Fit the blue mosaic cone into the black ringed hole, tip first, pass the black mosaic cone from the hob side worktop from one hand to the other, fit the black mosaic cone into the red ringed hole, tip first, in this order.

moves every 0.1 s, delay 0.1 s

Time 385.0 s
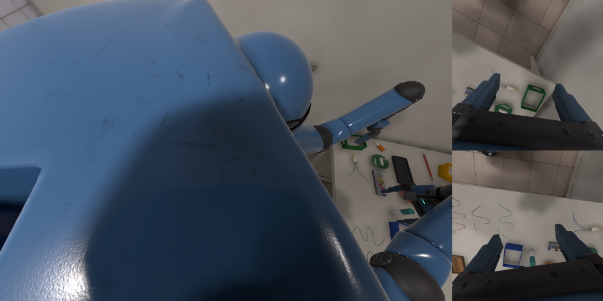C563 R656648270500600500495500600094e588596228 L650648351500600500495500600094e580613321 E587563

hold
E493498
E475494
E448489
E418482
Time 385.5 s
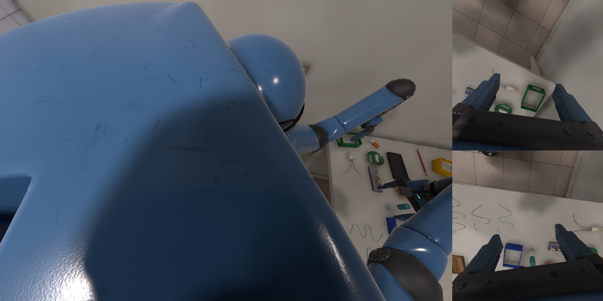C562 R654648279500600500489500599094e589596233 L643649359500600500489500599094e575613325 E584562

E390476
E367471
E350467
E341465
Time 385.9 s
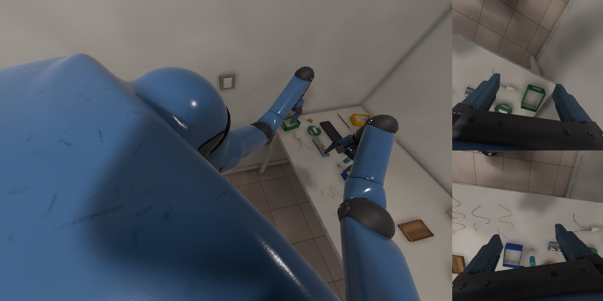C556 R617650344500600500444500583094e580597273 L569650410500600500444500583094e525615348 E556556

E339465
E345466
E358469
E378473
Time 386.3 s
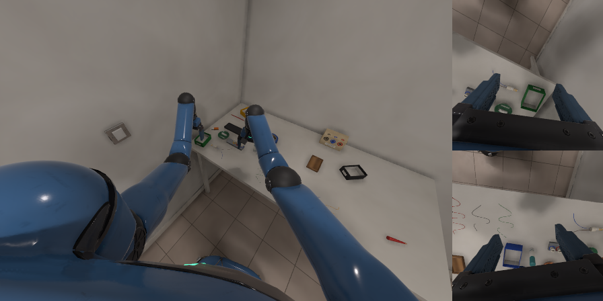C547 R519652391500600500404500526094e538600313 L440652410500600500404500526094e447617334 E515548

E404479
E434486
hold
hold
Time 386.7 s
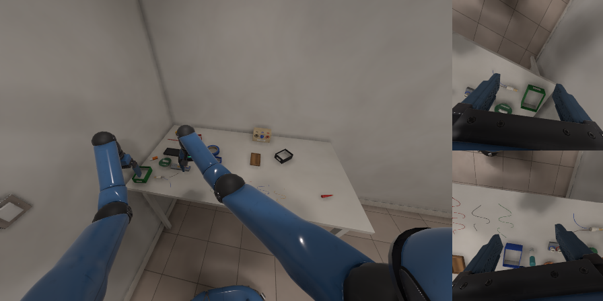C542 R455654384500600500401500486094e503601320 L375654370500600500401500486094e411619302 E492542

hold
hold
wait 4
B502499498
B504499495
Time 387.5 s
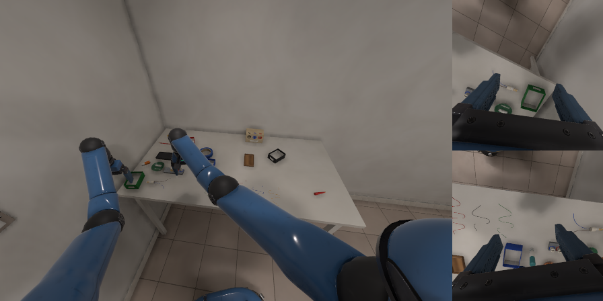C542 R450654382500600500402500483094e500601320 L371654366500600500402500483094e409619299 E490542

B506498492
B508497489
L501500501 B511496486
R501500501 B513496483
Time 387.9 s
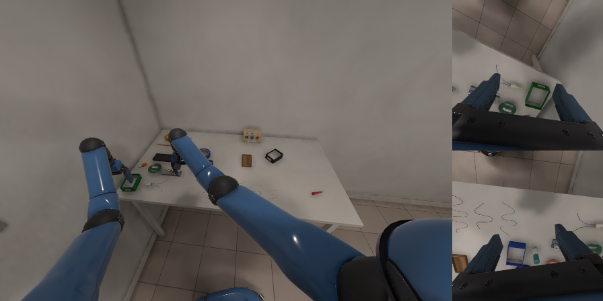C542 R450654382500600500402500482094e500601320 L371654366500600500402500483094e409619300 E490542

B515495481
B517495479
B519494476
B520493473
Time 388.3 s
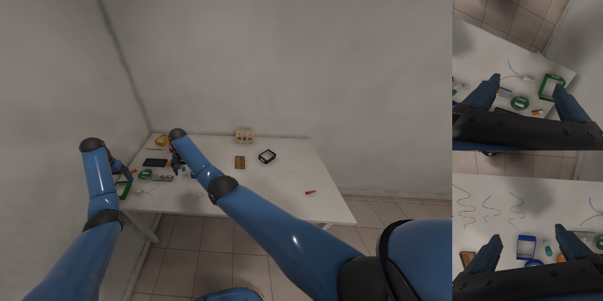C542 R450654382500600500402500483094e500601320 L371654366500600500402500483094e409619300 E490542

B522492471
B524492470
B525491468
B526491466
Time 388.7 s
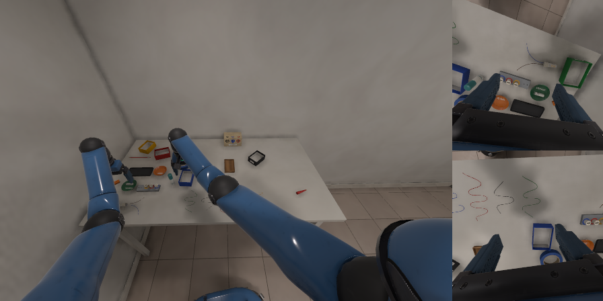C542 R450654382500600500402500483094e500601320 L371654366500600500402500483094e409619300 E490542

B527490464
B528490463
B529490462
B530490462
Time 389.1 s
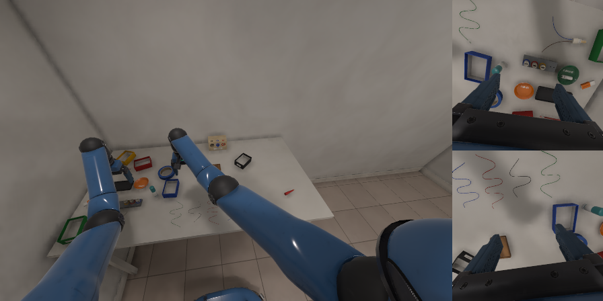C542 R450654382500600500402500482094e500601320 L371654366500600500402500483094e410619300 E490542

B530489461
B531489460
B531489460
B531489460
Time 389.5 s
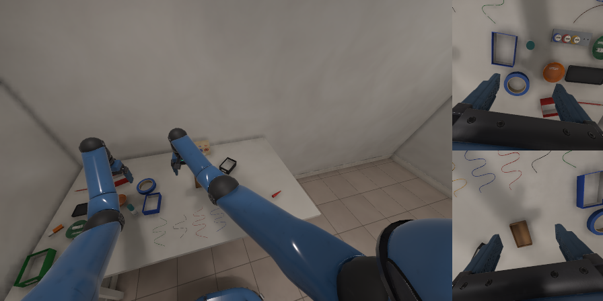C542 R450654382500600500402500483094e500601320 L371654366500600500402500483094e409619299 E490542

B530489460
B530489460
B530490461
B529490462
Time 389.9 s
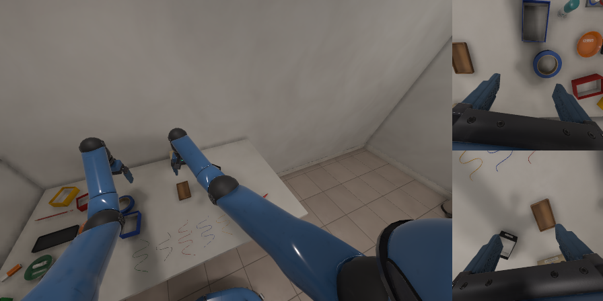C542 R450654382500600500402500483094e500601319 L371654365500600500402500483094e409619299 E490542

B528490464
B527490465
B526491466
B525491467
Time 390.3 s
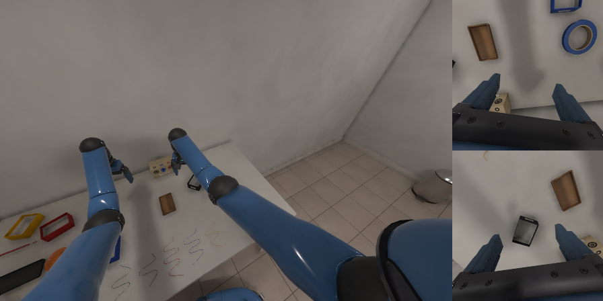C542 R450654382500600500402500483094e500601319 L371654365500600500402500483094e409619299 E490542

B524492470
B522493472
B520493474
B519494476
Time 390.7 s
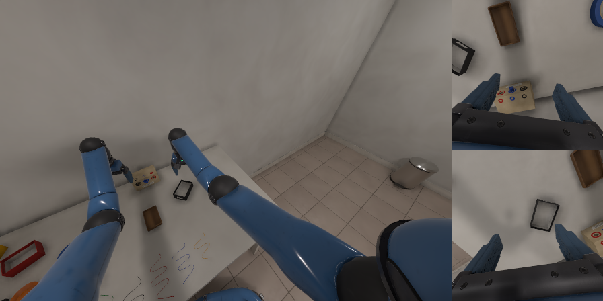C542 R450654382500600500402500483094e500601319 L371654365500600500402500483094e409619299 E490542

B517495478
B514495481
B512495484
B511496486
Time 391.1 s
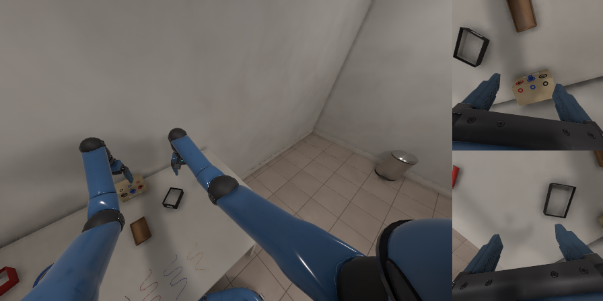C542 R450654382500600500402500483094e500601319 L371654365500600500402500483094e409619299 E490542

B509498489
B506498492
B504499495
hold
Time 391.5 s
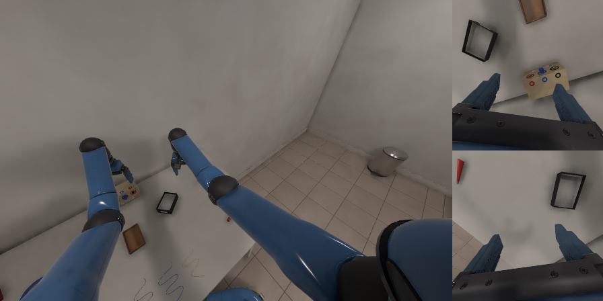C542 R450654382500600500402500483094e500601319 L371654365500600500402500483094e409619299 E490542

hold
hold
hold
hold
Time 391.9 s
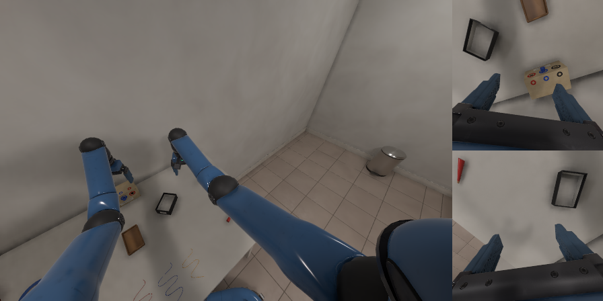C542 R450654382500600500402500482094e500601320 L371654366500600500402500483094e409619300 E490542

hold
R512499498502500500500 L500503499501498501460
R525498495505500501500 L499505497502497501460
R530498493506500501500 L500505496503496501460
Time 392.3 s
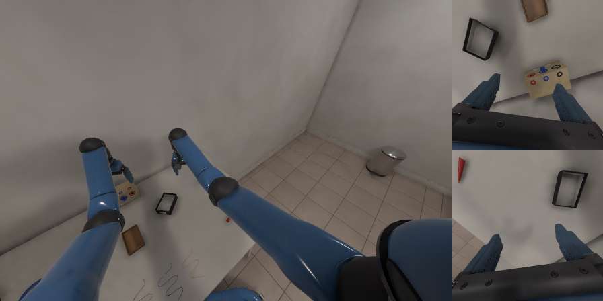C542 R452654382500600501402500482094e502605318 L371655365499600501402500481094e410619299 E490542

R534497493507500501500 L500505497503495501500
R542497493509500502500 L500508496504494502460
R548496493511500502500 L499509496505494502471
R550495495512500503500 L499510495504494502500
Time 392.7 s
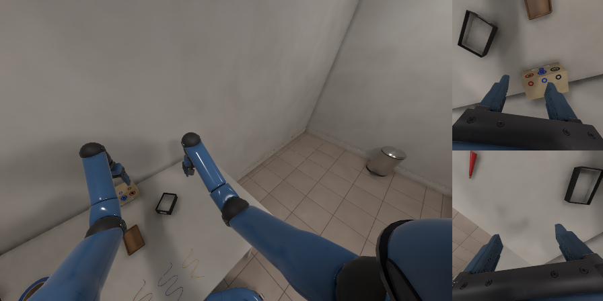C542 R467652379497599513402499482094e512624311 L370657364497600505404499474057e411624296 E490542

R550494495512500503500 L499510494504493502500
R552494493512500502500 L499511495505492503500
R553495490510500501500 L499511495505493503500
R553496487508501500500 L499510495505493502500
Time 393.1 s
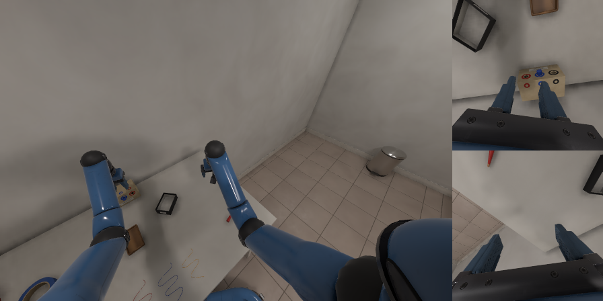C542 R490650376492595531402498482094e526640300 L370662362493599512407498463042e413630290 E490542

R552497486508501500500 L499510495505493502500
R552498485507500500500 L499510495505493502500
R552498484506500500500 L499510495504493502500
R551497486507501500500 L499510494504493502500
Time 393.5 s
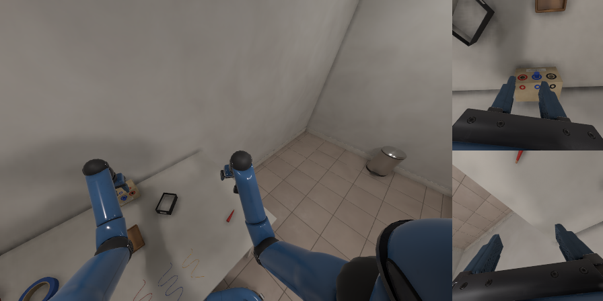C542 R512648370491590543402499482094e539649289 L369667360488598518412498453042e416636285 E490542

R546497489508501500500 L499510495505493502500
R538497492507500501500 L498510495505493503500
R529497494505500501500 L498509495504493502500
R520498496504501500500 L499509496504494502500
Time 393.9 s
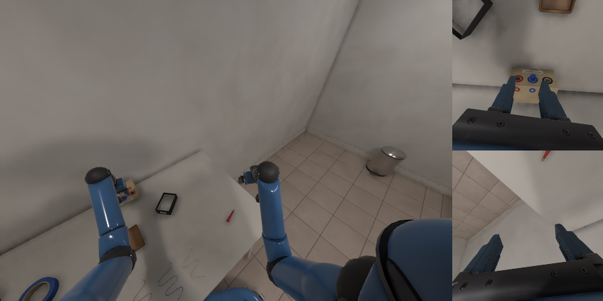C542 R532647365490584553402499482094e548654278 L369672358482596524417498444042e419641279 E490542

R515499497503501500500 L499507497504495502500
R514498498503500500500 L500507497503496501500
R512499498 L499505497502497501500
R506500498501500500500
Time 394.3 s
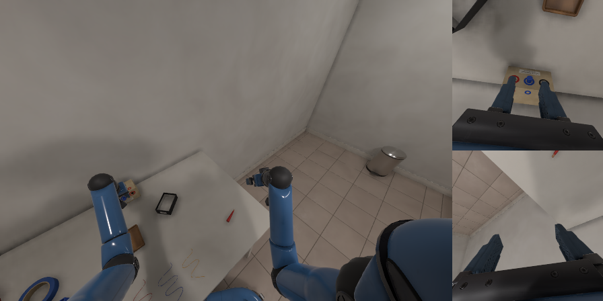C542 R540646364490581557402500483094e551655274 L369675356478594527422500437042e422644275 E490542

hold
R500499500
hold
L498504502
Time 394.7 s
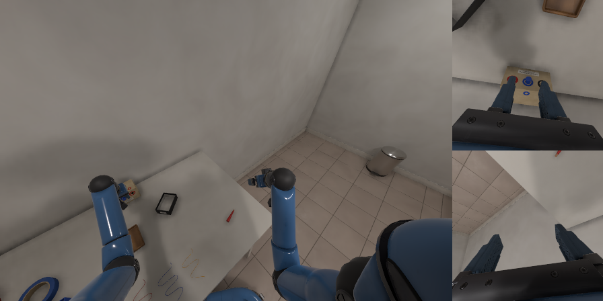C542 R542646363490581558402500482094e551655273 L368676356477593528423500436042e422644275 E490542

R500500500 L493515506498499499500
L489525509497499497500
L486530511497499497500
L485530511497499497500
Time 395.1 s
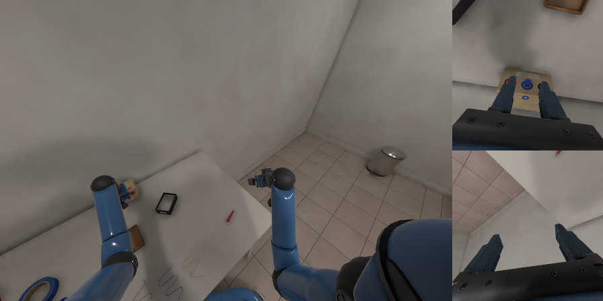C542 R542646363490581558402500483094e551655273 L365682358479595525424500436042e420642277 E490542

L486527511497499498500
L487521512
L489515511500500500500
L492509508
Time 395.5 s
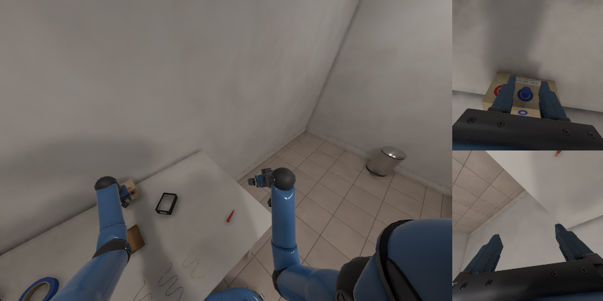C542 R542646363490581558402500483094e552655273 L359694363482596521424500435042e414635284 E490542

L496503504
hold
hold
L501500500500500500460
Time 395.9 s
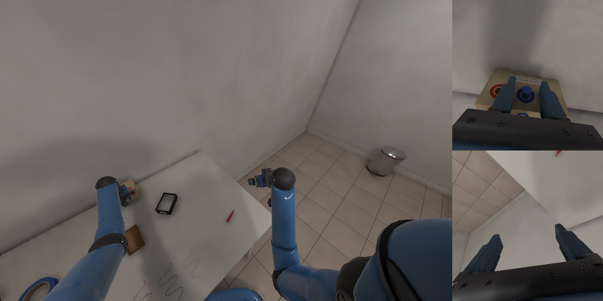C542 R542646363490581558402500483094e551655273 L357697366482596521424500435042e412632287 E490542

L500500500500500500460
L500499500500500500460
hold
L500500500500500500466
hold
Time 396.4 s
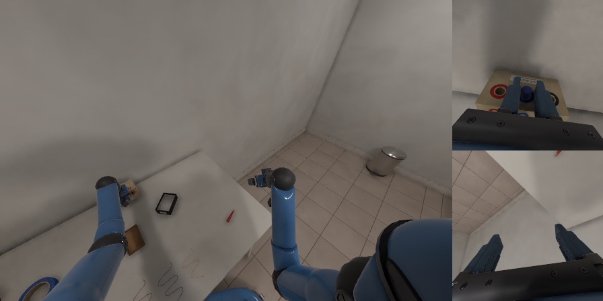C542 R542646363490581558402500483094e551655273 L357697366482596521424500435019e412632287 E490542

hold
hold
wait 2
L504500495
L509500489
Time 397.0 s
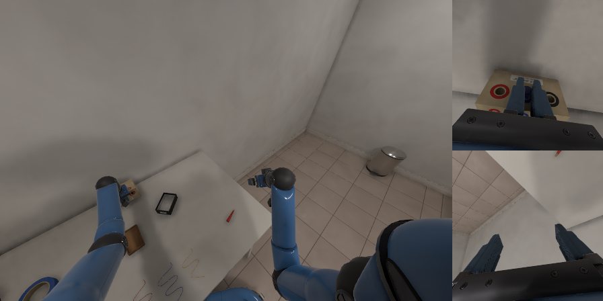C542 R542646363490581558402500483094e551655273 L357697365482596521424500435015e412632287 E490542

L514500484
L518499480
L519499478
L518500479
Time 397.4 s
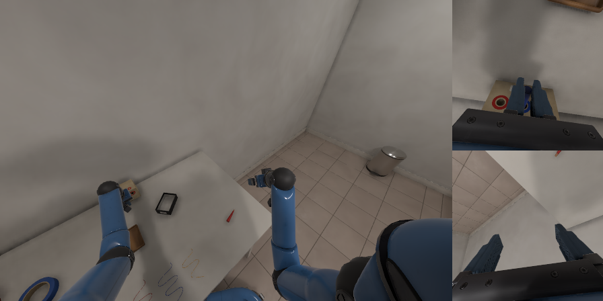C542 R542646363490581558402500483094e551655273 L364697358482596521424500435015e418640280 E490542

L514501483
L510501486
L504500486
L497500486
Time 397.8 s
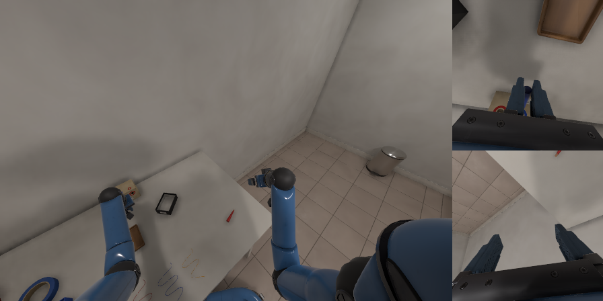C542 R542646363490581558402500483094e551655273 L370697350482596521424500435015e423646272 E490542

L489500485
L484500485
L483500489
L486500494
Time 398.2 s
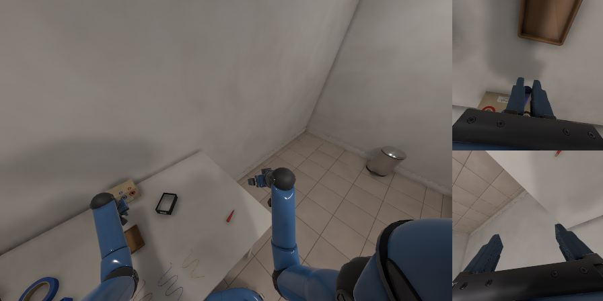C542 R542646363490581558402500483094e551655273 L364697344482596521424500435015e423648268 E490542

L492499498
hold
L500499500
hold
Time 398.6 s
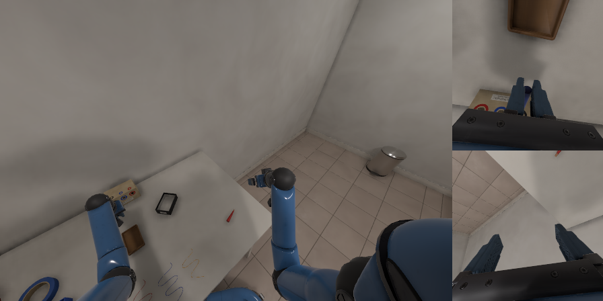C542 R542646363490581558402500483094e551655273 L362697343482596521424500435015e421647268 E490542

hold
hold
L496500504
L492500509
L488499513
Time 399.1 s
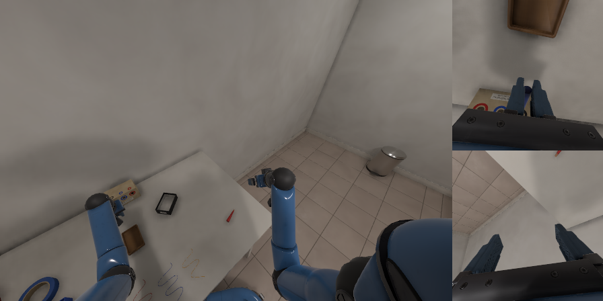C542 R542646363490581558402500483094e551655273 L360697344482596521424500435015e420647269 E490542

L486499515
L486500516
L485500517
L486499516
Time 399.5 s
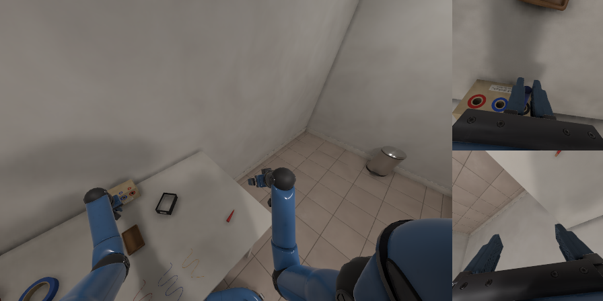C542 R542646363490581558402500483094e551655273 L354697351482596521424500435015e415642275 E490542

L488499514
L490499511
L493499508
L495499505
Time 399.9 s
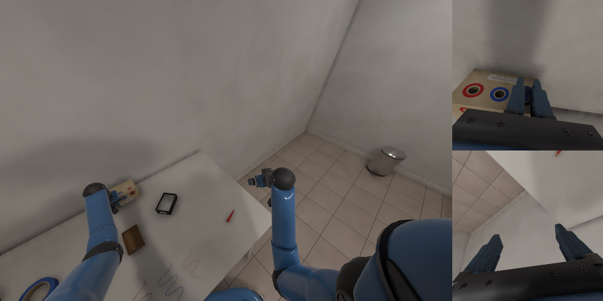C542 R542646363490581558402500483094e551655273 L349697357482596521424500435015e410635282 E490542

L496500504
hold
L498500502
hold
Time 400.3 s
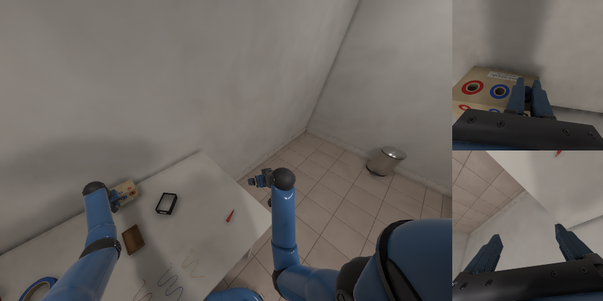C542 R542646363490581558402500483094e551655273 L348697358482596521424500435015e408633284 E490542

hold
L499501501500500500500
hold
hold
hold
L499501501500500500520
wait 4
L500500500
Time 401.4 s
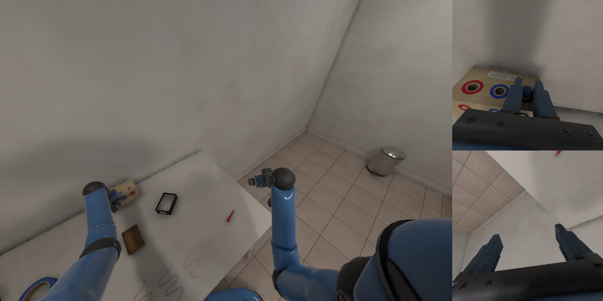C542 R542646363490581558402500483094e551655273 L348697358482596520424500435029e408633284 E490542

L503495497
L509484492501501500500
L518474489502502500500
L529470490502504501500
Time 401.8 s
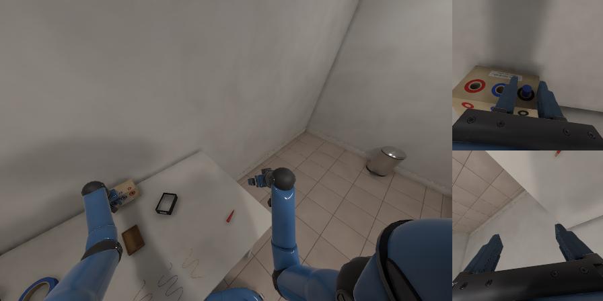C542 R542646363490581558402500483094e552655273 L350694357482596521424500435035e410635282 E490542

L537470495503506502500
L542473501505508502500
L545475505505510502500
L545475506505510502500
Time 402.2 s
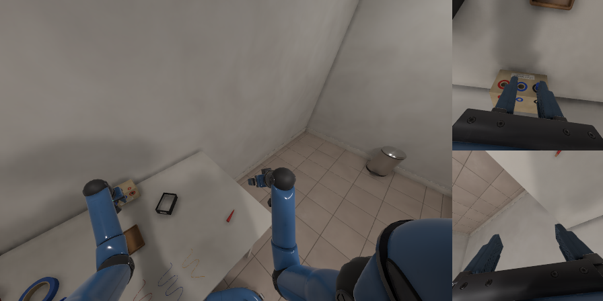C542 R542646363490581558402500483094e551655273 L365681355482594528419501442035e420644274 E490542

L545475507505510502500
L545475507506510502500
L545475506506510502500
L545475506505510502500
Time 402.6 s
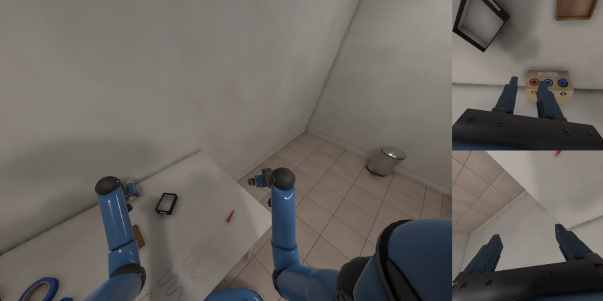C542 R542646363490581558402500483094e551655273 L384670357483591539411502455035e428648270 E490542

L545475506505510502500
L545476506506510502500
L543476506506510502500
L538479505505509502500
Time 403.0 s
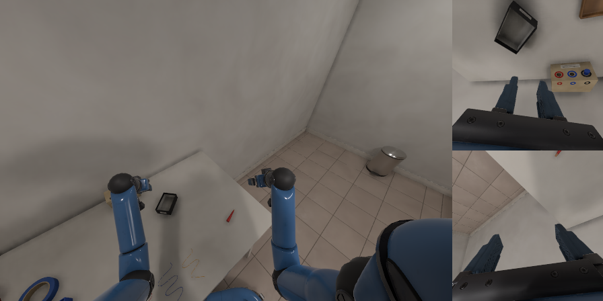C542 R542646363490581558402500483094e551655273 L404659360486586549405502469035e435650268 E490542

L531482504504507502500
L522487503502505501500
L515492502501503500500
L512494502502502500500
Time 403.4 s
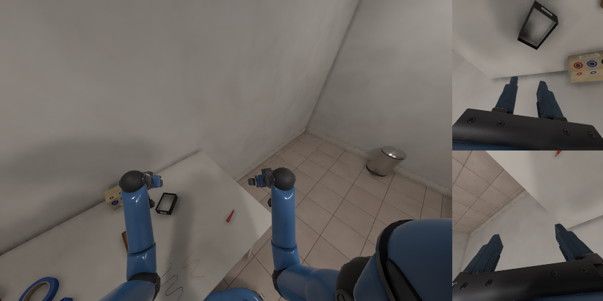C542 R542646363490581558402500483094e551655273 L418651362489583555402500480035e439651268 E490542

L509494502502502501500
L505496500
hold
L500500500
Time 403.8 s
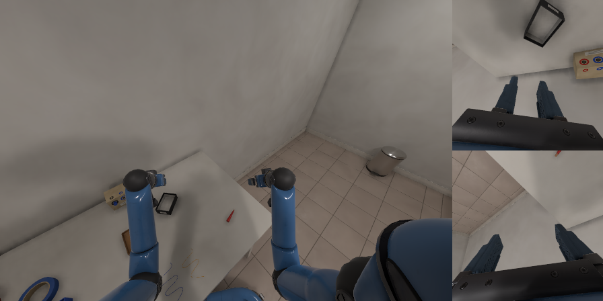C542 R542646363490581558402500483094e551655273 L422648362490582557402500482035e440651268 E490542

hold
hold
hold
B499499498
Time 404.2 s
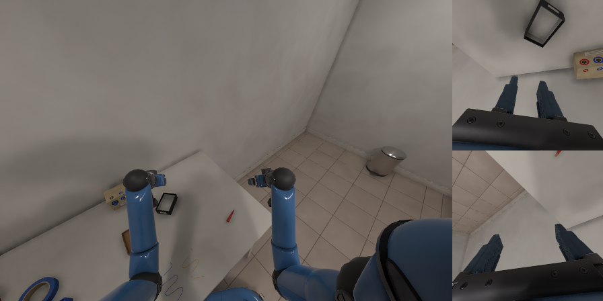C542 R542646363490581558402500483094e551655273 L422648362490582557402500482035e440651268 E490542

B498497493
B497495486
B496493480
B494490475
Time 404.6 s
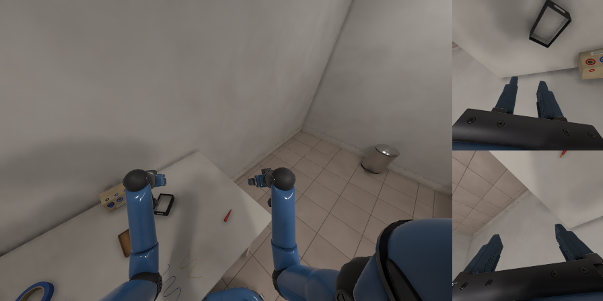C542 R542646363490581558402500483094e551655273 L423649362490582557402500483035e440651268 E490542

B492488469
B491486463
B490484457
B489482452
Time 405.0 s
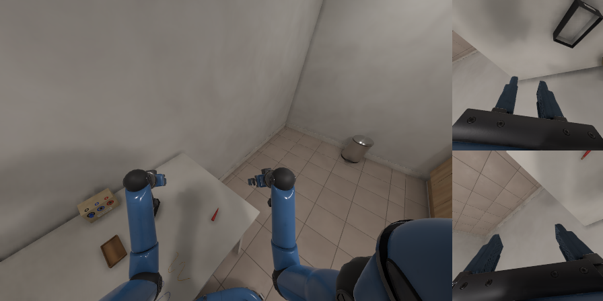C542 R542646363490581558402500483094e550655274 L423649362490582557402500483035e439651267 E490542

B487481448
B486479443
B485478439
B484476435
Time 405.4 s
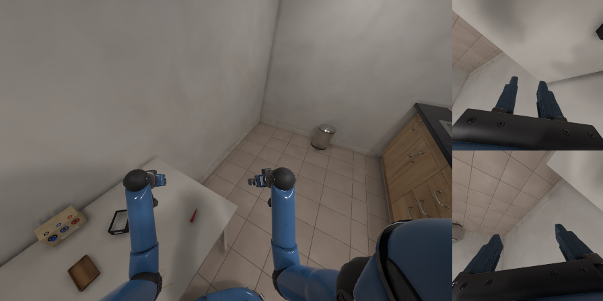C542 R542646363490581558402500483094e549655274 L423649362490582557402500482035e438651267 E490542

B483475431
B482474427
B481473424
B480472423
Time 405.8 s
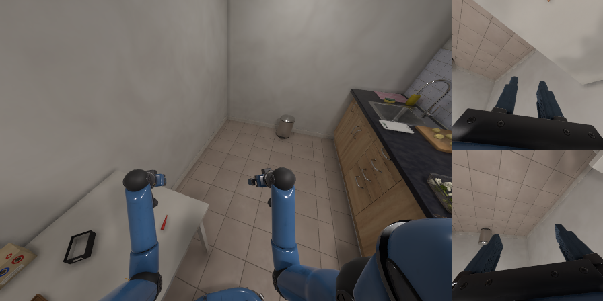C542 R542646363490581558402500483094e548655275 L422649362490582557402500482035e437651266 E490542

B480471421
B480470419
B479470418
B479470417
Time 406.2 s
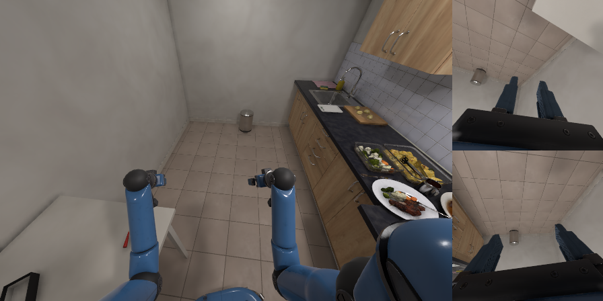C542 R542646363490581558402500483094e548655275 L422649362490582557402500482035e437651266 E490542

B479470417
B479471417
B479471418
B480471419
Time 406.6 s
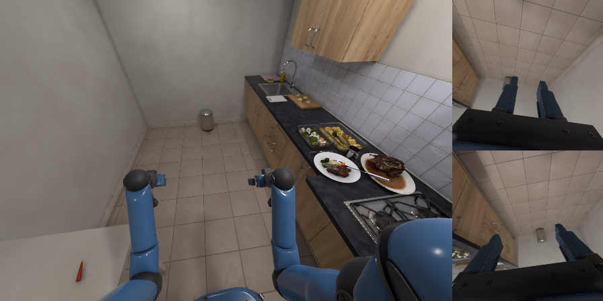C542 R542646363490581558402500483094e548655275 L422649362490582557402500482035e437651266 E490542

B480471421
B481472423
B482473425
B482474428
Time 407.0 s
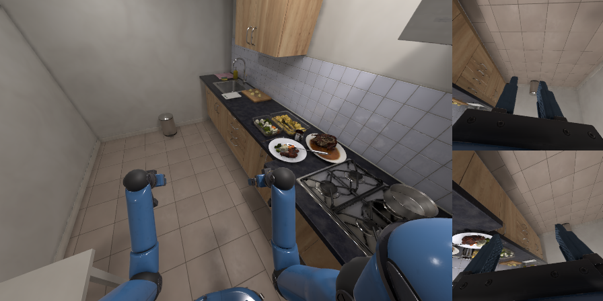C542 R542646363490581558402500483094e548655275 L422648362490582557402500482035e437651266 E490542

B483475432
B484477436
B485478440
B486479444
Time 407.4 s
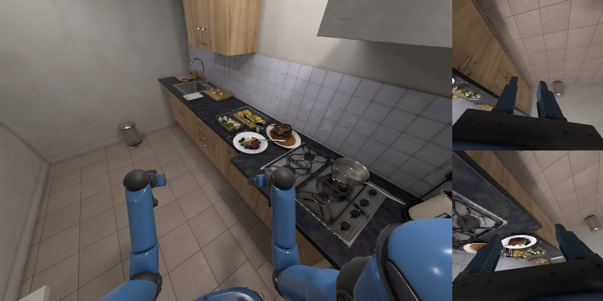C542 R542646363490581558402500483094e548655274 L422648362490582557402500482035e437651267 E490542

B488481449
B489483454
B490485459
B492487464
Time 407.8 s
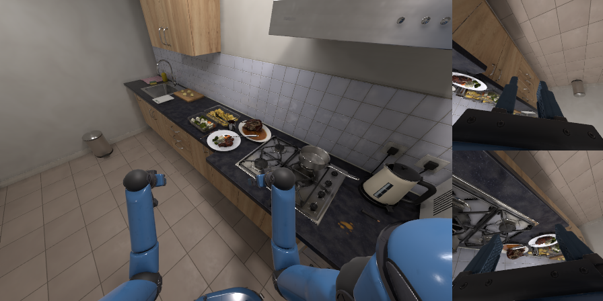C542 R542646363490581558402500483094e549655274 L422648362490582557402500482035e438651267 E490542

B493489470
B494491476
B496493482
B498495488
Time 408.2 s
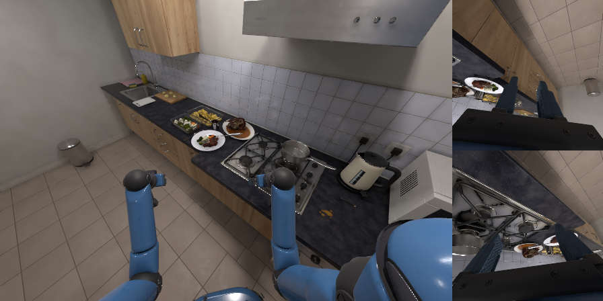C542 R542646363490581558402500483094e550655273 L422648363490582557402500482035e439651268 E490542

B499498494
hold
hold
hold
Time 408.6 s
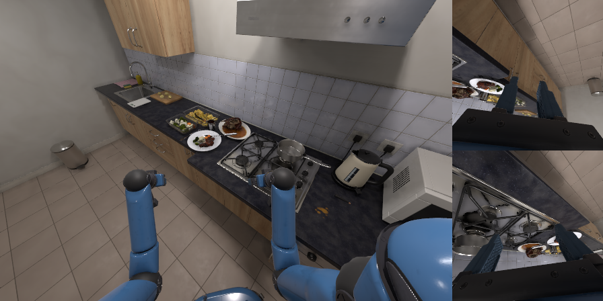C542 R542646363490581558402500483094e551655273 L422648362490582557402500482035e440651268 E490542

hold
hold
hold
hold
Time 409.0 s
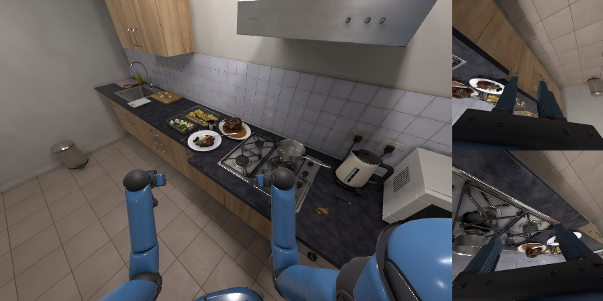C542 R542646363490581558402500483094e551655273 L422648362490582557402500482035e440651268 E490542

hold
hold
B499496498
B498487494
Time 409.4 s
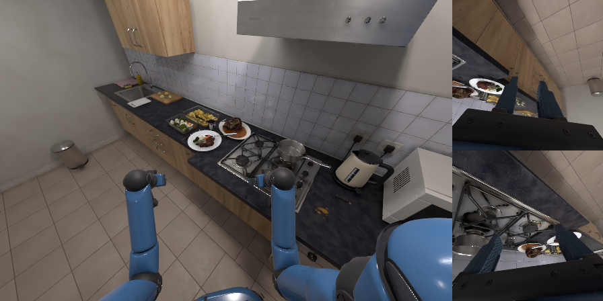C542 R542646363490581558402500483094e552655273 L423649362490582557402500482035e440651268 E490542

B496474489
B495464484
B494458481
B494458481
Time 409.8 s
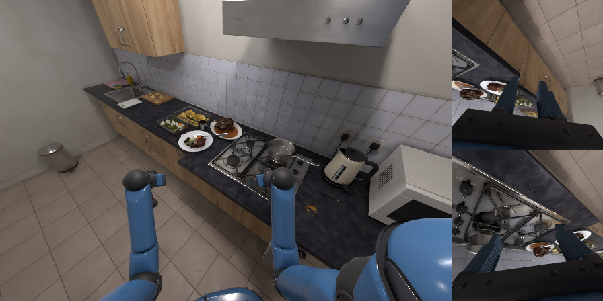C542 R542646363490581558402500483094e550655273 L423649362490582557402500483035e439651267 E490542

B494461483
B495469486
B497481491
B499494496
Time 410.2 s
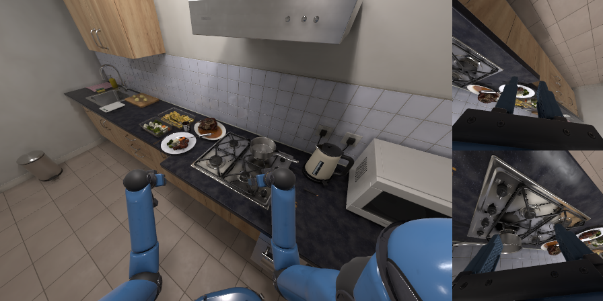C542 R541646363489581558402499483094e548655273 L422648362489582557402499482035e437651268 E490542

hold
hold
hold
hold
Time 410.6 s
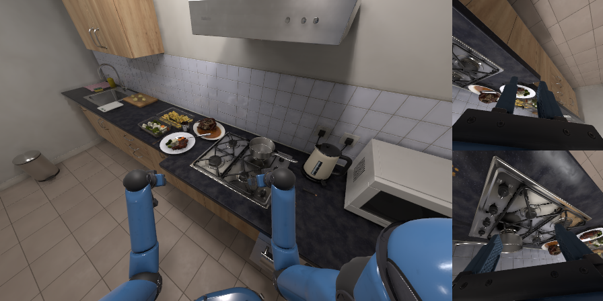C542 R542646363490581558402500483094e553655273 L423649362490582557402500482035e442651268 E490542

hold
hold
hold
hold
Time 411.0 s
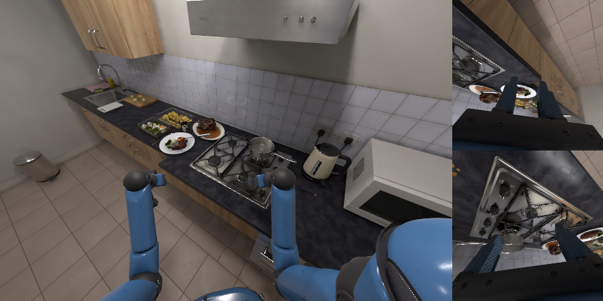C542 R542646363490581558402500483094e551655273 L422648362490582557402500482035e439651268 E490542

R514506503498496499460
R533513506496491498460
R544516508496488497460
R548518509496487497500
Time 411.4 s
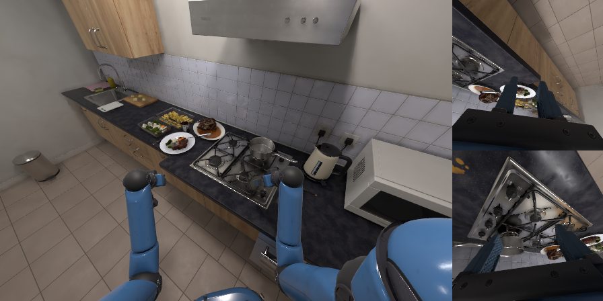C542 R552650365486583554404501473087e554655274 L423649362490582557402500482035e441651268 E490542

R548519509495487496462
R547518509495487496500
R547518509495487496500
R547518509495487496500
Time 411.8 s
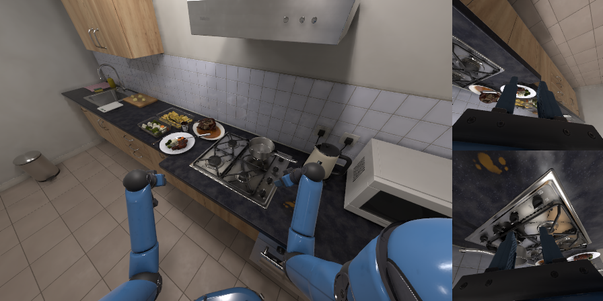C542 R573658369480588544411503454042e561653281 L422648362490582557402500483035e440651268 E490542

R548518509495487496500
R549518509495487496500
R549518508495487495500
R549518508495487495500
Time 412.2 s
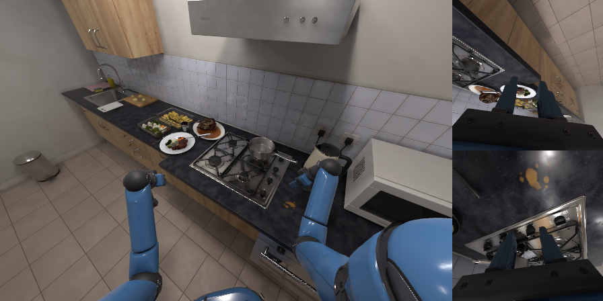C542 R594667373477592532423503436042e571647290 L422648362490582557402500483035e440651268 E490542

R549518509495487496500
R547517509495487496500
R542515508495489496500
R536513506496491496500
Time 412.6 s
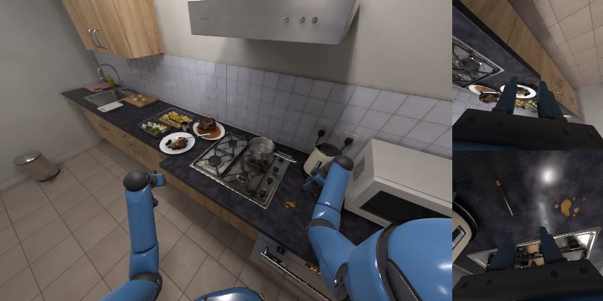C542 R615675377476595520438501421042e584638300 L422648362490582557402500483035e440651268 E490542

R527510505498493496500
R518506504498495497500
R509502502
hold
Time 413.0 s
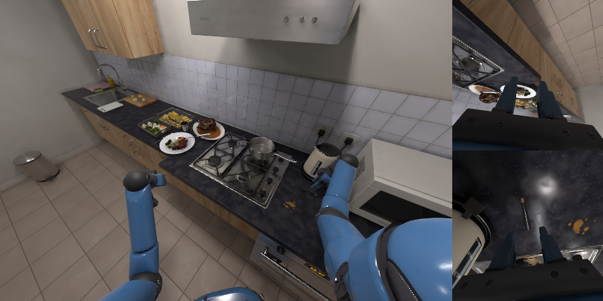C542 R626679379478597514446499416042e591629307 L422648362490582557402500482035e440651268 E490542

hold
hold
R500513499
R501526499
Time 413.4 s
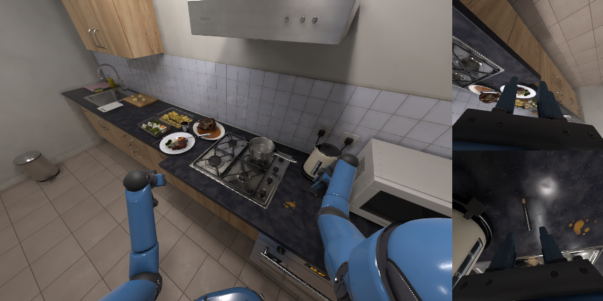C542 R626679379479597514446500416042e592629307 L422648362490582557402500482035e440651268 E490542

R500531500501501500500
R499529501501501500500
R497524501
R497517502
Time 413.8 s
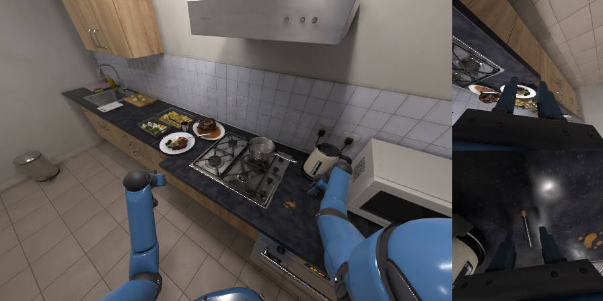C542 R626693379478597514445500416042e591629307 L422648362490582557402500482035e440651268 E490542

R498509501
hold
hold
R500499500500500500460
R500499500500500500460
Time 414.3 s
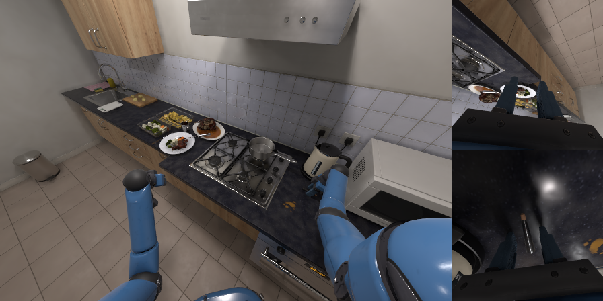C542 R625696380478597514445500416042e591629307 L422648362490582557402500482035e440651268 E490542

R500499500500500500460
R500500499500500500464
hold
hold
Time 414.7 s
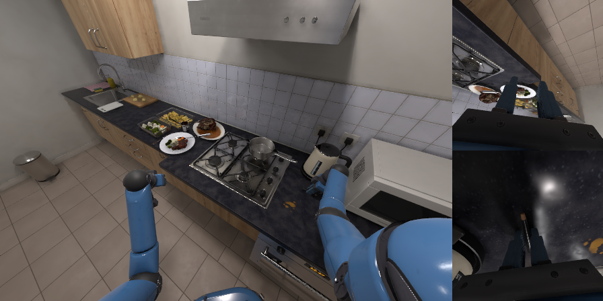C542 R625696380478597514445500416014e591629307 L422648362490582557402500482035e440651268 E490542

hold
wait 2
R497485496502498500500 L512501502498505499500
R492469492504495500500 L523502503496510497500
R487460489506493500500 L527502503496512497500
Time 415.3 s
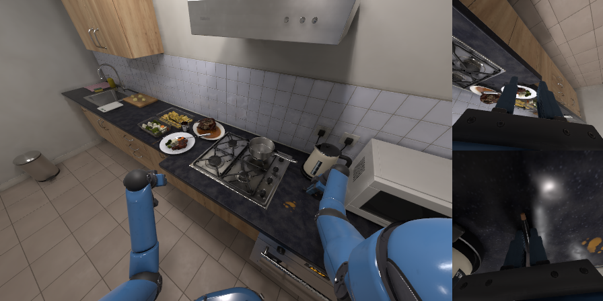C542 R625694379478596515446502416013e590631305 L425649363492583556401500486035e440650269 E490542

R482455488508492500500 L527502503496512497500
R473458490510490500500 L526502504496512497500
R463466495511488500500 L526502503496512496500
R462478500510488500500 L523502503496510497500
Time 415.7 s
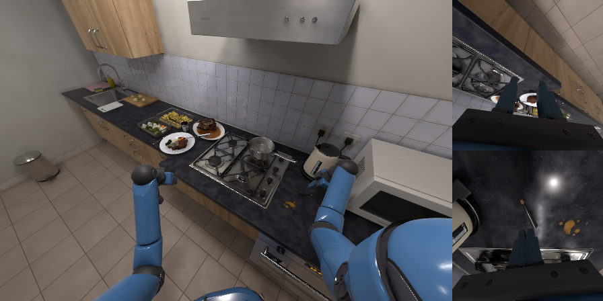C542 R617675375477594525457513411000e584639298 L436650365506586551400505504035e441649273 E490542

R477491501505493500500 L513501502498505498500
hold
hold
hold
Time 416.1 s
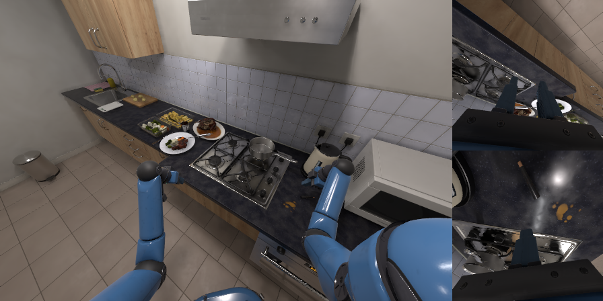C542 R607670374475592530467521408000e580643294 L443651365513587547401508512035e442648275 E490542

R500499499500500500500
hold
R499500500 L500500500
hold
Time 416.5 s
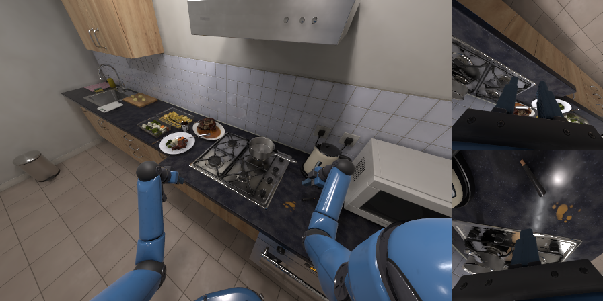C542 R607669374475592530467521408000e579643294 L443650365513587547401508512035e442648275 E490542

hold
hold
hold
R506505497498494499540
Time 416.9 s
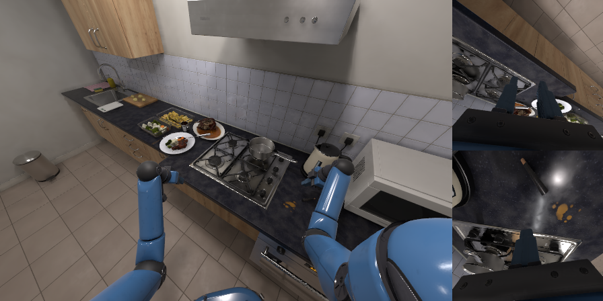C542 R607670374475592530467521408000e579643294 L443651365513587547401508512035e442648275 E490542

R513510494495488498540
R515512492493486497540
R515513492493486497540
R515513493494486497500
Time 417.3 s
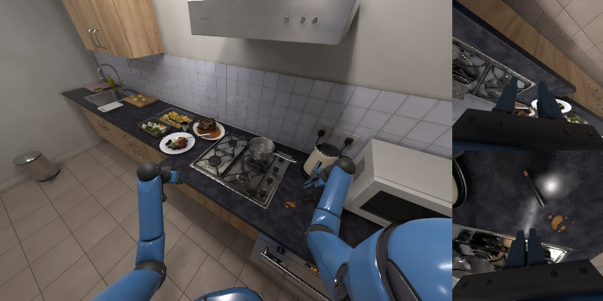C542 R611673372474594520481516403016e583640297 L443651365513587547401508512035e442648275 E490542

R515512492494486497500
R515511492494487497500
R515511493494487497500
R514510494495488497500
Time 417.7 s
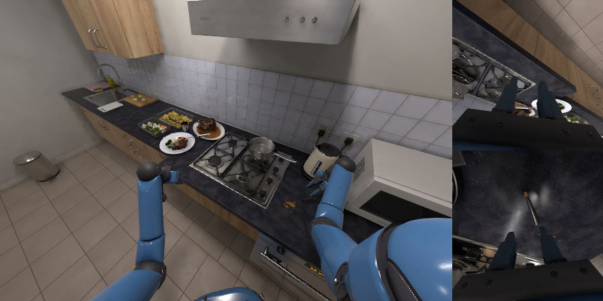C542 R618679369475597506503507400042e587636301 L443651365513587547401508512035e442648275 E490542

R511508495496491498500
R506504497497495499500
R502501499499498499500
hold
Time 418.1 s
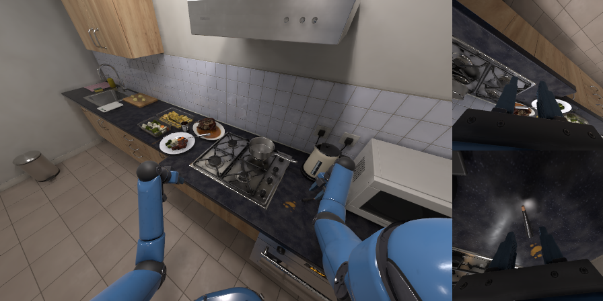C542 R622683367477597496517500401042e589632304 L443651365513587547401508512035e442648275 E490542

hold
R496509500500501499500
R494520500
R493524500501501499500
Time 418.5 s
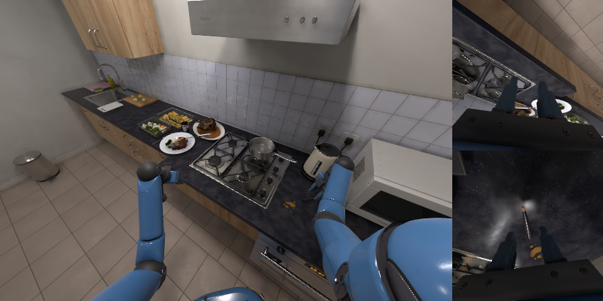C542 R622684367478598496517500401042e588633304 L443650365513587547401508512035e442648275 E490542

R494522501501501499500
R495519500
R497513500
R498507499
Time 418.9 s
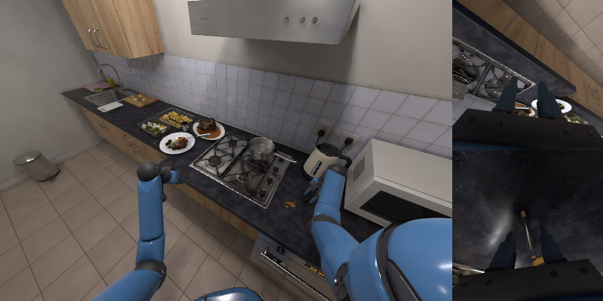C542 R619694367479598497516500401042e586635303 L443651365513587547401508512035e442648275 E490542

hold
hold
R500500500500500499460
R500500500500500499460
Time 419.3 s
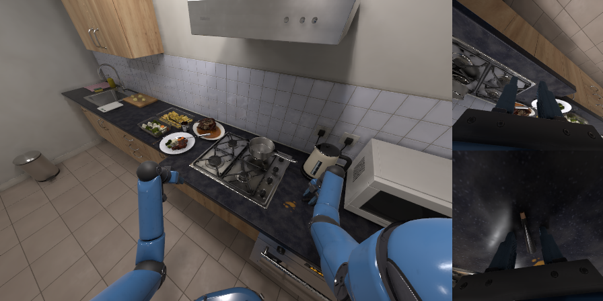C542 R619696367479598497516500401042e586635303 L443651365513587547401508512035e442648275 E490542

R500499500500500500460
hold
R500500499500500500464
hold
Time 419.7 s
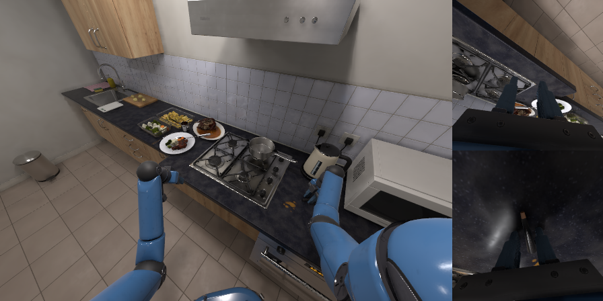C542 R619696367480598497516500401022e586635303 L443651365513587547401508512035e442648275 E490542

hold
hold
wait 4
R496485495502499501500 L510500500498503498500
R492468492504498501500 L519501500496507496500
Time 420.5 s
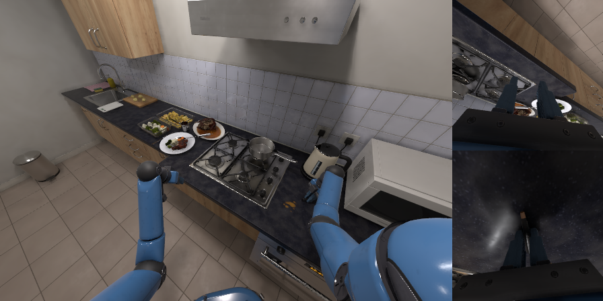C542 R619696366480598497516500401013e586635303 L443651365514587547401509513035e442648275 E490542

R491460496507497500500 L522501500496508495500
R489457501511496499500 L522501500496508495500
R481459509514496499500 L523501499496508495500
R472464515516495500500 L523501499495508495500
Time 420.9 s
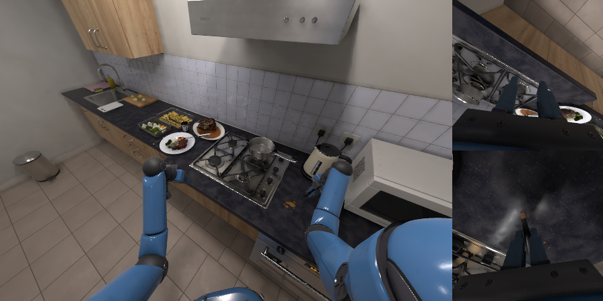C542 R614678366481598510521514403013e582641297 L453651366525589538404517524035e443646278 E490542

R460472515514494502500 L522501501495508495500
R450480512511493504500 L522501501496508495500
R446485508509491506500 L521501500496507495500
R445488505507490506500 L521501499496507495500
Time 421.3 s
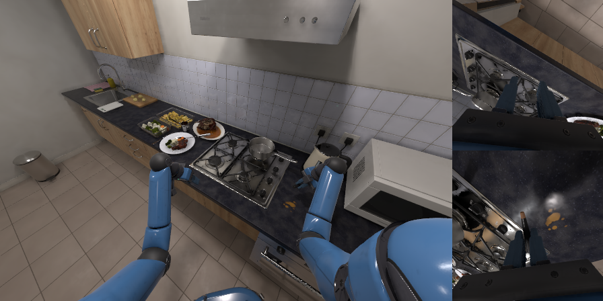C542 R595667371476593527529533410013e575645293 L464652366536589529410526534035e444644282 E490542

R444490503506490506500 L522501499496508495500
R444491501505490505500 L522500500496508495500
R445491499504490505500 L522500500495508495500
R445491499504489505500 L522501500495508495500
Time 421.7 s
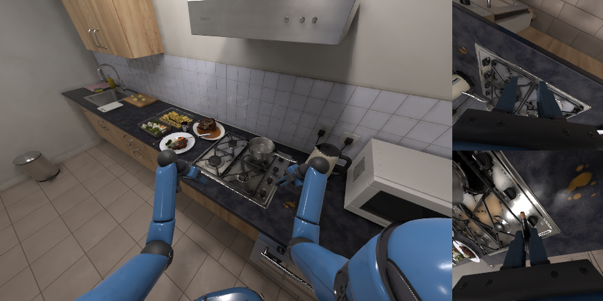C542 R571663372465589530539543419013e567648290 L473652366545587518416535542035e446642286 E490542

R445491502506490505500 L522500500496507495500
R445490506508491504500 L521500499496507495500
R445489509509491504500 L521500499496508495500
R446489510510491505500 L521501499496508495500
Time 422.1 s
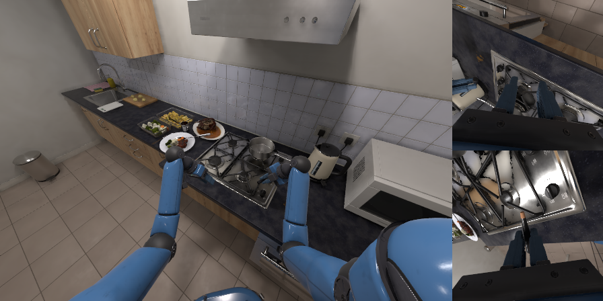C542 R546658374455583532548553430013e560650287 L483653366553584506425544549035e448639290 E490542

R447489510510492505500 L520500500496507496500
R449489510510492504500 L518500500497506496500
R456490509509493504500 L516500499497505496500
R465492507507495503500 L513500499497505497500
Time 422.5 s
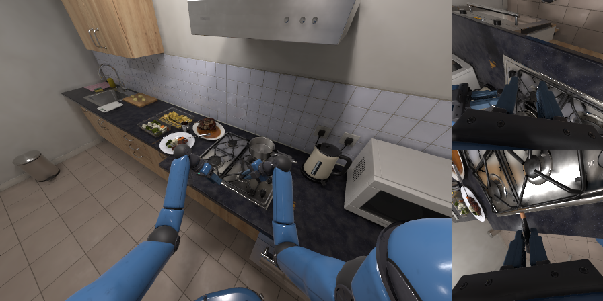C542 R523654378446575537552565445013e554651287 L492653365559581495433552554035e451635294 E490542

R475494505505496502500 L511499500498504497500
R483495504504497502500 L509499500499503498500
R486496503503498502500 L508500499499503498500
R487497502503498501500 L507500499498503498500
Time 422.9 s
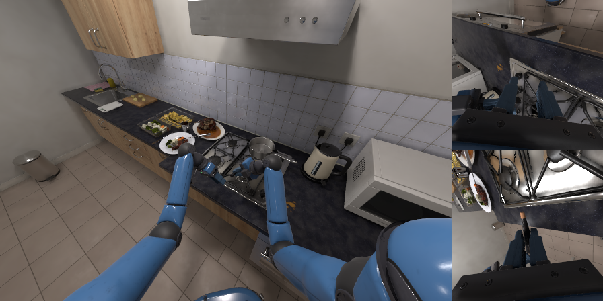C542 R513652380441571539553571453013e551650288 L497653365561578489439556556035e453633296 E490542

R492498501 L504500500
L501499500500500500500
hold
hold
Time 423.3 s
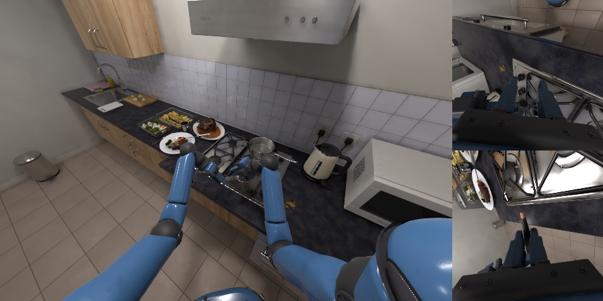C542 R510651381440569540553572455013e550650288 L498653365562577487441558556035e453632297 E490542

hold
L500500500 B501501503
B503503508
B505506514
B507509520
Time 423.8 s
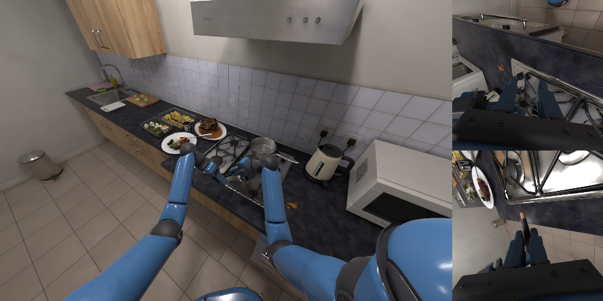C542 R510651381440569540553572455013e550650288 L498653366562577487440557556035e453632298 E490542

B509511525
B511513530
B513515536
B515518542
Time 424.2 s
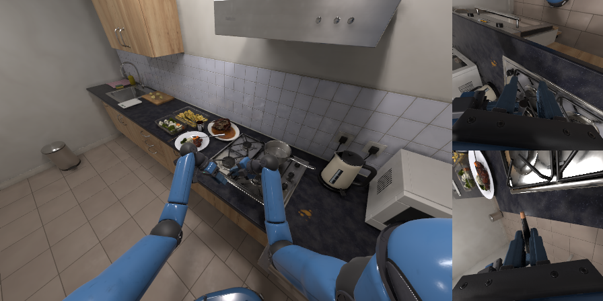C542 R510651381440569540553572455013e552650287 L498653365562577487440557556035e455632298 E490542

B516520546
B517522551
B519524555
B521526560
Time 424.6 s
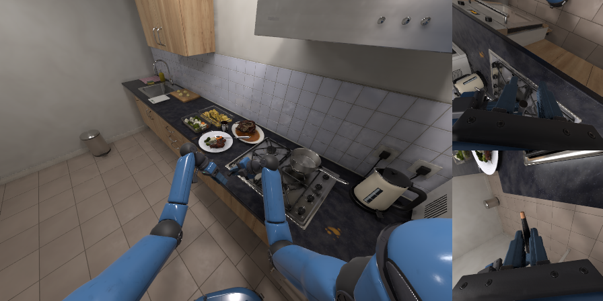C542 R510651381440569540553572455013e552650286 L498653365562577487440557556035e456632297 E490542

B522527564
R499500500 B522529567
B524531570
B525532573
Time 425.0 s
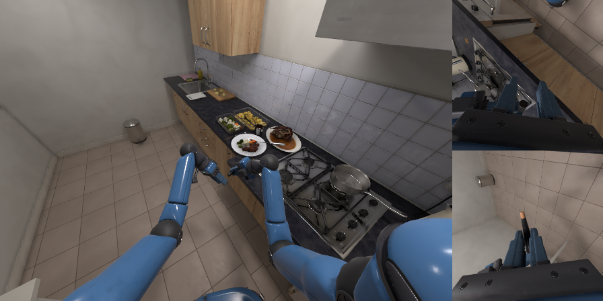C542 R510651381440569540553572455013e553650285 L498653365562577487440557556035e457632297 E490542

B525533576
B526534578
B527535580
B527536581
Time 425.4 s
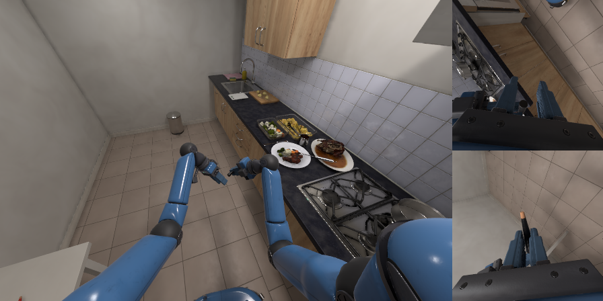C542 R510651381440569540553572455013e554650285 L498653365562577487440558556035e457632297 E490542

B527536582
B528536583
B528537584
B528537583
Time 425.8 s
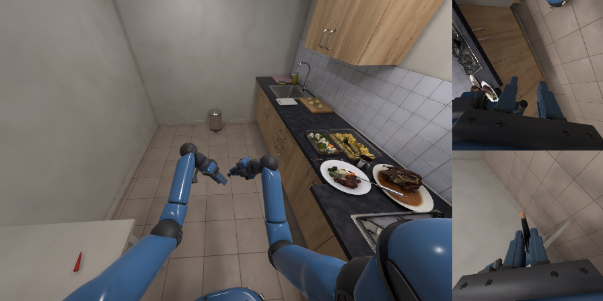C542 R510651381440570540553572455013e554650285 L498653365562577487440558556035e458632297 E490542

B527536582
B527536581
B527535580
B526534578
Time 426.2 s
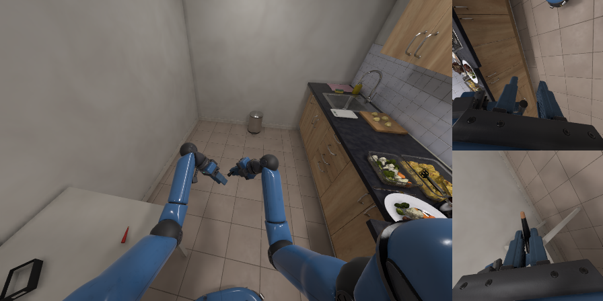C542 R510651381440570540553572455013e554650285 L498653365562577487441558556035e458632297 E490542

B525533577
B525532574
B524531571
B523530568
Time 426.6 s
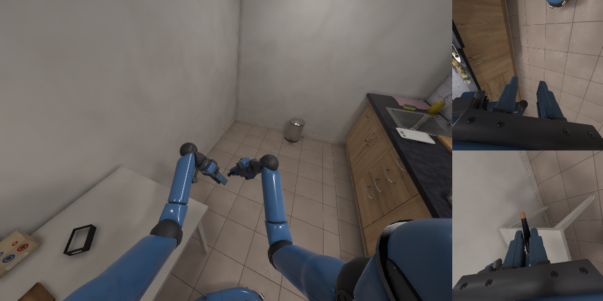C542 R510651381440570540553572455013e554650285 L498653365562577487441558556035e457632297 E490542

B522528564
B521526560
B519524555
B517522552
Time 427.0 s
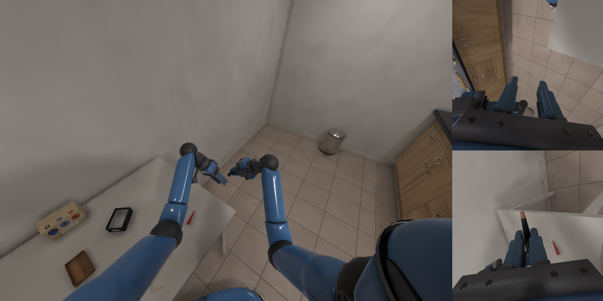C542 R510651381440570540554572455013e553650286 L498653365562577487441558556035e457632297 E490542

B516520547
B515518542
B513515537
B511513532
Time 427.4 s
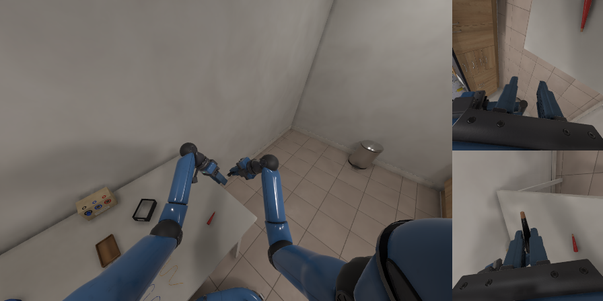C542 R510651381440570540553572455013e552650287 L498653365562577487441558556035e456632297 E490542

B509511526
B508509520
B506506515
B503504509
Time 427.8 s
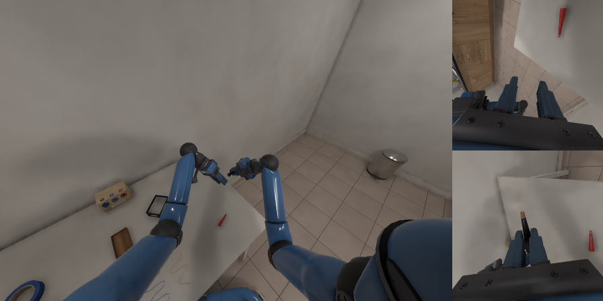C542 R510651381440570540553572455013e551650288 L498653365562577487441558556035e454632297 E490542

B501501504
hold
hold
hold
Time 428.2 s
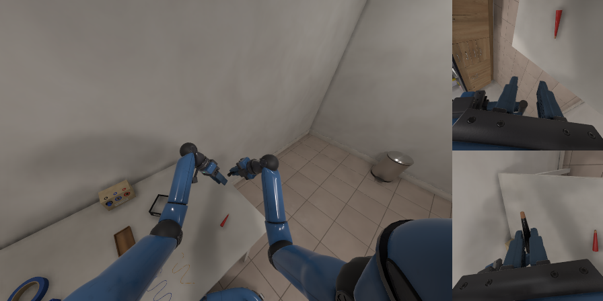C542 R510651381440569540553572455013e550650288 L498653365562577487441558556035e453632297 E490542

hold
hold
L507499508
L515498517
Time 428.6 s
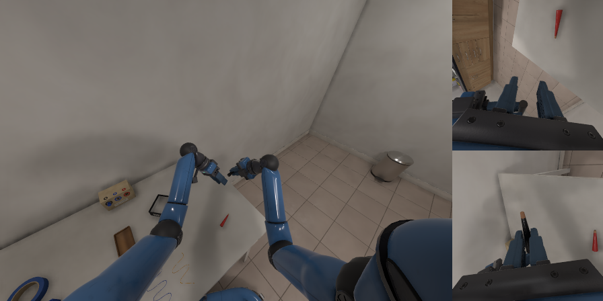C542 R510651381440570540553572455013e550650288 L498653366562577487440558556035e453632297 E490542

L516498518
L513499515
L508499508
hold
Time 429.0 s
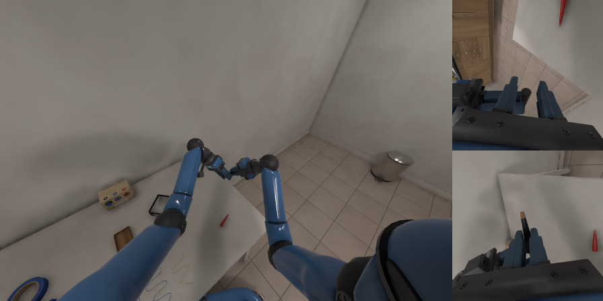C542 R510651381440569540553572455013e550650288 L504653373562577486441558556035e456625303 E490542

hold
L499499499501500500464
hold
hold
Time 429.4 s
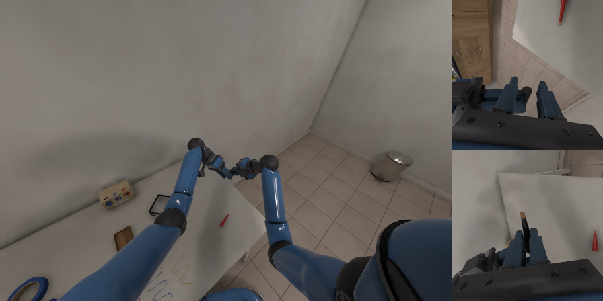C542 R510651381440569540553572455013e550650288 L505652373562577487441557557035e457625304 E490542

hold
hold
hold
hold
hold
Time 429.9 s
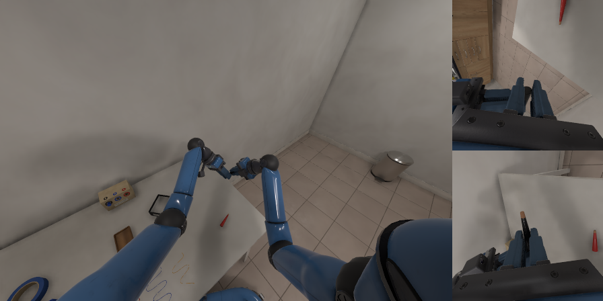C542 R510651381440569540553572455013e550650288 L505653373562577487440557557016e457625304 E490542

hold
R500500500500500500521
hold
hold
hold
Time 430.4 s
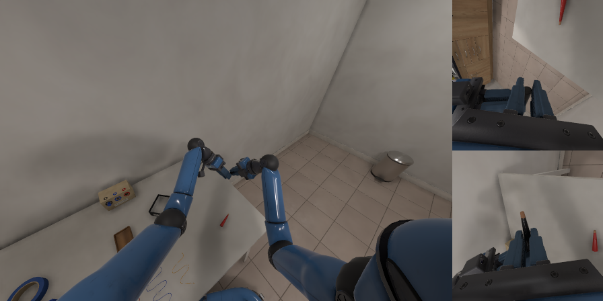C542 R510651381440570540553572455013e550650288 L505653373562577487440557557016e457625304 E490542

hold
hold
R501498499 L499500500
R506493496 L496502499
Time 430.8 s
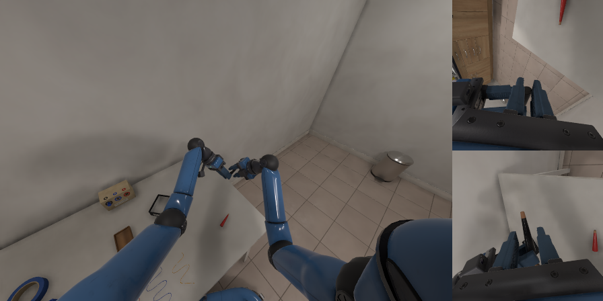C542 R510651381440570540553572455034e550650288 L505653373562577487441557557016e457625304 E490542

R510488493 L490504498500499500500
R509490493 L474505496500493503500
R505493496 L458506494501487506500
R503495497 L451507493502485507500
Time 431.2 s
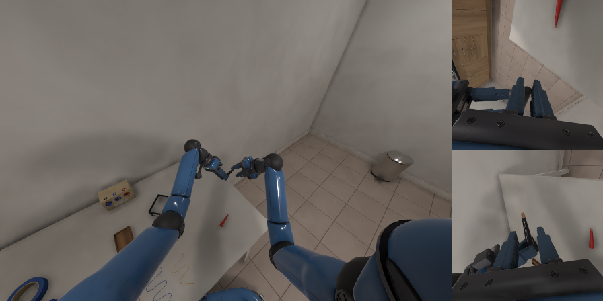C542 R513647379440569540553572455034e551650288 L499654372561579490437556554016e454628301 E490542

R503495497 L450506493501485507500
R505494497 L451506493501484508500
R507494497 L452507493501484508500
R508494497 L452507493501484508500
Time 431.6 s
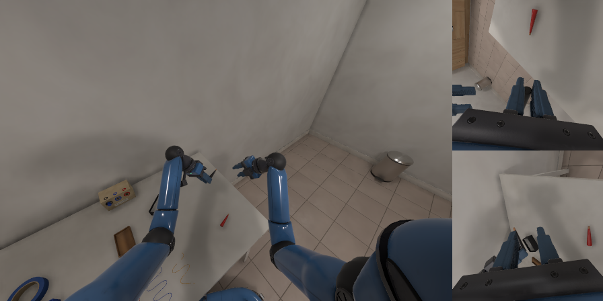C542 R515645378440570540553572455034e552650289 L477657369552585506420547537016e447637292 E490542

R508494497 L451506493501485508500
R508494497 L450506493501485507500
R509494497 L449506493502484507500
R510495498 L450506493502484508500
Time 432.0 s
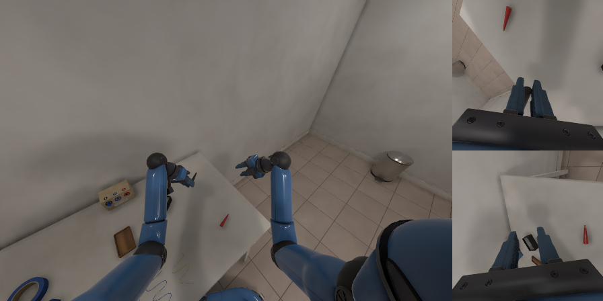C542 R518643376440570540553572455034e553650289 L454660366539590519409537517016e440643284 E490542

R511496499 L450506493501484508500
R512497501 L450506493501484508500
R511498501 L450506492501484508500
R510499501 L450506492501484508500
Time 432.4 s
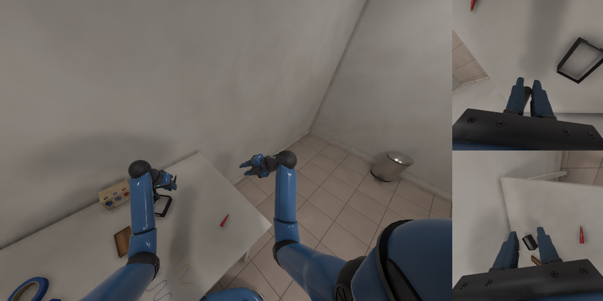C542 R523641376440569540553572455034e555650290 L432663363523593529404526494016e436646278 E490542

R509499501 L450505492502484508500
R507500501 L449505492502485508500
R507500501 L449505492501484508500
R507500501 L449506491501484508500
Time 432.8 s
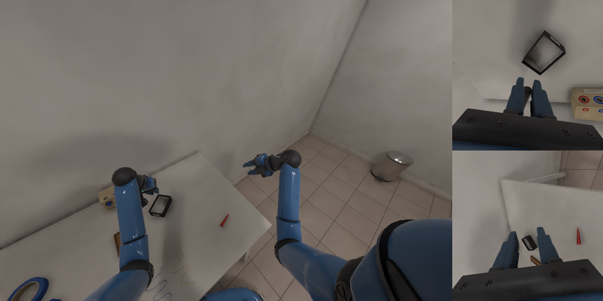C542 R527641376440569540553572455034e556649290 L409665359504594534405515471016e432647273 E490542

R507500501 L451505491501485508500
R506500501 L457504492501486507500
R505500501 L465503494501489506500
R505500500 L475503496501492504500
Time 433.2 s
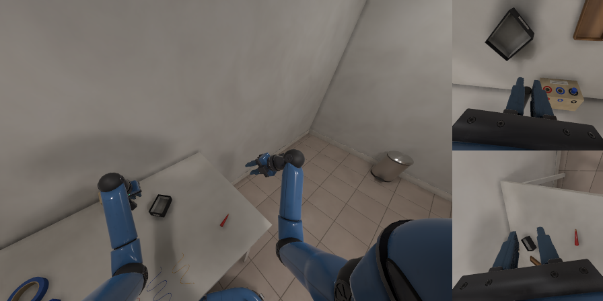C542 R530641377440569540553572455034e557649291 L388668356486593534414505450016e428648271 E490542

R505499500 L483501497501494503500
R504499501 L487500497501496502500
R504500501 L487501497500496502500
R504500500 L486502497500496502500
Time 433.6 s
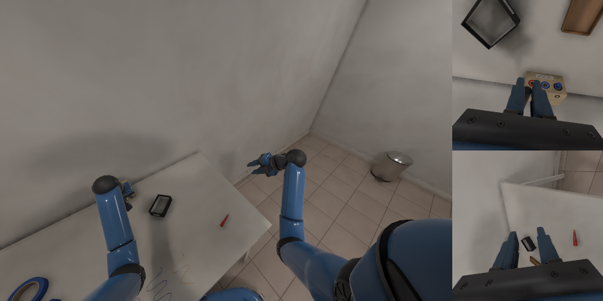C542 R532641377440569540553572455034e558649291 L379669354478592534419502442016e427648270 E490542

R503500500 L487501497501496502500
L492500498
R501499500 L498499500500499501500
hold
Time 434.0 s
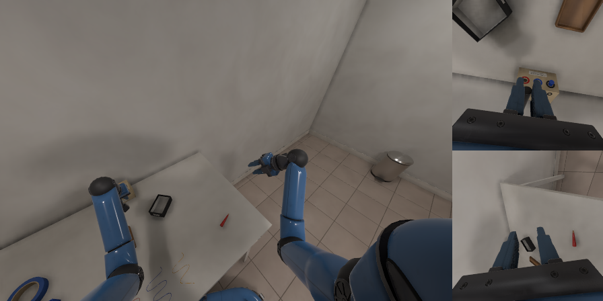C542 R534641377440570540553572455034e559649291 L373669353474591533422500437016e426648270 E490542

hold
hold
hold
L499516500498500498500
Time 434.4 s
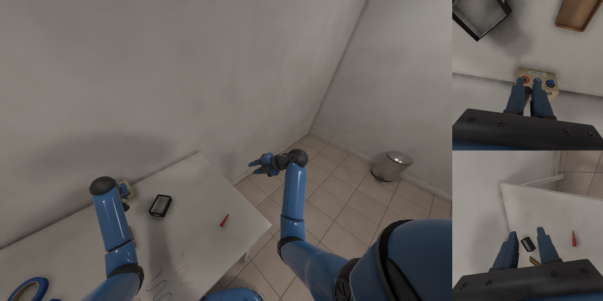C542 R534641377440570540553572455034e559649292 L373669353473591533422500437016e426647270 E490542

L498533501496501497500
L498540502495501496500
L499541502495500496500
L499538501496500497500
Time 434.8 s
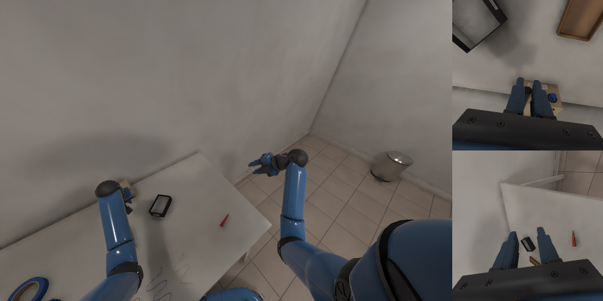C542 R534641378440570540553572455034e559649292 L373683354478594527422500438016e425647271 E490542

L498532501496501497500
L496521503
L495511506
L493504508
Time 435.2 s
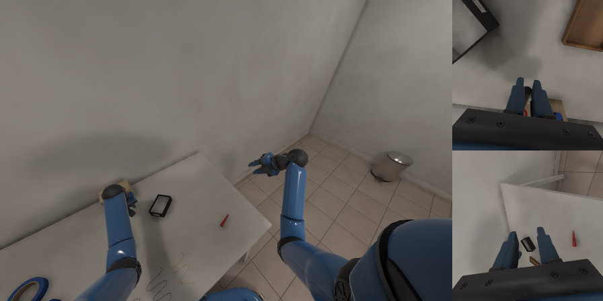C542 R534641377440570540553572455034e559649292 L371696355482596523421500438016e424645273 E490542

L492501510
L489499513
L488499515
L486499517
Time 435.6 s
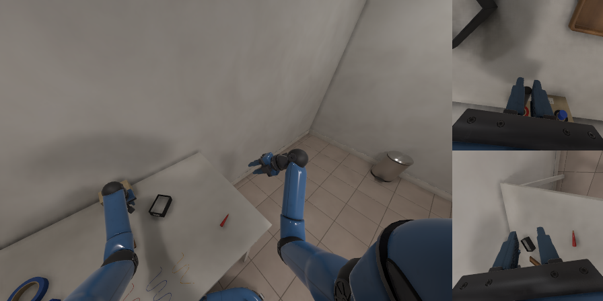C542 R534641378440570540553572455034e559649292 L367697360482596523421500438016e420642278 E490542

L485500518
L486499517
L489499515
L491499511
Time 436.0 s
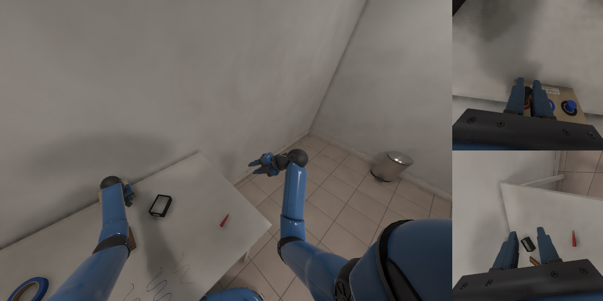C542 R534641377440570540553572455034e559649291 L361697368482596523421500438016e415634286 E490542

L494499508
L496499506
L497499504
L498499502
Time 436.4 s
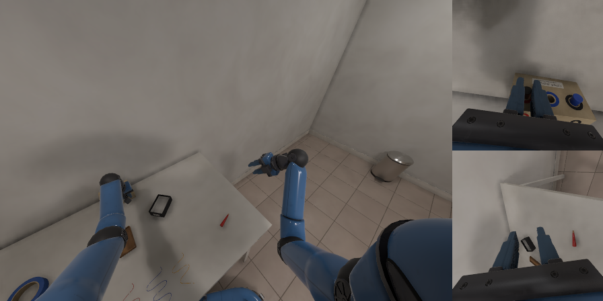C542 R534641378440569540553572455034e559649292 L358697372482596523421500438016e411629291 E490542

hold
hold
hold
L499500500500500500500
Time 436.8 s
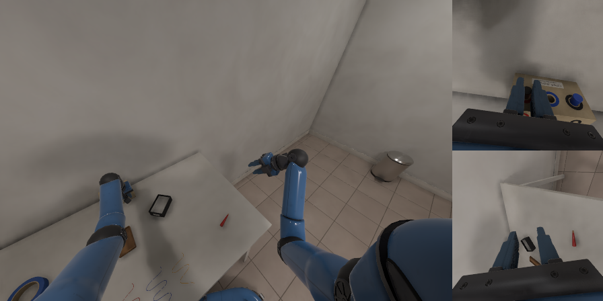C542 R534641378440569540553572455034e558649292 L358697372482596522421500438016e411628292 E490542

hold
hold
L500500501
L500500500
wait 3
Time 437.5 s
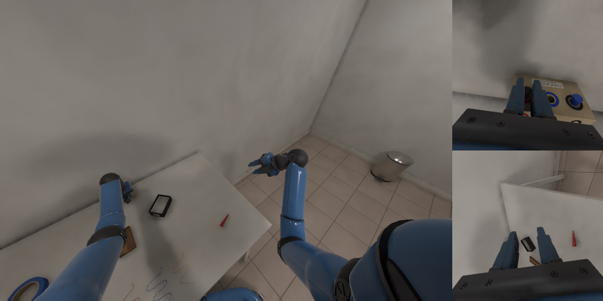C542 R534641378440570540553572455034e559649292 L358697371482596522421500438016e411628291 E490542

L500500500500500500520
hold
hold
hold
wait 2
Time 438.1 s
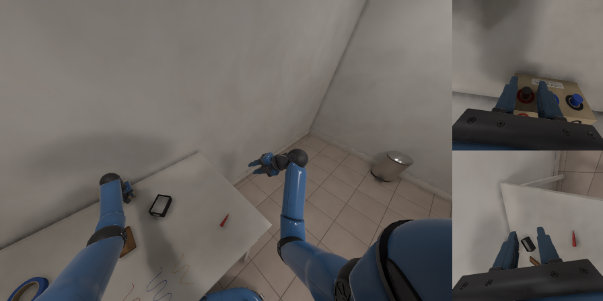C542 R534641378440570540553572455034e559649292 L358697371482596522421500438036e411628291 E490542

L501497499
L505489494
L510480488501500500500
L515474482
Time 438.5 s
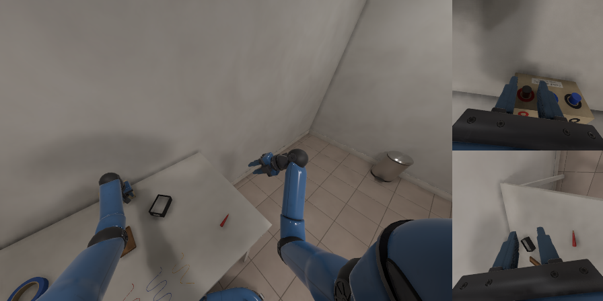C542 R534641377440570540553572455034e559649291 L359695370482596522421500438036e412630290 E490542

L518470477
L520469475
L520471476
L517476479
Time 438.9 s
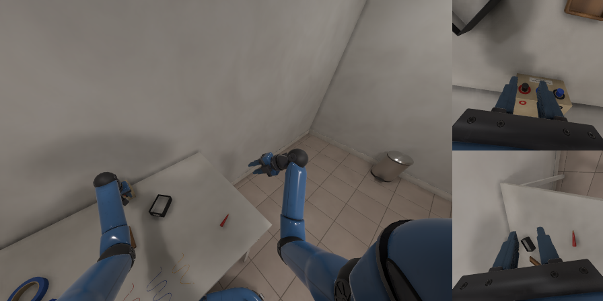C542 R534641378440570540553572455034e559649292 L367682361482595524421500438036e419640280 E490542

L513482483
L509487488
L506490492
L503495495
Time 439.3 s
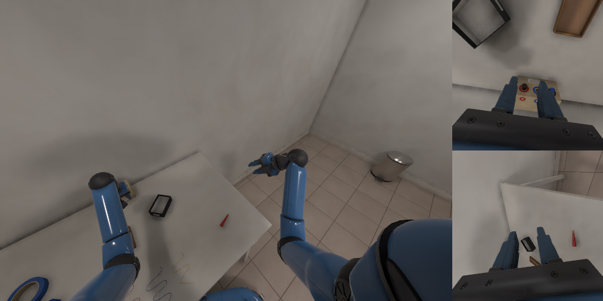C542 R534641378440570540553572455034e559649292 L373673354482596523421500438036e422644275 E490542

hold
hold
hold
hold
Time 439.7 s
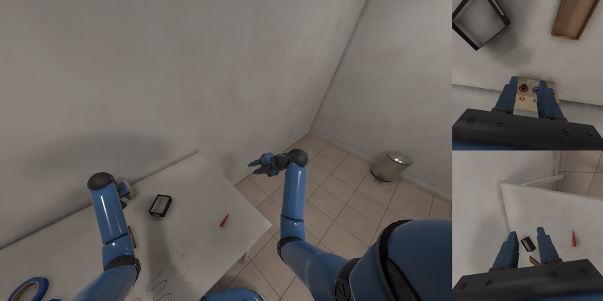C542 R534641378440570540553572455034e559649292 L374672352482596523421500438036e423644275 E490542

hold
hold
hold
hold
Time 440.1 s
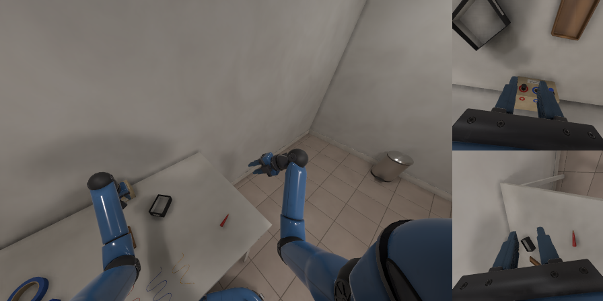C542 R534641378440570540553572455034e559649292 L374672352482596523421500438036e423644275 E490542

hold
hold
hold
hold
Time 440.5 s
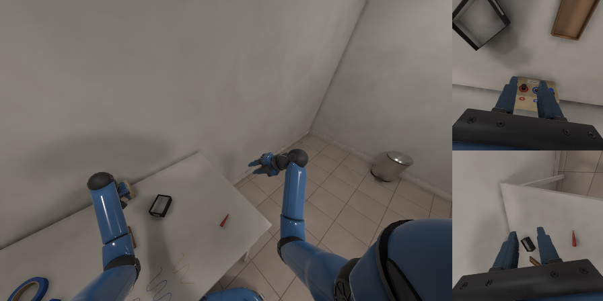C542 R534641378440570540553572455034e559649292 L374672352482596523421500438036e423644275 E490542

done
